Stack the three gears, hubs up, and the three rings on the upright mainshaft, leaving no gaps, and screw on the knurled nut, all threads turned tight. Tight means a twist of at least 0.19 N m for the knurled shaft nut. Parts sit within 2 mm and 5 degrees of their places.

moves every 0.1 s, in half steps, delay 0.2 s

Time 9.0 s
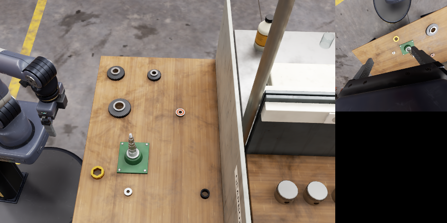C554 R413763429500600500515500599110e343721473

hold
B505501505
B518503516
B533505529
B541507537
B539507535
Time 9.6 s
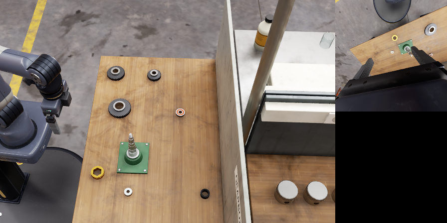C554 R419763432500600500512500599110e347721473

B528505526
hold
hold
hold
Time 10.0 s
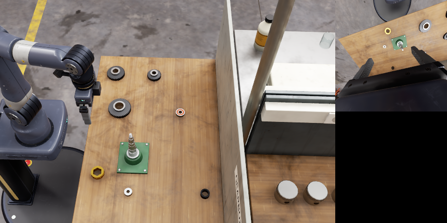C554 R439764441500600499503501600110e363721475

hold
hold
R500500500
hold
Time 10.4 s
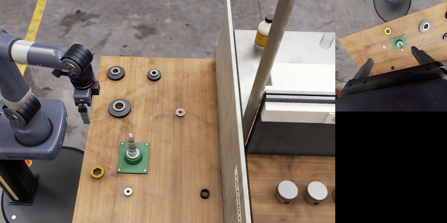C554 R438763441500600500503500600110e363721476

hold
R499526521490490509463
R497554542477480516500
R499568558468470520500
R498572564462462521500
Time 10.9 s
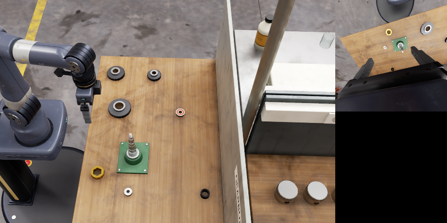C554 R438768444496600494498506600104e362721476

R501574567457454520500
R503570565459448518500
R505568565461442517500
R507564564462438515500
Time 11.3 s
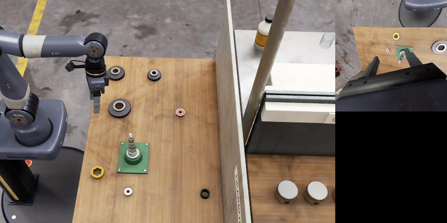C554 R438783458488592462466532588073e361721477

R508560562466438514500
R510558561468436514500
R512558561472434513500
R510560561474434512500
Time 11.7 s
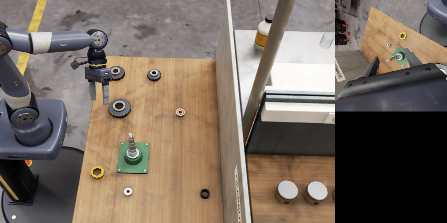C554 R439797472503576435428547551073e365721478

R512562559476434512500
R512564561478432513500
R513568563481430517500
R511572563481432517500
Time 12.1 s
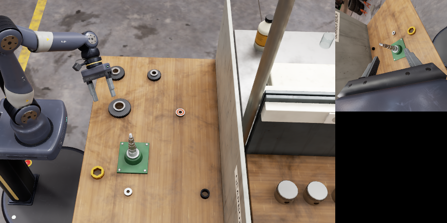C554 R442810485532563429411545499073e370722484

R510576561484432518500
R510578561484432520500
R510584561484432520500
R509590564487432522500
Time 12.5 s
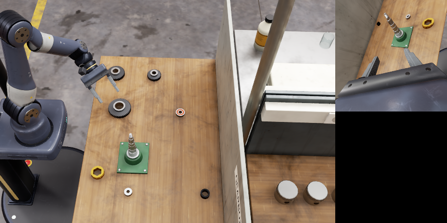C554 R444826500558559444420530448073e376724494

R507594564487434524500
R504596561486434526500
R502586551487444524500
R500570537490458519500
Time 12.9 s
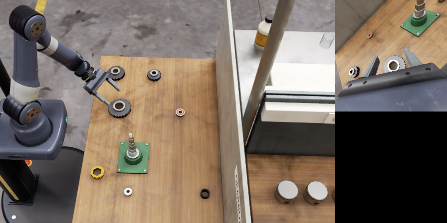C554 R446846514570565469452510413073e384729506

R500538518496478509500
R501512506
hold
hold
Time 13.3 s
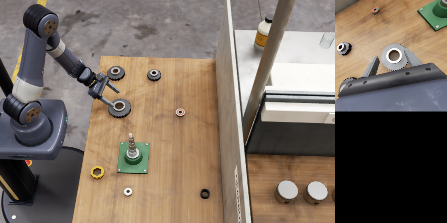C554 R446859521569571483476499403073e391736515

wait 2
R499498496
R501498496
hold
R500498498
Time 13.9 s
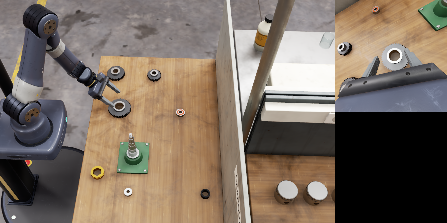C554 R446858521569571483476500403073e392736515

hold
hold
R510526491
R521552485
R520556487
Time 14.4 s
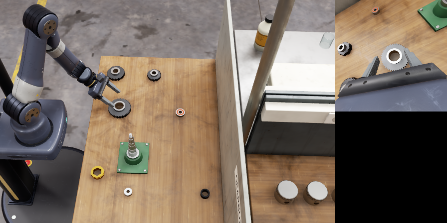C554 R446859521569571483476500403073e392735515

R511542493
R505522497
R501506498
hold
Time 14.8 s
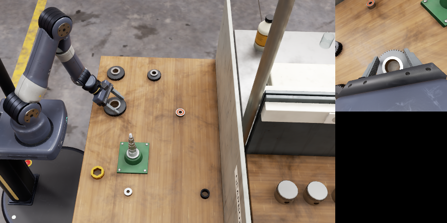C554 R450870519569571483476500403073e401744521

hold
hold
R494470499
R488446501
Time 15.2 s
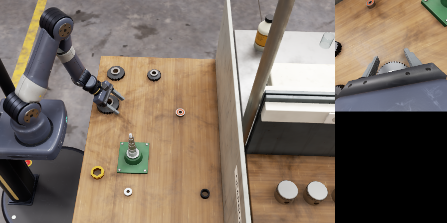C554 R450870519569571483476500403073e402745522

R474446504
R465460508
R475476506
R492492500
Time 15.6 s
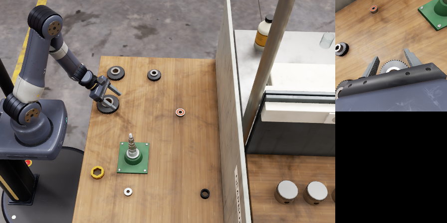C554 R446860520569571483476500403073e395738516

hold
hold
R471500509500490502500
R443498519500480502500
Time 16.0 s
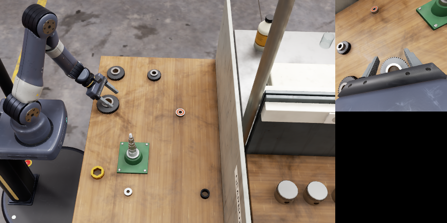C554 R444859520569571483476500403073e391735515

R433498522500476500500
R442500517500478500500
R465500510
R488500503500496500500
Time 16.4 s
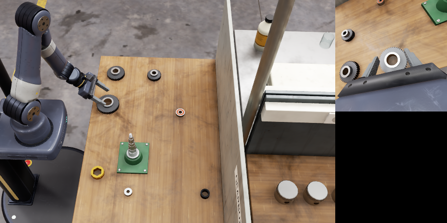C554 R433858524570571492490499401073e385734516

hold
hold
R518526498
R534550498
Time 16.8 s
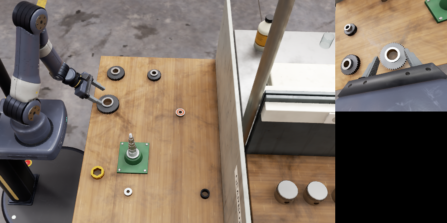C554 R430859525570571495493499400073e382734517

R531554499
R516542496502498500500
R505524497
hold
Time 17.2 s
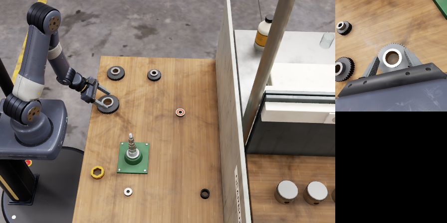C554 R436868525570571495493499400073e391741525

hold
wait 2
R500500498500500500460
R500500498500500500460
R500498498500500500460
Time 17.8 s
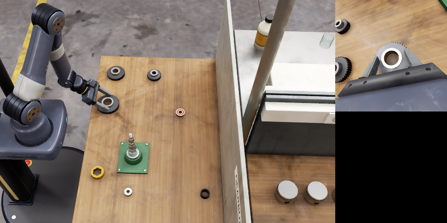C554 R436870525570571496494500400073e394744527

R500498498500500500460
R500498498500500500490
R500498498500500500490
R500494498500502500490
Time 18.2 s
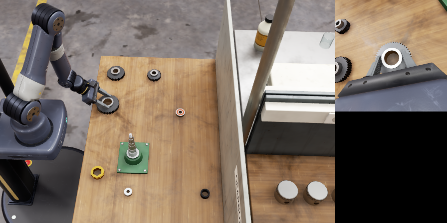C554 R436870525570571496494500400056e394744528

R501468494
R505436485500506498500
R516420461501512498500
R523416441501518498500
R529420430500520498500
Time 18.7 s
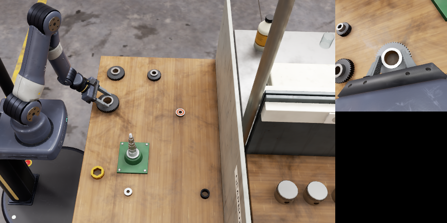C554 R436864524570571494492499400056e391739521

R531424429500520498500
R533424429500522498500
R532424427500522498500
R530426427500520498500
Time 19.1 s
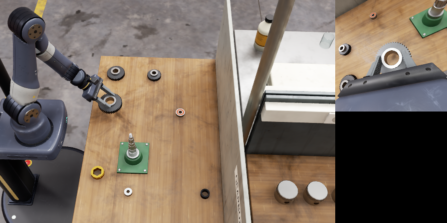C554 R443848510568571484478499402056e383727499

R530424427500520498500
R531424429500522498500
R532424427500522498500
R531426429500520498500
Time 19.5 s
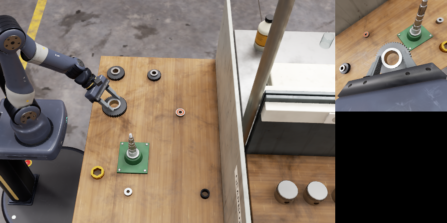C554 R450833494565572474463499407056e371722484

R532424427499520496500
R532432425499520496500
R534444418500522498500
R539472413500522498500
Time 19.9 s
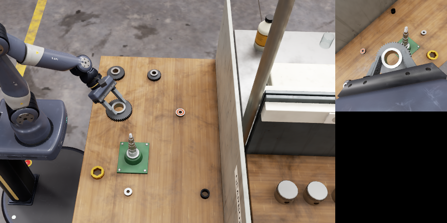C554 R457818478560571464449499414056e362721477

R541498410498520499500
R534516424498518499500
R524522445500514498500
R512514471500508498500
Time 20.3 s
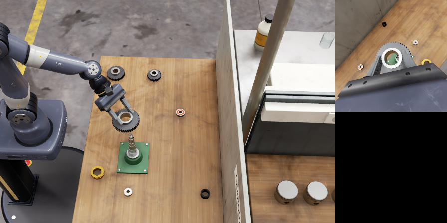C554 R465813460554571455436499423056e366721478

hold
hold
hold
hold
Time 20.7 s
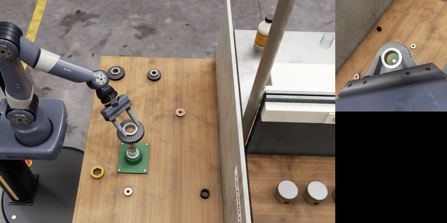C554 R468817452550571451431500428056e373722477

hold
hold
R499496502
hold
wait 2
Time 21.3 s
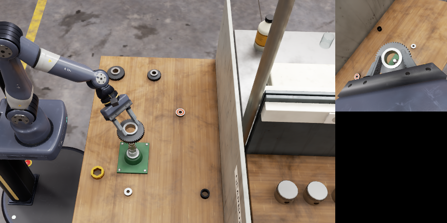C554 R469817453551571451431500428056e373722478

R496514499
R493536497
R496560499
R496578501498500499500
R496588501
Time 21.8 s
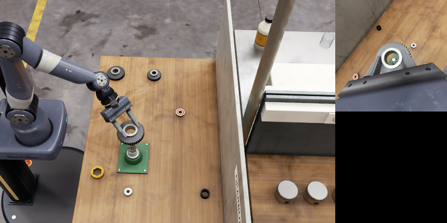C554 R468821452551571451431500428056e376723478

R496586501
R496576501
R496568501
R496550501
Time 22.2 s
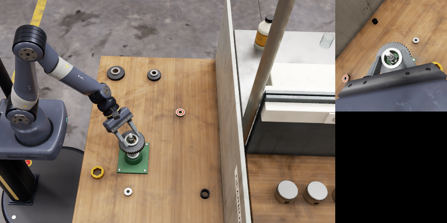C554 R468840452551570451431500428056e394727479

R496532499
R496522499
R497524503
R498522500
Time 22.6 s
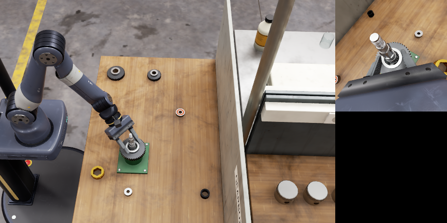C554 R468852452551570450431499428056e406733480

R498518500
R498510500
hold
hold
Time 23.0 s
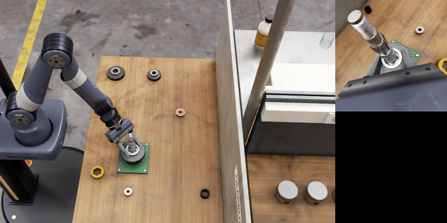C554 R468858452551570451431500428056e412737480

R498502500500498502517
hold
R498502499
hold
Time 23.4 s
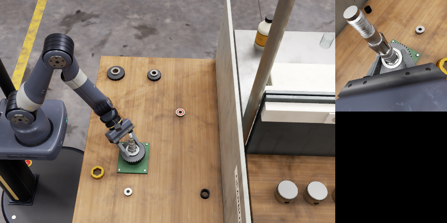C554 R468858453551570451431500427060e412737480

R496498501
R483480514
R468458528500502500500
R451442536500506500500
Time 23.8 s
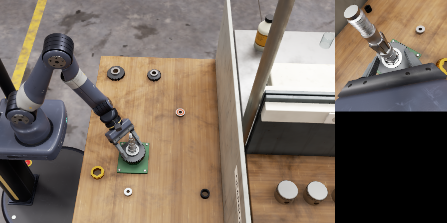C554 R468858453551571451431500427073e412737480

R439440531500510500500
R425464497500514500500
R415496462500520500500
R420526447500524500500
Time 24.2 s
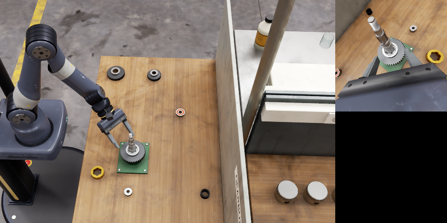C554 R459848459550570449429500430073e397729484

R423544444500524500500
R428554445500522502500
R432556448500522502500
R440550454500520500500
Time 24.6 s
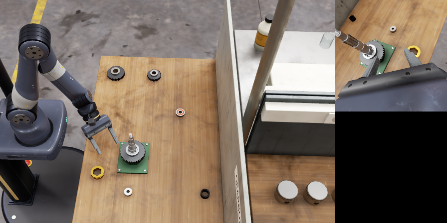C554 R441851450541570442419500442073e396729481

R453538468500516500500
R474520484
R490506494
hold
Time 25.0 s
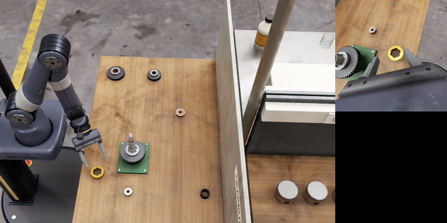C554 R429862440532571437411500454073e411736477

hold
R508524482
R515548466500502500500
R511554469
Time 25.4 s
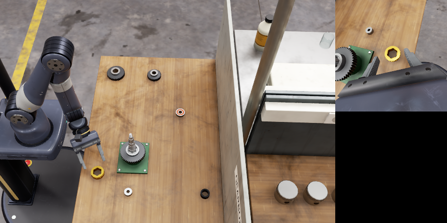C554 R428863439532571437411500455073e412737477

R507542484
R501522496
R500508498
hold
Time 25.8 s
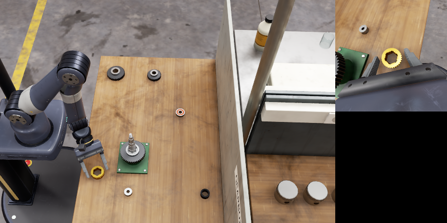C554 R431873434531571437410500456073e425748470

hold
R498498500500500500460
R498498500500500500460
R500500500500500500460
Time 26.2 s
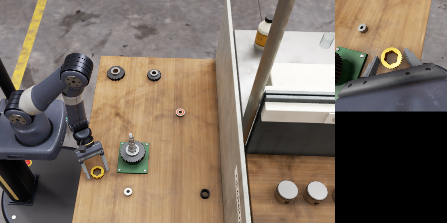C554 R431874434531571437410500456073e426749470

R500500500500500500460
R498500500500500500460
R498500500500500500490
R498494500500500500490
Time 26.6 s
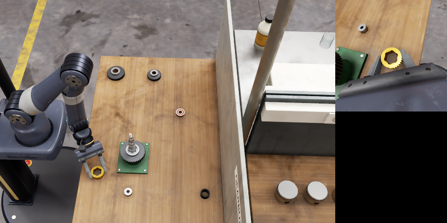C554 R431874434531571437410500456053e426749470

R500466500500500500490
R502434500
R507414503
R516408509500502500500
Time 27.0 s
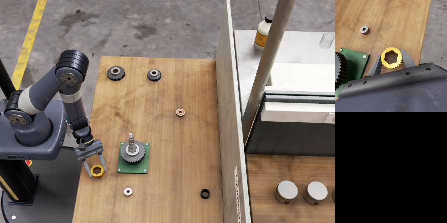C554 R431869434531571437410499456053e423746471

R526410513500504500500
R534416515500504498500
R539414516498504499500
R539410520498504500500
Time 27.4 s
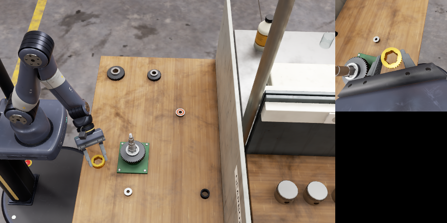C554 R435850436530571436409500458053e397729475

R539408520
R544406521500502500500
R551410523500504500500
R557422526500504500500
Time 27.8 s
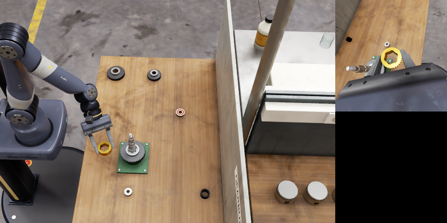C554 R443831440528570435408499460053e378723477

R571456531500504500500
R583488538500504500500
R574514534
R557524526500502498500
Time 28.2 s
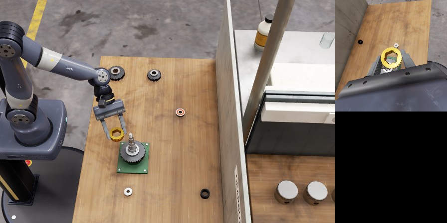C554 R457818447526571434407499463053e375722478

R529516512
R507504503
hold
R498498499500500500500
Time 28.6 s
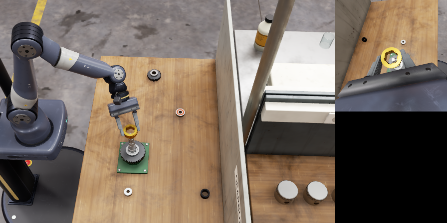C554 R468821452525570434407499464053e389726481

R498504500
R498532500
R500564500
R500586498
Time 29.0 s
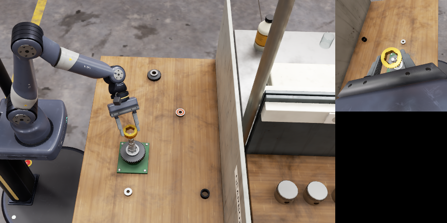C554 R467823452525571434407500464053e389726481

R498594499
R498586500
R496574501
R498552500
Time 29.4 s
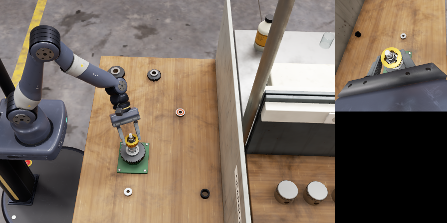C554 R468841452525570434407499464053e402731483

R498534499
R498528499
R498526499
R498514500
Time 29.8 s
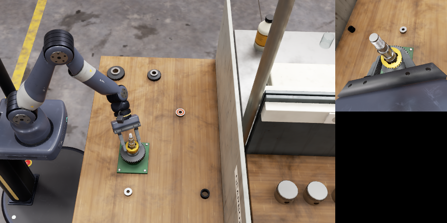C554 R468852452525571434407500464053e411737485

hold
hold
R500504500500500500518
hold
hold
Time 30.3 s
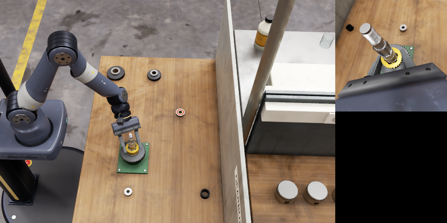C554 R468855452525570434407500464053e414739485

R498498499
hold
hold
R494486510
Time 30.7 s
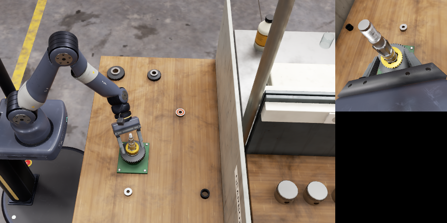C554 R468856452525570433407499464071e415739486

R487466532
R480456556500492500500
R477462577500480500500
R478476589500472500500
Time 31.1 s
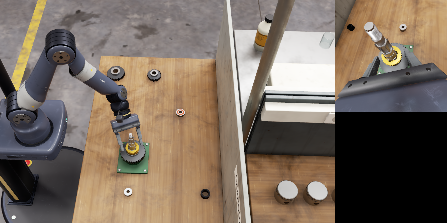C554 R466852455525570433407500464071e411737487

R477496596500466500500
R477508596500464502500
R478512598502464501500
R478512600502464500500
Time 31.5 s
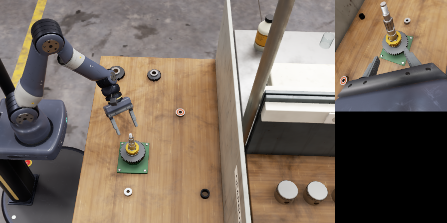C554 R461847474537570439415500447071e401733494

R478512600500464500500
R476514600500464500500
R476514598502464501500
R476512600502464501500
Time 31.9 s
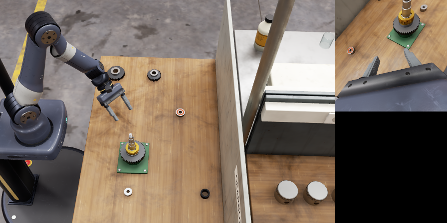C554 R456849495552570451432499426071e396732503

R478510600500466500500
R476512602500464500500
R476512600502464500500
R476512598502464501500
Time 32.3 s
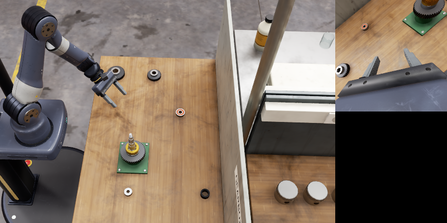C554 R451852517563570466454499411071e391734512

R474512600500464502500
R474510599500464500500
R474510600502464500500
R474512599502466501500
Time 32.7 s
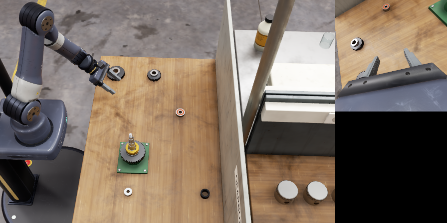C554 R445855539569571484479499402071e387736520

R474512600502464501500
R476510590500466500500
R478506575500472500500
R485504551502482500500
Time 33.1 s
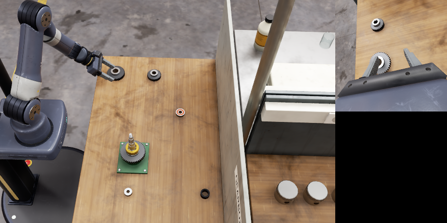C554 R439858561571571503506499400071e383740527

R495502522502492500500
hold
R500498498
hold
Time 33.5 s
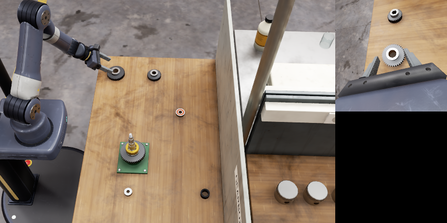C554 R436859573570570513520499402071e381742531

hold
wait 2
R501500496
hold
hold
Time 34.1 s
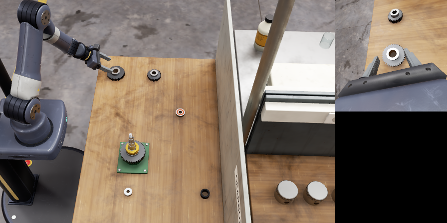C554 R436859573570570514520499402071e381742531

hold
R519524502500500500492
R536548506
R532552505
R517542502
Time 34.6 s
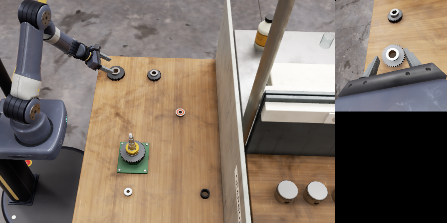C554 R438861573570570513520499402068e383743532

R504522499
R501506498
hold
hold
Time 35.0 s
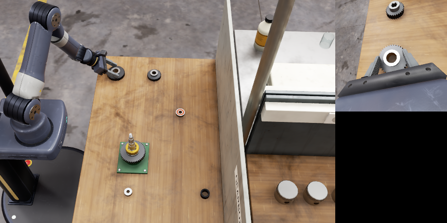C554 R442870574570571513520499402063e388750538

R500498498500500500460
R500500498500500500460
R500500498500500500460
R500498500500500500460
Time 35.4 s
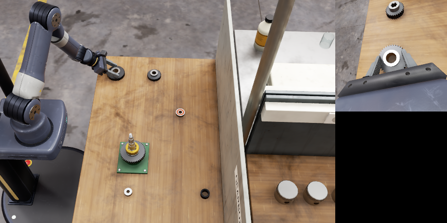C554 R442870574570571513520499402053e388750538

R500498498500500500490
R500498498500500500490
R500494498500500500490
R500468492500502500500
R504438481500506500500
R509428451502512500500
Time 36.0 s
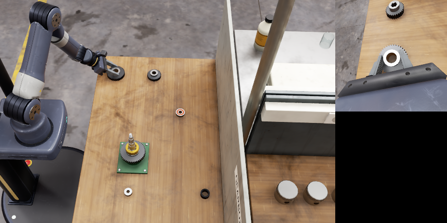C554 R442870574569571513520499402046e388750538

R515432423501518498500
R518436408500522498500
R518442408500522498500
R519444405500522500500
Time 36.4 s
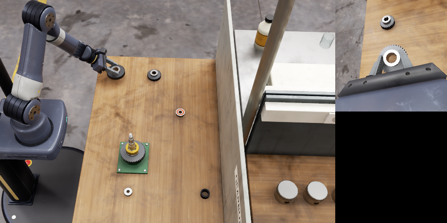C554 R444857564570571508511500401046e386740526

R519444405500522500500
R519442407500522498500
R519442405500522498500
R517444406500522498500
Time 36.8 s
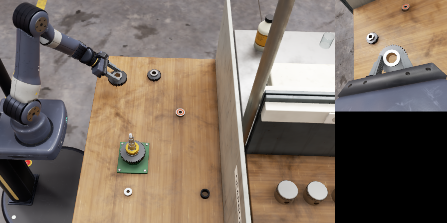C554 R449846544570571496495499400046e384731511

R517442406500522498500
R517442406500522498500
R519442405500522498500
R519444405500522498500
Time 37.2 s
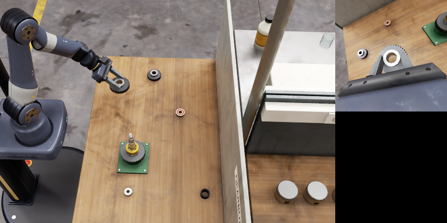C554 R453835524569571485479499402046e378725496

R518442408500522498500
R516442408500522498500
R517444406500520498500
R519450403500522498500
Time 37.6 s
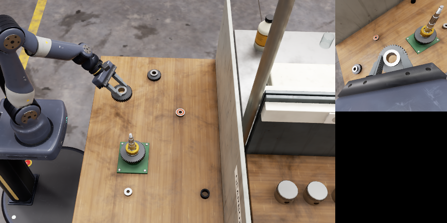C554 R457823504565571474463499407046e371722484

R520458401500522498500
R521470397500522498500
R521484395500522498500
R521500395500522500500
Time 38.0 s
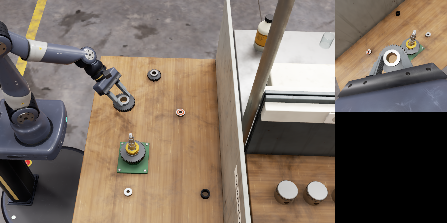C554 R461814483561571464449499414046e364721478

R520514399498520500500
R515518416498518499500
R511518434498516499500
R506508466
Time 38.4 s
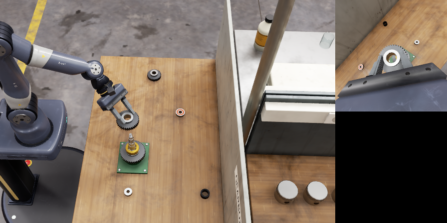C554 R466814461554571455436499423046e368722478

hold
R500496500500500498500
hold
hold
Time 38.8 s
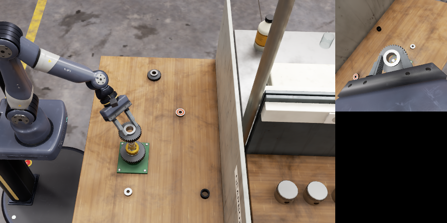C554 R468817452551571451431499428046e373722478

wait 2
R498494500
R499494502
hold
R498496500
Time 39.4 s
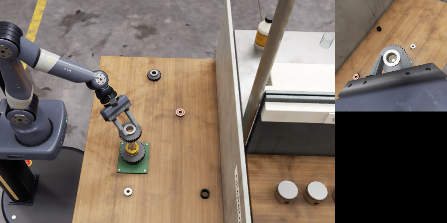C554 R468817452551571451431499428046e373722478

hold
hold
R498530499
R498566499
R498584500
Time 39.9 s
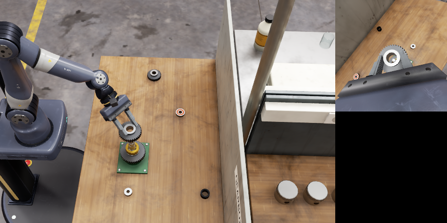C554 R468818452551570451431499428046e373722478

R499582502
R498564500
R496542501
R496528499
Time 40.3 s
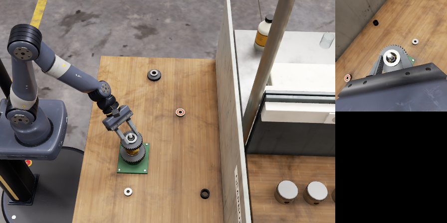C554 R468836452551571451431499427046e388725479

R496526501
R498526500
R498524500
R498512500
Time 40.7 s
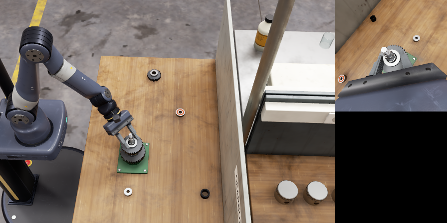C554 R468844452551571451431499428046e396728479

hold
hold
R498502499500500500518
hold
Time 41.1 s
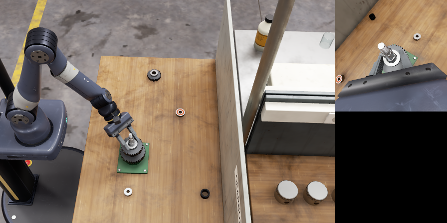C554 R468846452551570451431499428046e400730479

hold
hold
R499498502
R483478516
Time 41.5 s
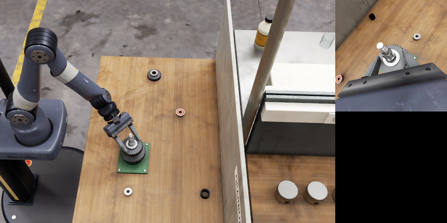C554 R468846452551570451431499428063e400730479

R468450532
R469426544
R485416551
R521418544500502502500
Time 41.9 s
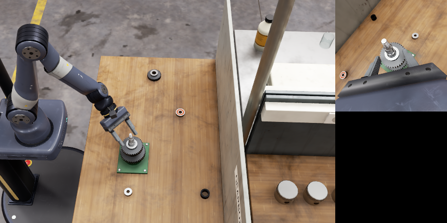C554 R464839457551570451431499428064e393727481

R555424534
R582440518500502500500
R590462500500504500500
R590494473
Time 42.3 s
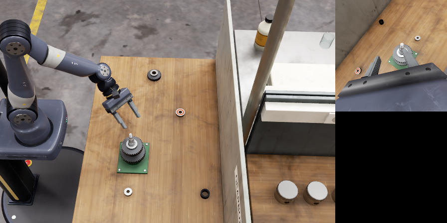C554 R470822466550571450430499428064e380723481

R585524451
R576544437500502498500
R571552434
R567556433500502498500
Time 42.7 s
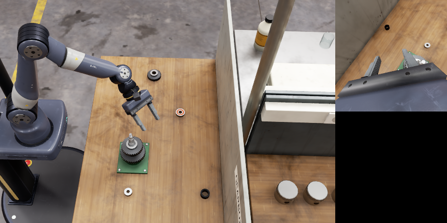C554 R489823460549571449429499430064e394728482

R566556431
R567554433500502498500
R567556433
R565554434500502500500
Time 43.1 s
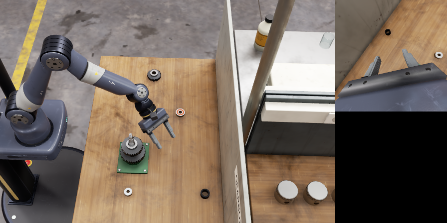C554 R505835446548571448428499431064e411736478

R563554434
R565554434500502498500
R565556434
R565556434500502498500
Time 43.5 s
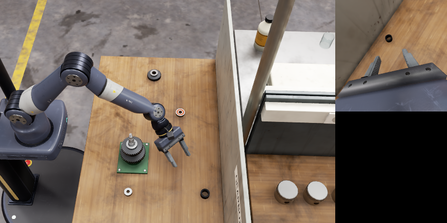C554 R520847432547571447426498432064e426749471

R563554436
R555544444
R543536455500502498500
R523520474
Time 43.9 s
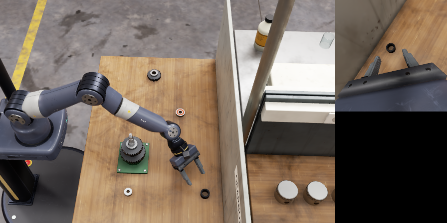C554 R534859418546571447425499433064e438766464

hold
hold
R498498500
R501502498500500500491
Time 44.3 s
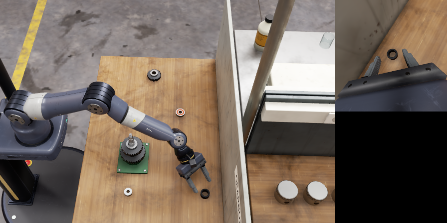C554 R539862413546570446425499434064e442775460

R511524485
R520546473
R517552476
R509540488
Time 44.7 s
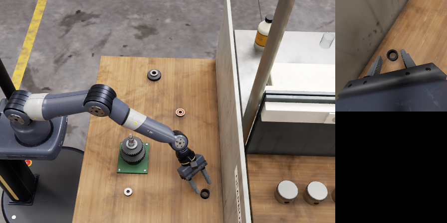C554 R540866411546571446425499434055e443778460

R503522495
hold
R498498500
hold
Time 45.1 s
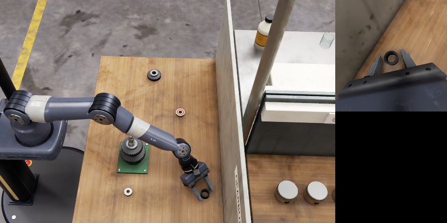C554 R543874409546570446425499434055e446787458

hold
hold
hold
R496498501
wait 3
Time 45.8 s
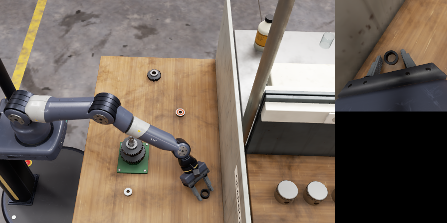C554 R542874409546570446425499434055e446787458

R500498500502500500460
R500498500502500500460
R498498499500500500460
R498498500500500500460
R498498500500500500490
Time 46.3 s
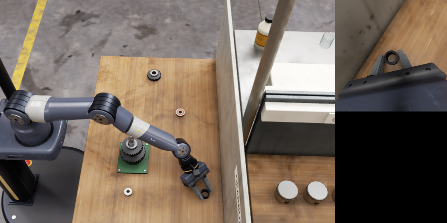C554 R543874409546571447425499434038e446787457

R498498500500500500490
R494480501500500500490
R491450504
R475430514
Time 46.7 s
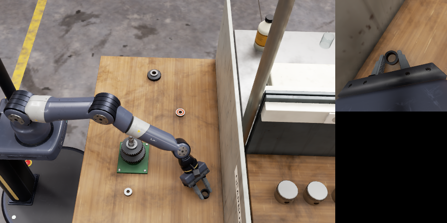C554 R542873409546571447425499434037e446787457

R448428531
R429434541
R424436544
R424438542
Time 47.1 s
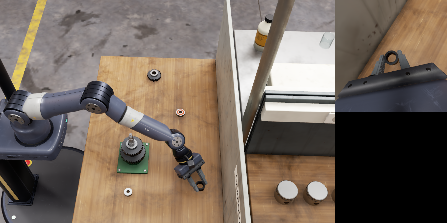C554 R535860414547571447425499434037e441773460

R424436544500500500500
R426440544
R424438544
R424438544
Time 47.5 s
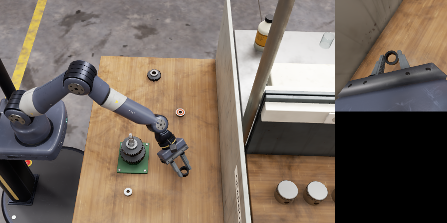C554 R519846423547570447425500434037e429753465

R422436545
R424438542
R424438542
R424444544
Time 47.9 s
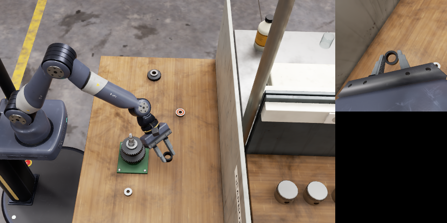C554 R502833433547570447425500434037e414738471

R420448545
R415460549
R411478551
R417494548
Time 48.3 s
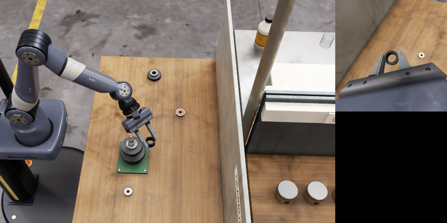C554 R485821442547570447425500434037e395728475

R429504541
R453508527
hold
R496500501
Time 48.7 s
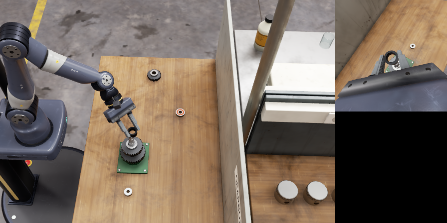C554 R469821452547570447425500434037e380723478

R500500498
hold
hold
hold
R502500500
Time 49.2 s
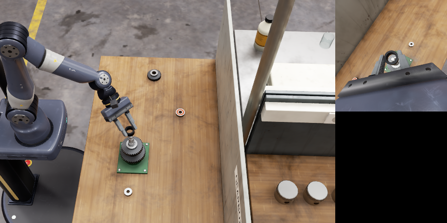C554 R468821452547571447425500434037e378723478

hold
hold
hold
R498530499
R500562498
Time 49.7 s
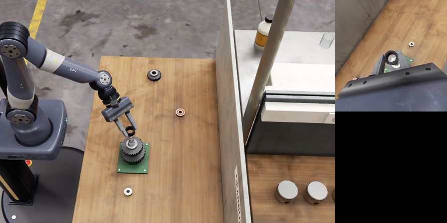C554 R468821452547571447425499434037e379723478

R500576498
R500568500
R498552500
R498536500
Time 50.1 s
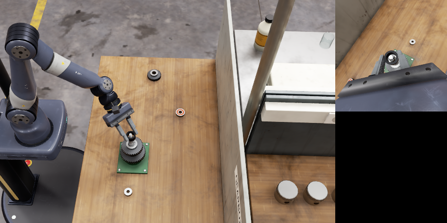C554 R468832452547571447425500434037e388725479

R498528499
R500526498
R498514500
R498504500
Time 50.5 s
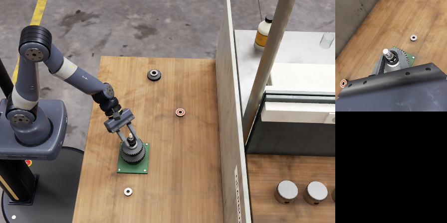C554 R468841452547571447425500434037e396728480

hold
hold
R500502498500500500518
hold
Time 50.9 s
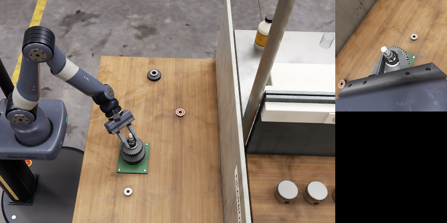C554 R468843452547570447425500434037e398729480

hold
hold
R490486511
R476466528
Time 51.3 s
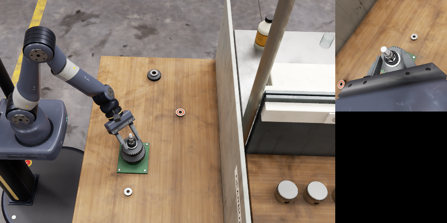C554 R468843452547570447425500434055e398729480

R473458553500494500500
R486468579500484500500
R500488598500476500500
R514510606500472500500
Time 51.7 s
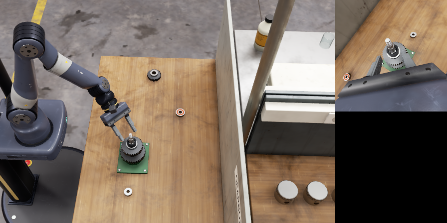C554 R464837461549570448427500431055e390726482

R523522606500470502500
R527526607500470502500
R526526605502470500500
R525526607502470500500
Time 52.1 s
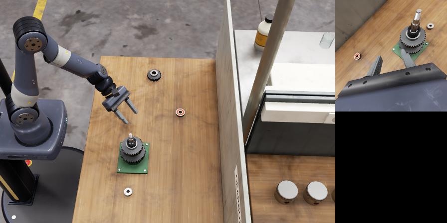C554 R467839484558570459443499418055e390727489

R523524606502470500500
R522524604500470500500
R524524603500470500500
R524524605502470500500
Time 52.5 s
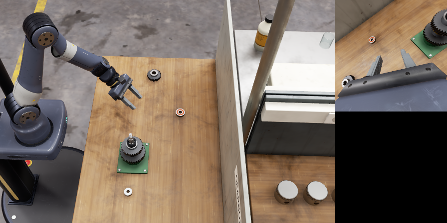C554 R472844507566570473462499407055e395731498

R523524606502470500500
R523524606502470500500
R523522606502470500500
R523522606500470500500
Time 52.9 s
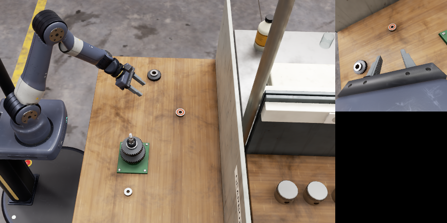C554 R477850530570570487483499401055e400737509

R521524606500470500500
R520522604502472500500
R518520594502474500500
R517518582502476500500
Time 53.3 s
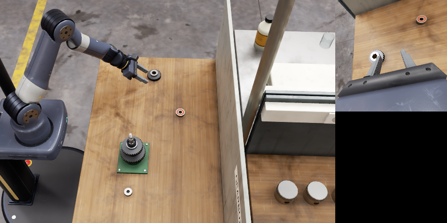C554 R481855554571571503505498400055e404744518

R510510553502484500500
R505502523
R500498502500498500500
hold
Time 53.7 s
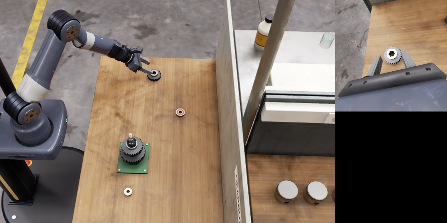C554 R484859569570570513519499402055e407750525

hold
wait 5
R516522500
R534546504
R531554503
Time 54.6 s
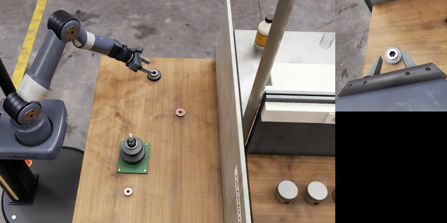C554 R484859569570570513520499402055e407751525

R515540501
R504522499
hold
hold
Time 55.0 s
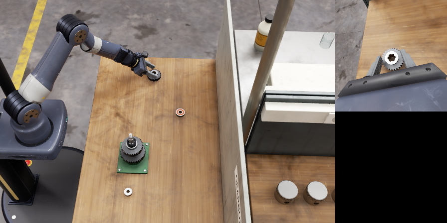C554 R490869570570571513520499402055e413759529

hold
R498498499502500500460
R500498498502500500460
R500498498500500500460
R500498498500500500460
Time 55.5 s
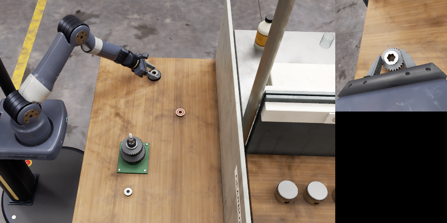C554 R490870570570570514520499402052e414760529

R498498499500500500490
R498498499500500500490
R497482495500502500490
R497450486500504500500
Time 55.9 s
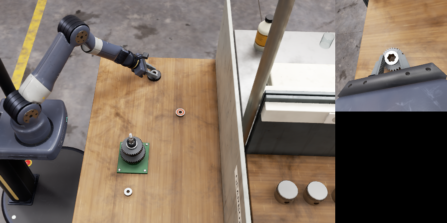C554 R491870570570570514520499402037e414760529

R494426464500512500500
R486428429500520500500
R483432408500526498500
R481436400500528498500
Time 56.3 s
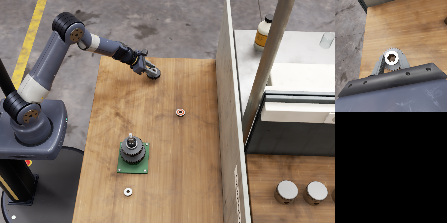C554 R490860565570571509513499401037e411754525

R479442402500528500500
R481440400500528500500
R481440400500528500500
R480438398500528498500
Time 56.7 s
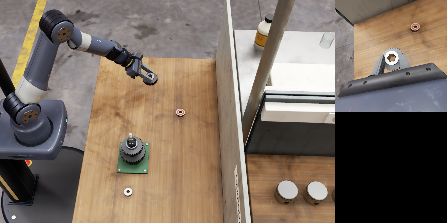C554 R486847544570571495494499400037e404742514

R478438398500528498500
R479440400500528500500
R479442402500528500500
R481438400500530498500
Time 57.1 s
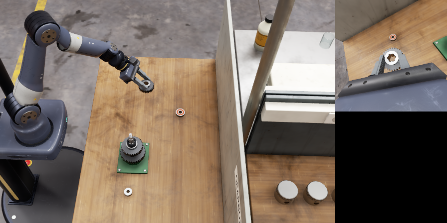C554 R482835522568571481474500404037e396732502

R479438400500528498500
R479442402500528500500
R479444400500528500500
R479446400498528500500
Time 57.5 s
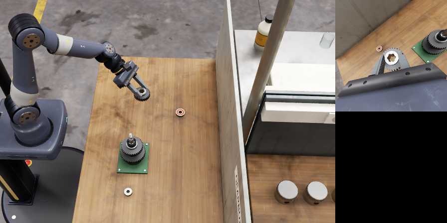C554 R478822501563571467454500411037e386726492

R476456395498528499500
R475472393500526498500
R476488389500528498500
R476506389500528500500
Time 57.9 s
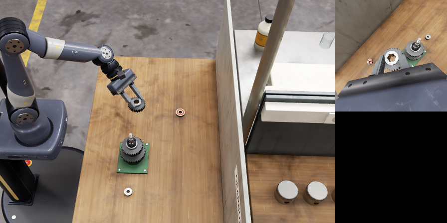C554 R473813479555571455437500422037e377723483

R478518398498526500500
R481522416498522500500
R487518445500514498500
R492508475500506498500
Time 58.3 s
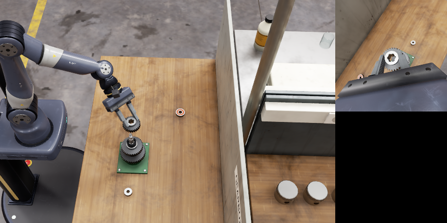C554 R469815457545571445423499436037e376722479

hold
hold
hold
R500498500
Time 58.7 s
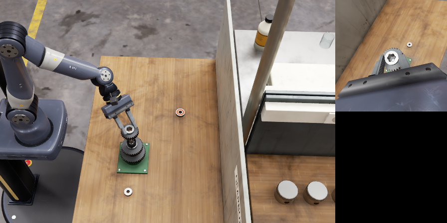C554 R467817452543571444420500439037e377723479

hold
R500498502
hold
R500498500
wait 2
R498518500
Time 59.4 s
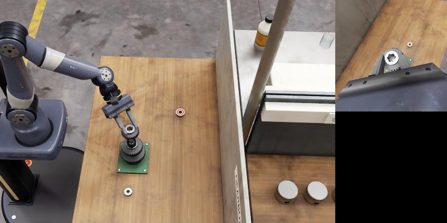C554 R468817452543571444420500439037e378723479

R498538500
R500544498
R500538498
R498530500
R498524500
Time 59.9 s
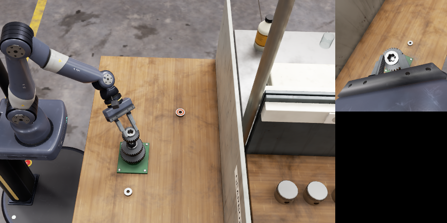C554 R468824452543571444420500439037e383724479

R498522500
R498522500
R498522500
R498520500
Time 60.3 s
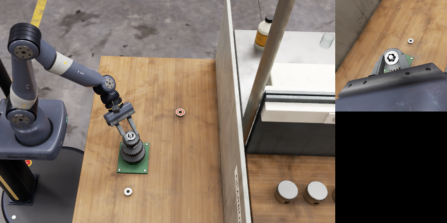C554 R468831452543571443420500439037e388726480

R498510500
hold
hold
R500504498500500502522
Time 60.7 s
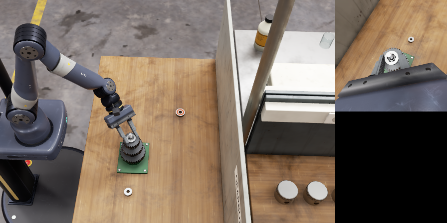C554 R468835452543570443420500439037e392727480

hold
hold
hold
R500502500
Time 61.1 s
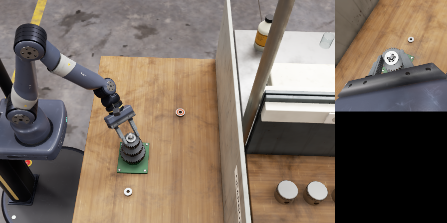C554 R468835452543570443421499439053e392727480

hold
R492488510
R480466527
R483450549500496500500
R507448564500490500500
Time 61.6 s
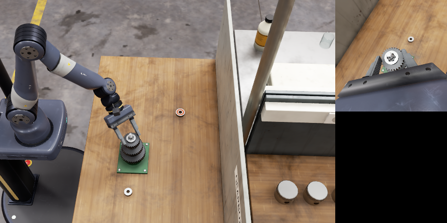C554 R467834453543571443420499439059e391726480

R538468573500486500500
R558502575500482500500
R567534569500482500500
R569550566502482500500
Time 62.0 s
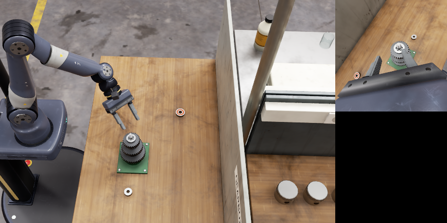C554 R469824466546570446425499434059e384724483

R568556564502482500500
R566558563500482500500
R566558563500480500500
R564556563502482500500
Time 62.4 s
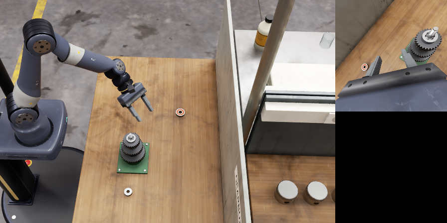C554 R483834481553571453434499425059e398731490

R564556563501482498500
R566558565501480498500
R564556563500482500500
R564556565500482500500
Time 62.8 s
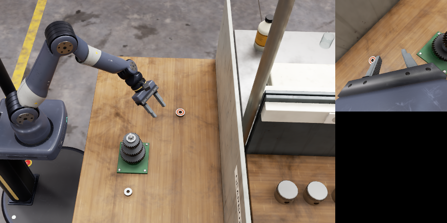C554 R498847496559571460444499417059e413741499

R559550558502482500500
R548542548502484500500
R532528534501490498500
R513510513
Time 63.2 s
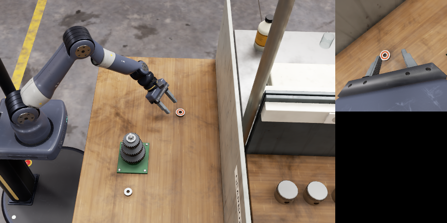C554 R511859509563571468456499410059e424754506

hold
hold
R497498497500500500500
R508512492
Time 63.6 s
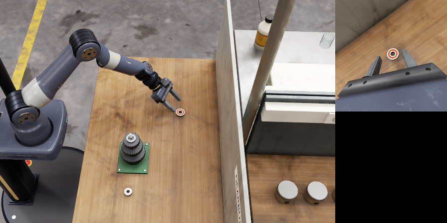C554 R516863514565570471460500409059e427758508

R525534486
R529550483
R520548487
R509532494
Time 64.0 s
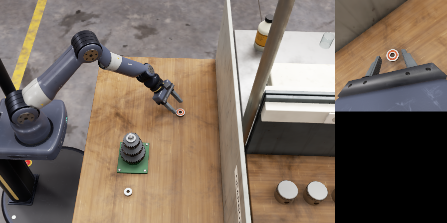C554 R518866513565571471460499409059e429761508

R501514498
hold
hold
hold
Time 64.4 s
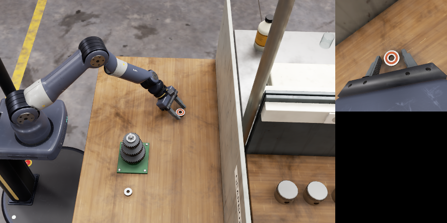C554 R522874511565570471460499409059e434768508

hold
R495496497
hold
R498496499
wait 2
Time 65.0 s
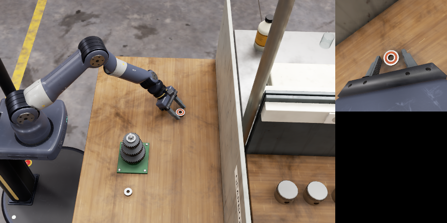C554 R521874511565570471460499409059e433767508

R498498499500500500460
R498498499500500500460
R498498499500500500460
R498498499500500500460
R498498499500500500460
R500498498500500500490
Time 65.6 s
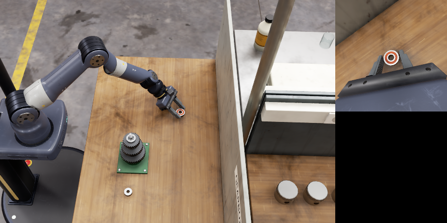C554 R521873511565571471460499409042e433767508

R498492499500500500490
R495466495500500500490
R489438488500502500500
R472424469502506500500
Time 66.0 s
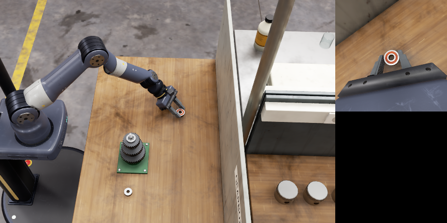C554 R521873511564571471460499409041e433767508

R456426451500508500500
R447426440500510500500
R445430441500512500500
R445430439500512500500
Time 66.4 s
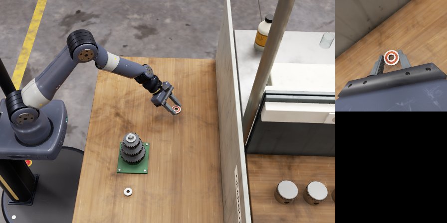C554 R514857504563571468456499410041e426755503

R445430439498512500500
R445430439500512500500
R443430439500512500500
R445428439500510500500
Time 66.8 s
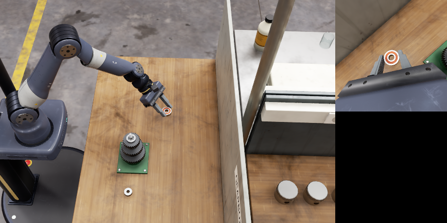C554 R503842491561571463449499414041e414741496

R445428441500510500500
R445430439500512500500
R445434441498512500500
R442440437498510500500
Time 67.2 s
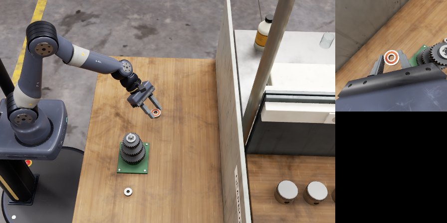C554 R491827478558571459442500418041e399730488

R437450432500510500500
R434478427500512500500
R432504428500512500500
R445522439498510500500
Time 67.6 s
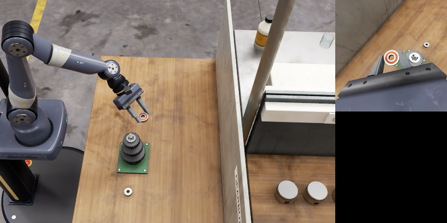C554 R478816464555570455436500423041e382724481

R459526456498506500500
R476518475500504502500
hold
hold
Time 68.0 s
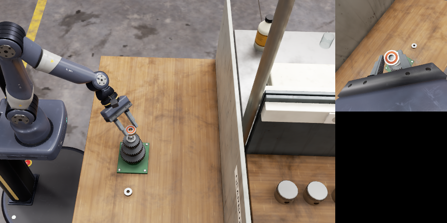C554 R468821453551570451432499427041e376722478

R500500500
R500502500
R500512500
R500524500
R500534500
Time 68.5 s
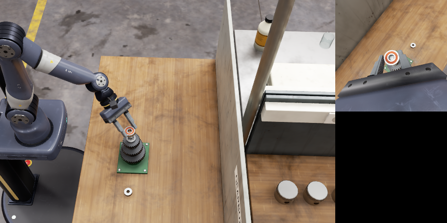C554 R467821452551571451431499428041e376722478

R500536500
R500534498
R500528498
R498516499
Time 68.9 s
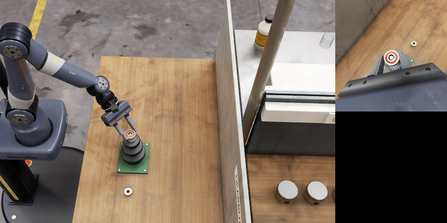C554 R468828452551571451431499427041e381724478

hold
R498502499
hold
hold
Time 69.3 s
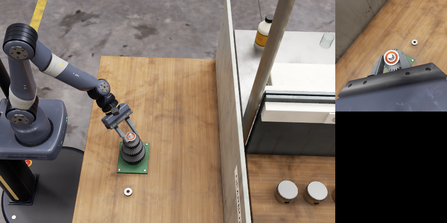C554 R468831452551571451431499427041e385724478

R498502499500500500518
hold
hold
hold
R497494503
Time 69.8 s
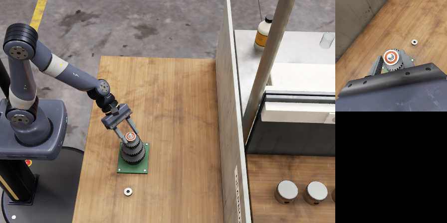C554 R468832452551571451431499427055e385725478

R483472514
R469450526
R468442512505500505500
R477444489511502510500
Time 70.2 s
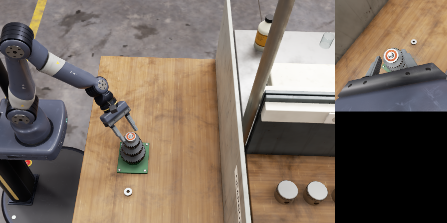C554 R465828455551571451431499427059e382724479

R488450466513500513500
R499462451514500515500
R503482436516500517500
R505508425519500518500
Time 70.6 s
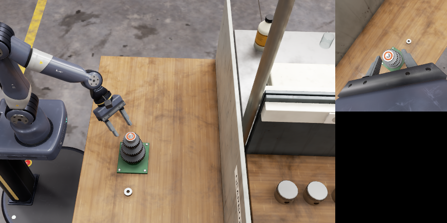C554 R461817451545578456431499427059e367721477

R504548427519500520500
R502580436520500522500
R500592447520500522500
R498596447521500522500
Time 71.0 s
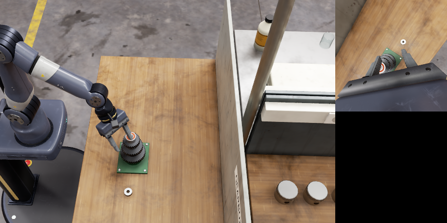C554 R462822436533589468431500428059e373722474

R498596449521500522500
R500596447521500522500
R498592449521500520500
R498592449521500520500
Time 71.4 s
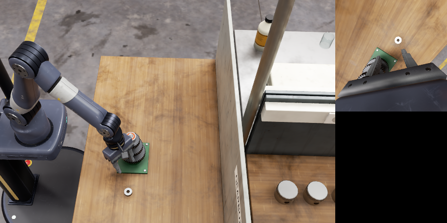C554 R462843425517597483431499428059e393728463

R498578457519500518500
R499562467514500515500
R498534482
R499510494
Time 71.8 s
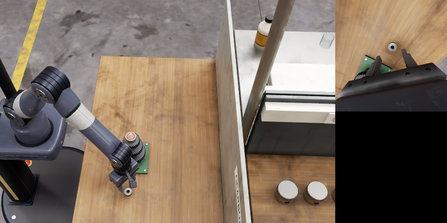C554 R463861414502600498431500427059e410741448

R498496499500500500500
R498498500
hold
hold
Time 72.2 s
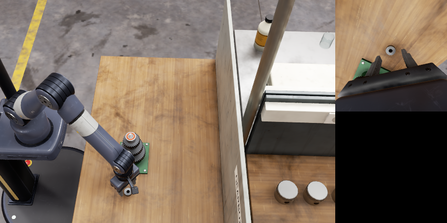C554 R462864413500600500431500427059e413745445

hold
R500498502
hold
hold
hold
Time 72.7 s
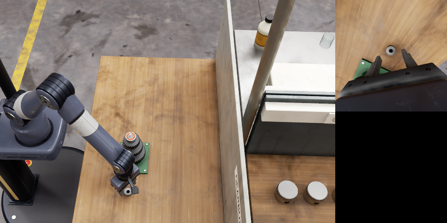C554 R463864413500600500431500427059e413745445

R498526500500500500490
R498552500
R498556500
R500540500
R500520500500500498500
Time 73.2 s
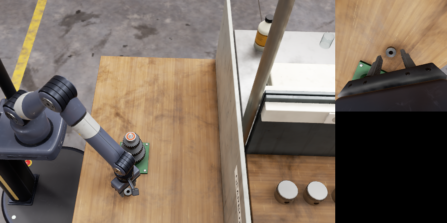C554 R463870413500600500431500427049e416748443

R498506500
hold
hold
R498498500500500500460
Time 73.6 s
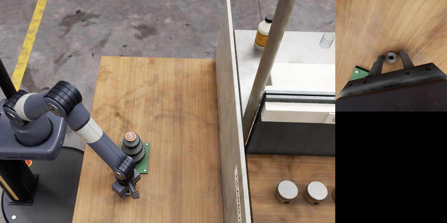C554 R463876413500600500431500427049e418751441

R498498500500500500460
R500498500500500500460
R500498500500500500465
hold
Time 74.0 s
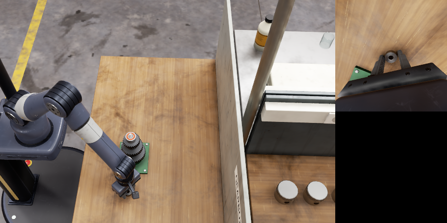C554 R463876413500600500431500427035e418751441

hold
R498494500
R498468500
R499438502
R500414510500498500500
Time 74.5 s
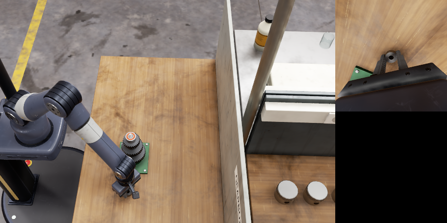C554 R463875413500600500431500427030e418751442

R501406520500496500500
R501404533500492500500
R503408540500490500500
R504410544500490500500
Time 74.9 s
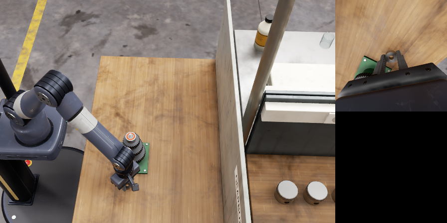C554 R463859415500600500432500426030e411742447

R505410546500490502500
R505406546500490502500
R505410546502488500500
R504414552502486500500
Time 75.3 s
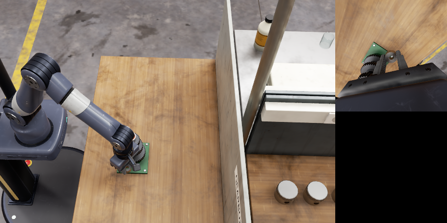C554 R464839425500600499438499422030e401733457

R504426563500484500500
R507458576500482500500
R510490586500478500500
R509516576502480501500
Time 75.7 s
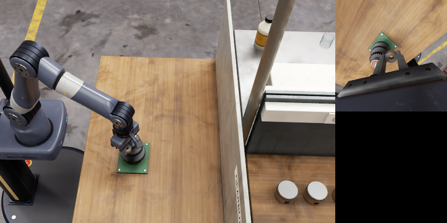C554 R465821436500600499446500416030e393728465

R505524556502486500500
R503518530502492500500
R500504510
hold
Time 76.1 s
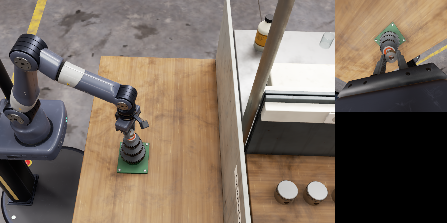C554 R467822452500600499459500409030e393727470

R498500499
hold
R498506499
R498514500
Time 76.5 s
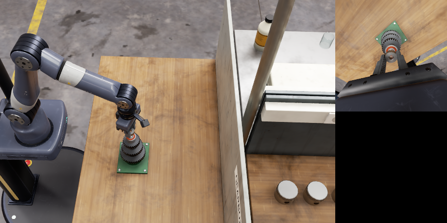C554 R467823454500600500460500408030e393727470

R498516500
R500514498
R500514498
R498512500500508500500
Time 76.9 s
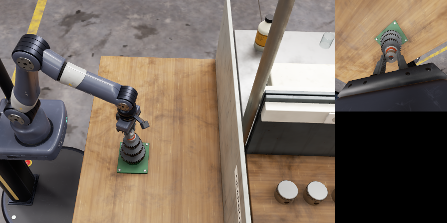C554 R467826454500600500460500408030e394728470

R498506500500546500500
R498502500500588500500
R498502500500608500500
R498502500500612500500
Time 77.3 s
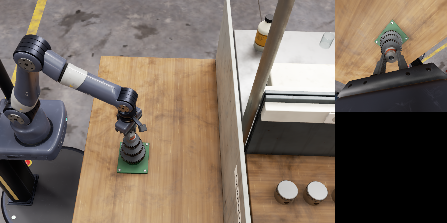C554 R467828453500600500440500420030e395728469

R498502500500612500500
R498502500500612500500
R500502500500614500500
R500502500500612500500
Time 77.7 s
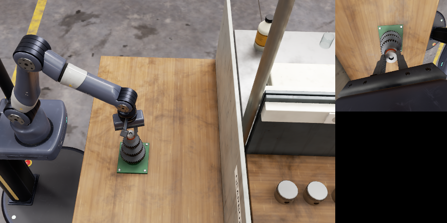C554 R467828453500600500400500491030e395728469

R500502500500612500500
R500502500500614500500
R500502500500612500500
R500502500500612500500
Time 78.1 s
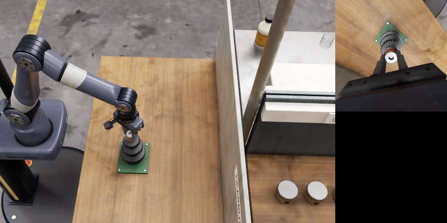C554 R466828453500600500427500568030e395728470

R500502500500612500500
R500502500500612500500
R500502500500612500500
R500502500500612500500
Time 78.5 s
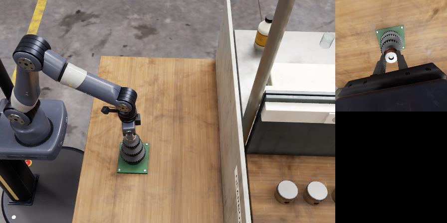C554 R466828454500600499501501600030e395728470

R500502500500610500500
R500502498500610500500
R500500498500612500500
R500500498500612500500
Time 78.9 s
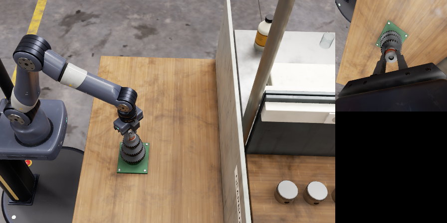C554 R466828454500600499575500566030e395728470

R500500498500614500500
R500500498500612500500
R500500498500610500500
R500500498500612500500
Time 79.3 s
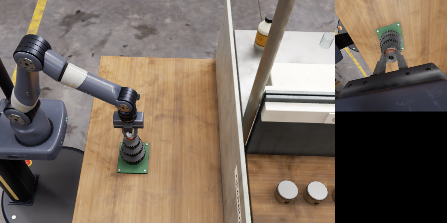C554 R467828454500600499599500488030e395728470

R500500498500610500500
R500500498500614500500
R498500499500610500500
R498500499500606500500
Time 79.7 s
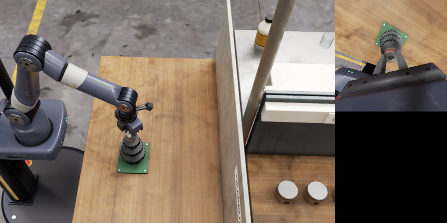C554 R467828454500600500558500419030e395728470

R498500499500564500500
R498500499500524500500
hold
hold
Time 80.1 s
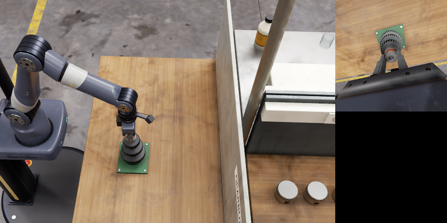C554 R467828454500600500501500400030e395728470

R498500499500490500510
R498500499500472500500
R498500500500438500500
R500500500500406500500
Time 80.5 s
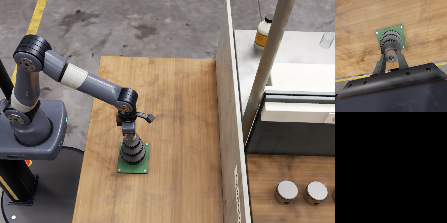C554 R467828453500600500506500400037e395728470

R500500500500394500500
R500498500500388500500
R498498500502388500500
R498498499502390500500
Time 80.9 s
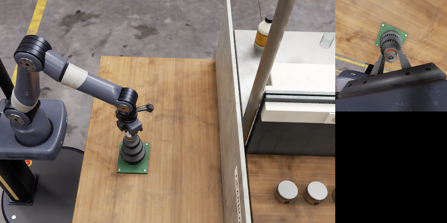C554 R467829453500600499568500427040e395728470

R498500499500392500500
R500500500500390500500
R500498500500390500500
R498498500500390500500
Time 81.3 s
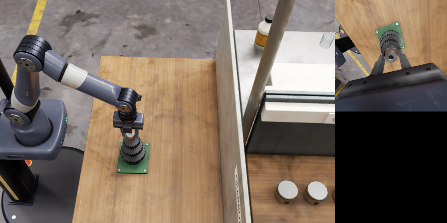C554 R467829453500600500600500501040e395728469

R498500500500388500500
R498500499500390500500
R500498498500388500500
R500498500500390500500
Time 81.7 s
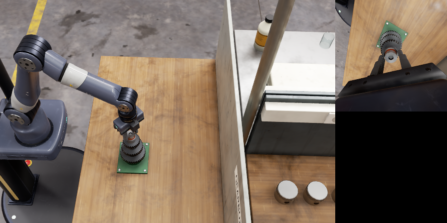C554 R467829454500600499566501575040e395728470

R500500500500390500500
R498500499500392500500
R498498499500392500500
R498498500500388500500
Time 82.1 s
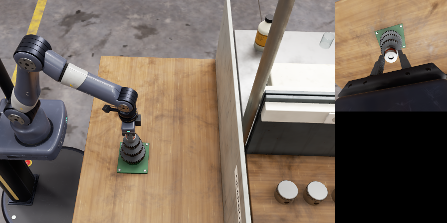C554 R467829454500600499490501600040e395728470

R500500500500390500500
R500500500500390500500
R498498499500388500500
R498498499500388500500
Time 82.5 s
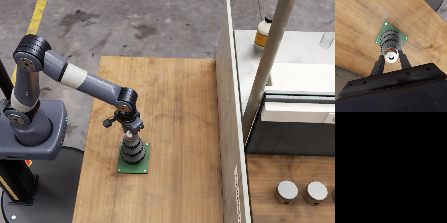C554 R467829454500600500420500560040e395728470

R498498500500390500500
R500500500500388500500
R500500500500388500500
R498500499500396500500
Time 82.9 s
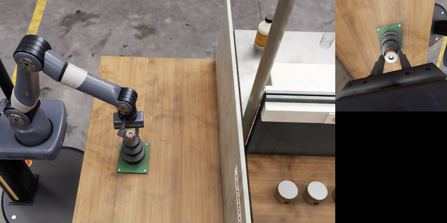C554 R467828454500600500402500482040e395728470

R498498499500436500500
R498498499500478500500
hold
R498500500500500500500
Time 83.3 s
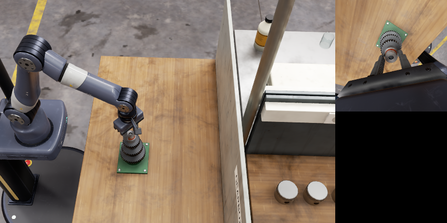C554 R467828453500600500429500430040e395728470

R500500500500502500460
R500500500500512500500
R498498500500526500500
R498498500500560498500
R498498500500592498500
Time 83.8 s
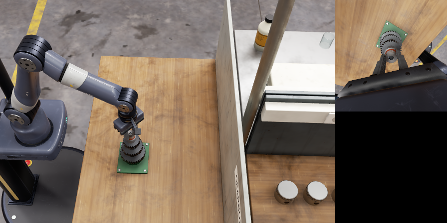C554 R467828453500600499425499434031e395728470

R498498500500608500500
R498498500502612500500
R500498500502614500500
R500498500500610500500
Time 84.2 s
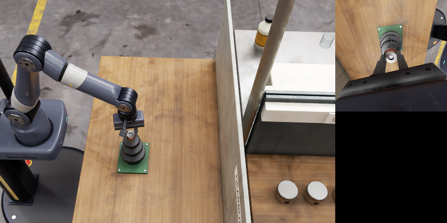C554 R467829453500600499400500496031e395728470

R500498500500610500500
R500498500500610500500
R500498500500610500500
R500498500500610500500
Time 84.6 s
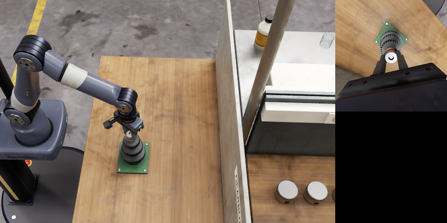C554 R466829453500600499430500572031e395728470

R500498500500612500500
R500498500500610498500
R500498500500612498500
R500498500500612500500
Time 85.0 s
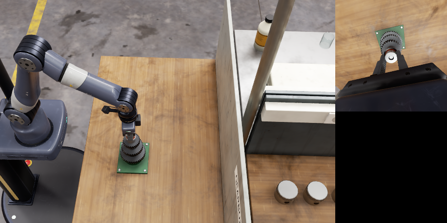C554 R466829454500600500505500600031e395728470

R500498500500610500500
R500500498500610500500
R500500498500610500500
R500498498500610500500
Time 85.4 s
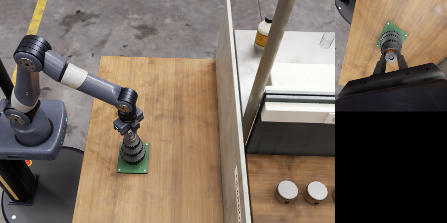C554 R466829454500600500577500563031e395728470

R500498498500612500500
R500498498498612500500
R500498498498610500500
R500498498500610500500
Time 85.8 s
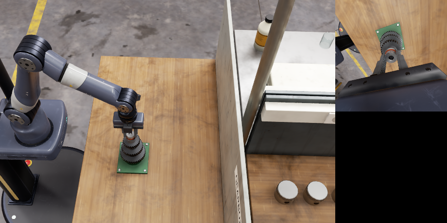C554 R467829454500600500599500485031e395728469

R500498498500610500500
R498498499500612500500
R498498499500610500500
R498498499500604500500
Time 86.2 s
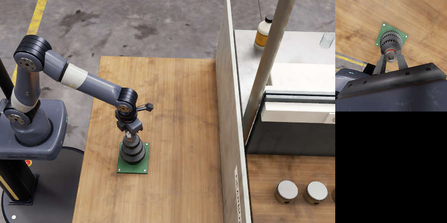C554 R467829454500600500556500417031e395728469

R498498499500564500500
hold
hold
hold
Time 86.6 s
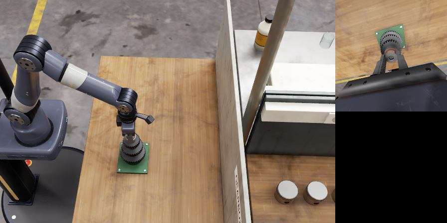C554 R467829454500600500500500400031e395728469

R498498499500490500510
R498498499500472500509
R498498499500438500500
R498500500500406500500
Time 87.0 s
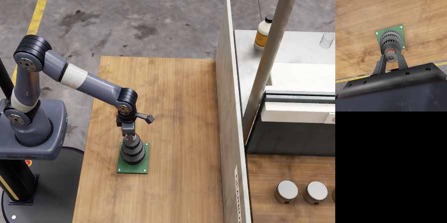C554 R467829453500600500505500400035e395728469

R500500500500392500500
R500500500500388500500
R498498500500390500500
R498500500500388500500
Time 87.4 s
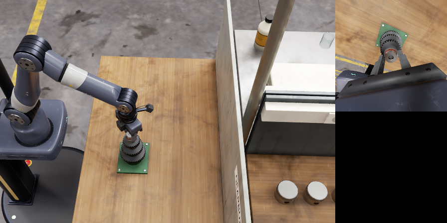C554 R467829453500600500567500426040e395728469

R498500500500390500500
R500500498500390500500
R500498498500390500500
R498498500500392500500
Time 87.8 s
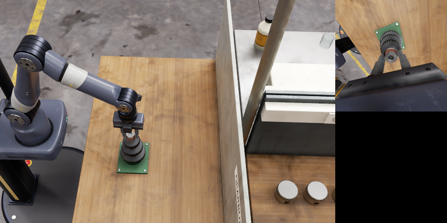C554 R467829454500600500600500501040e395728470

R498498500500390500500
R498500500500390500500
R500500498500392500500
R500500498500390500500
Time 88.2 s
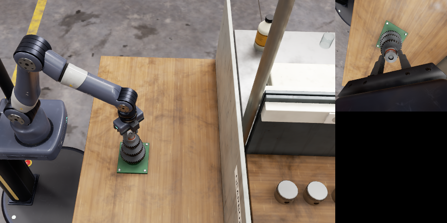C554 R467829454500600499567500574040e395728470

R498498500500390500500
R498498500500390500500
R498498500500390500500
R500500498500390500500
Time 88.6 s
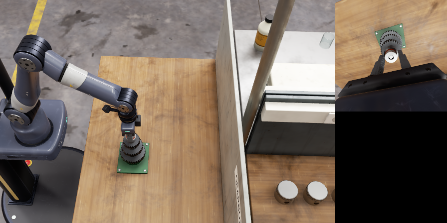C554 R467829454500600500491500600040e395728470

R500500498500388500500
R500500498500388500500
R498498500500390500500
R498498500500390500500
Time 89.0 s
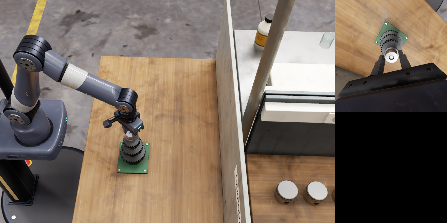C554 R467829453500600500420500560040e395728469

R498498500500392500500
R498500500500390500500
R500500500500388500500
R500500498500398498500
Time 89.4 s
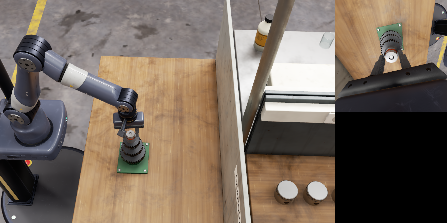C554 R467829454500600500402500482040e395728469

R498500499500436498500
hold
hold
R500498500500500500500
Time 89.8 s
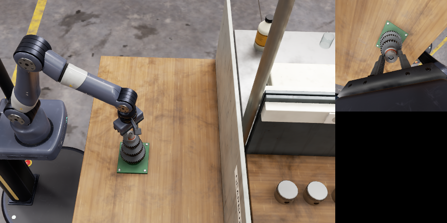C554 R467829453500600500429500429040e395728470

hold
R498498500500502500460
R498498499500512500500
R500500498500528500500
R500500500500560500500
R500500500500592500500
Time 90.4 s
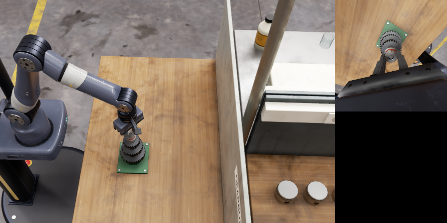C554 R467829454500600499427500432031e395728470

R500500500500610500500
R500500498500610500500
R500500498500612500500
R500500498500610500500
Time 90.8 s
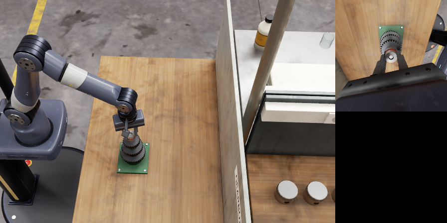C554 R467829454500600499401500486031e395728470

R500500498500612500500
R500500500500610500500
R500500500500610500500
R500500500500612500500
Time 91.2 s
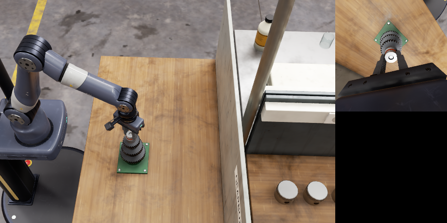C554 R467829454500600499423500564031e395728470

R500500500500612500500
R500500498500610500500
R500500498500610500500
R500500500500610500500
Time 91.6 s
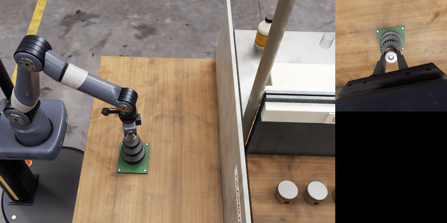C554 R467829454500600500495500600031e396728469

R500500500500612500500
R500500500500612500500
R500500500500612500500
R500500500500612500500
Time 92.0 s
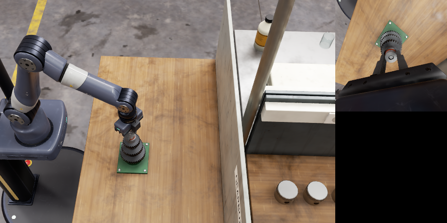C554 R467829454500600500570500571031e396728469

R500500500500610500500
R500500500500610500500
R500500500500612500500
R500500500500610500500
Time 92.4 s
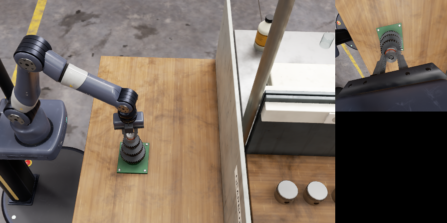C554 R467829454500600500600500497031e395728469

R500500500500612500500
R500500500500610500500
R500500500500610500500
R500500500500602500500
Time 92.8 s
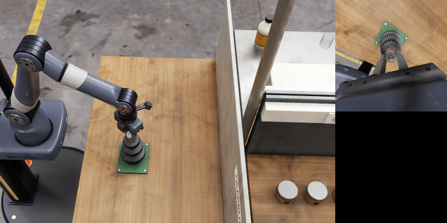C554 R467829454500600500564500424031e395728469

R500500500500566500500
hold
R500500500500504500500
hold
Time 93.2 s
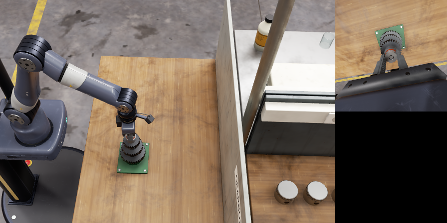C554 R467829454500600500501500400031e395728470

hold
R500500500500488500510
R500500500500470500509
R500500500500436500500
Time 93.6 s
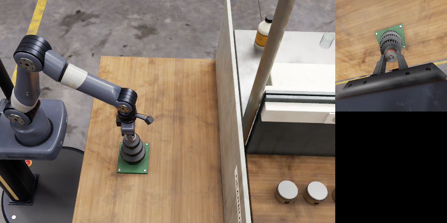C554 R467829454500600500499500400031e395728470

R498498499500406500500
R498498499500392500500
R498498499500388500500
R498500500500388500500
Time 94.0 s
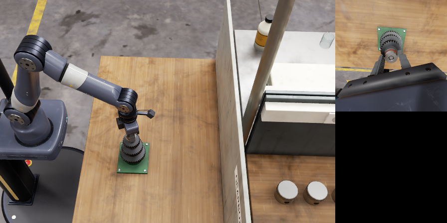C554 R467829454500600500541499409040e395728470

R498500500500388500500
R498500500500388500500
R500498498500390500500
R500498498500388500500
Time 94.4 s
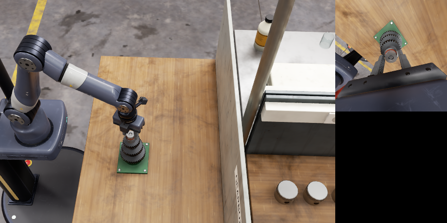C554 R467829454500600500595500470040e395728470

R498500500500388500500
R498500500500392500500
R498498500500390500500
R500498498500388500500
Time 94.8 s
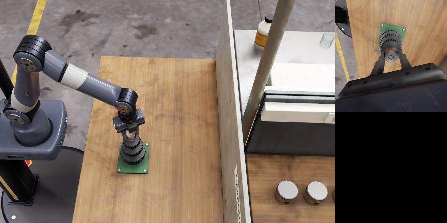C554 R467829454500600500586500550040e395728469

R500500498500388500500
R498500500500390500500
R498498500500388500500
R498498500500388500500
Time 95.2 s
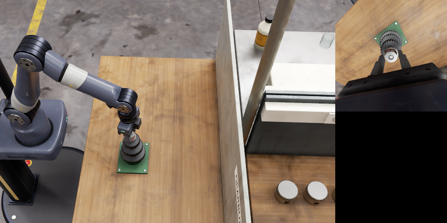C554 R467829453500600500522500598040e395728469

R500500498500390500500
R500500498500390500500
R500500498500390500500
R498500500500388500500
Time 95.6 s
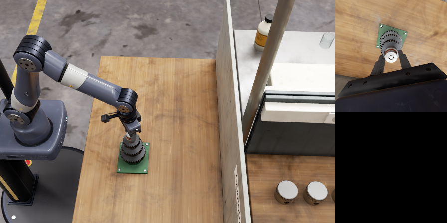C554 R467829454500600500442500581040e396728469

R498498500500388498500
R498498500500390498500
R498498499500392500500
R500500500500390500500
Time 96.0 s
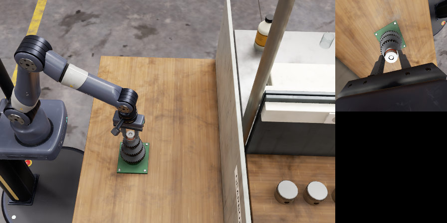C554 R467829454500600500401500511040e395728469

R500500500500396500500
R498500500500434500500
R498498499500476500500
hold
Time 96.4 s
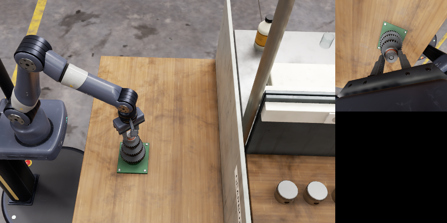C554 R467829454500600500423500437040e396728469

hold
R500500500500512500460
R500500500500528500500
R498500500500562500500
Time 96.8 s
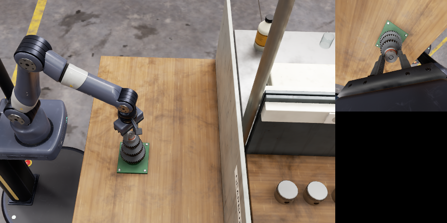C554 R467829453500600500430500429040e396728469

R498500500500592498500
R498500500500608500500
R498500500500612500500
R498500500500610500500
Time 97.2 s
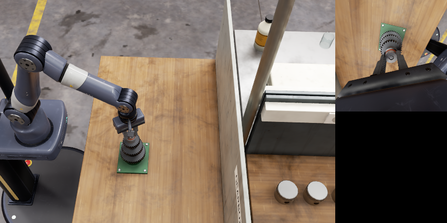C554 R467829453500600500407500464030e395728469

R500500500500610500500
R500500500500608500500
R500500500500610500500
R500500500500612500500
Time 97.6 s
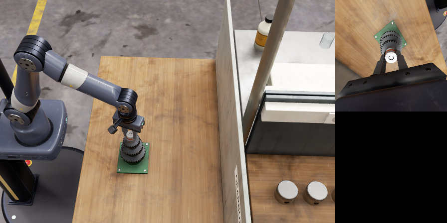C554 R466829453500600500411500546030e395728469

R500500500500612500500
R500500500500612500500
R500500500500608500500
R500500500500612500500
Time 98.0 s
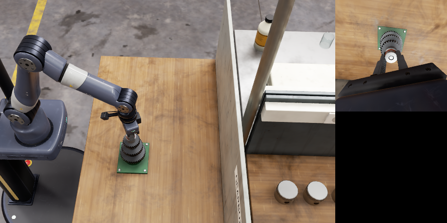C554 R466829453500600500474500597030e395728469

R500500500500610500500
R500500500500610500500
R500500498500612500500
R500500498500612500500
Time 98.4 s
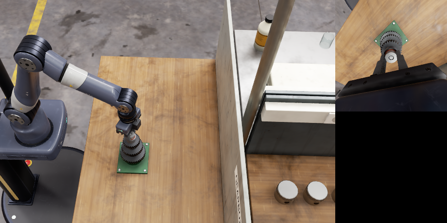C554 R466829454500600500553500585030e395728470

R500500498500608500500
R500500498500610500500
R500500498500612500500
R500500498500612500500
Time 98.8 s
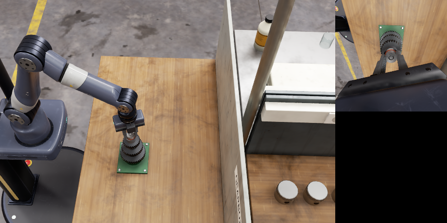C554 R467829454500600500598500518030e396728469

R500500498500610500500
R500500498500610500500
R498500499500610500500
R498500499500612500500
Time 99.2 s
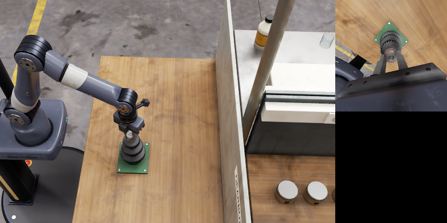C554 R467829454500600500579500439030e396728469

R498500499500602500500
R498500499500562500500
R498500499500522500500
hold
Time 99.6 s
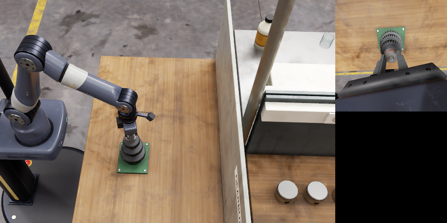C554 R467830454500600500510500401030e396728469

hold
R498500499500488500510
R498500499500472500500
R498498500500442500500
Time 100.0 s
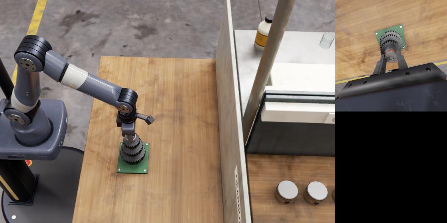C554 R467830454500600500501500400030e396728469

R500498500500412500500
R500498500500396500500
R500500500500396500500
R498500500500394500500
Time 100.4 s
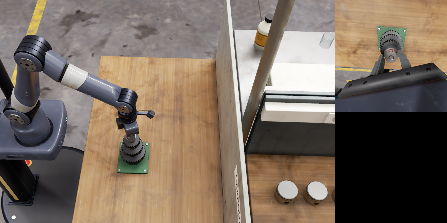C554 R467829454500600500541500409040e396728469

R498500500500396500500
R498498499500396500500
R500498498502394500500
R500498500502394500500
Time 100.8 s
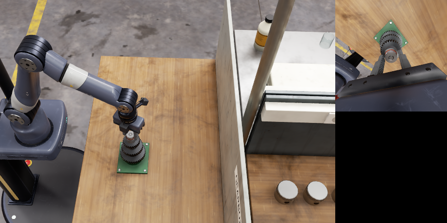C554 R467830454500600499593500464040e396729469

R498500500500396500500
R498500500500396500500
R498500499500394500500
R500498498500396500500
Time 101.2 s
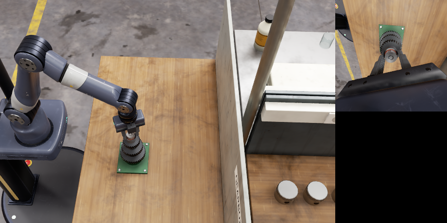C554 R467830454500600500591500541040e396728469

R500498498500394500500
R498500500500396500500
R498500500500394500500
R498498500500396500500
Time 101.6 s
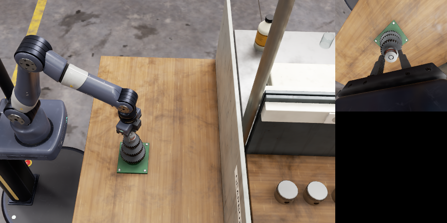C554 R467829453500600500536500593040e396729469

R500498498500396500500
R500500498500396500500
R498500500500402500500
R498500500500438500500
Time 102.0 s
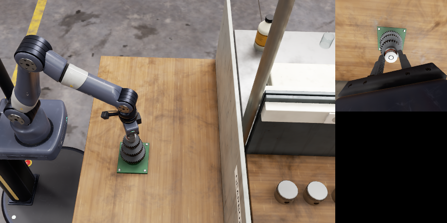C554 R467829454500600500459500591040e396729469

hold
hold
hold
R498498500500512500460
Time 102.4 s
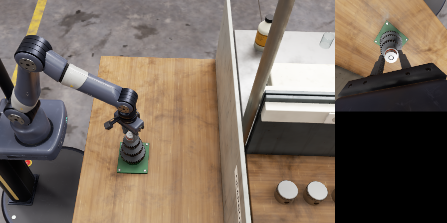C554 R467830454500600499422500562040e396729469

R498498500500528500500
R500498498500560498500
R500500498500590500500
R500500498500606500500
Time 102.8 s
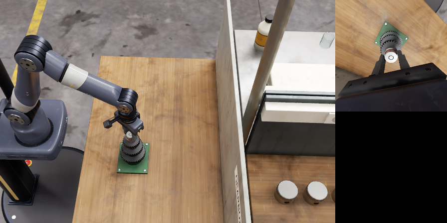C554 R467830454500600499429500570032e396729469

R498500499500608500500
R498500500500608500500
R498500500500608500500
R498500500500608500500
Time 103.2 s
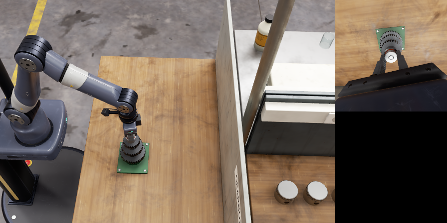C554 R467830454500600500494500600031e396729469

R498500500500608500500
R500500500500608500500
R500500500500606500500
R500500500500610500500
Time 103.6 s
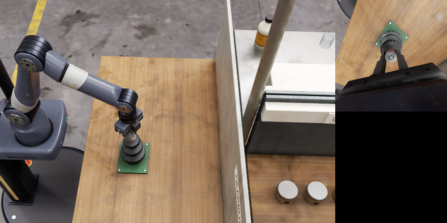C554 R467830454500600500569500572031e396729469

R500500500500608500500
R500500500500606500500
R500500500500604500500
R500500500500592500500
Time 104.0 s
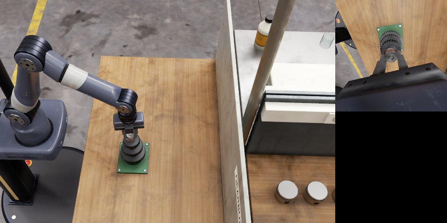C554 R467830453500600500600500500031e396729469

R500500500500582500500
R500500498500578500500
R500500498500570500500
R498498499500544500500
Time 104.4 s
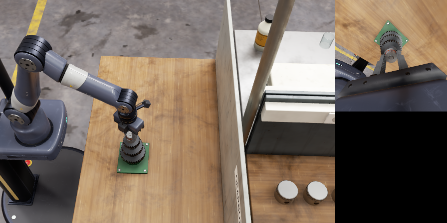C554 R467830454500600500577500436031e396729469

R498498499500518500500
hold
R500498500
R500498500500506500500
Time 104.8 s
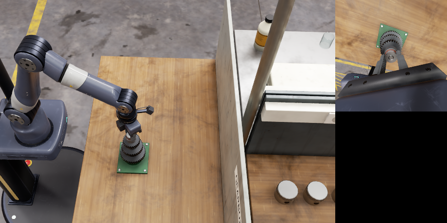C554 R467830454500600500553500415031e396728469

R500498500500530500500
R500498500500552500500
R498500499500540500500
R498500499500518500500
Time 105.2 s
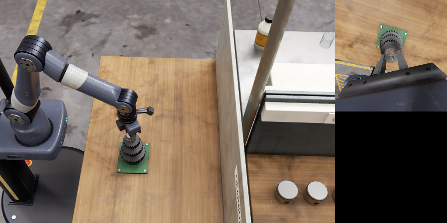C554 R467830454500600500544500410031e396729469

hold
hold
hold
hold
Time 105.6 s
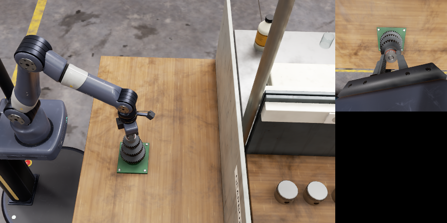C554 R467830454500600500528500404031e396728469

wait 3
R498500499500500500529
hold
R500500498
hold
hold
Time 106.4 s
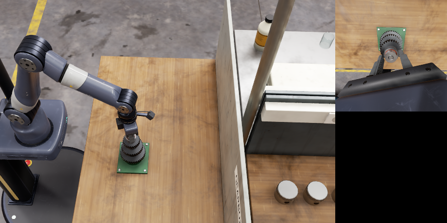C554 R467830453500600500528500404049e396729469

hold
R498484500
R498460500
R498434499
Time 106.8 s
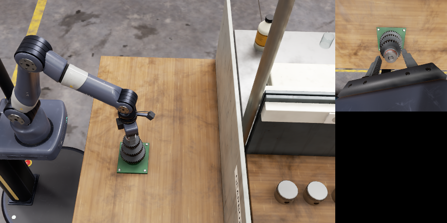C554 R467830453500600500528500404060e396729469

R498418499
R500418500
R500434500
R500456500
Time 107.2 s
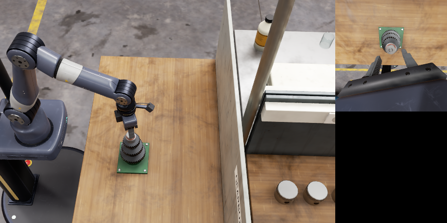C554 R467815453501600500528500404060e390726470

R498482499
R498496499
hold
hold
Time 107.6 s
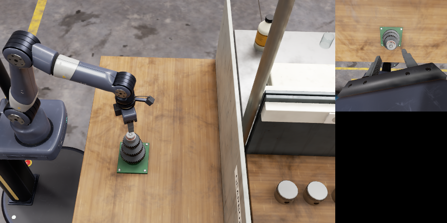C554 R466807453500600500528500404060e387725471

hold
hold
hold
hold
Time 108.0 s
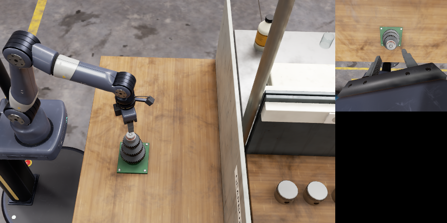C554 R466807453500600500528500404060e387725471

hold
hold
hold
hold
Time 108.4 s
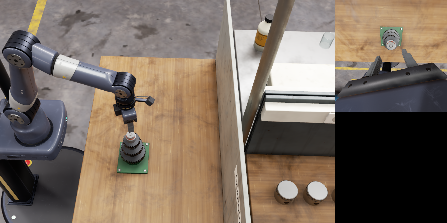C554 R466807453500600500528500404060e387725471

done
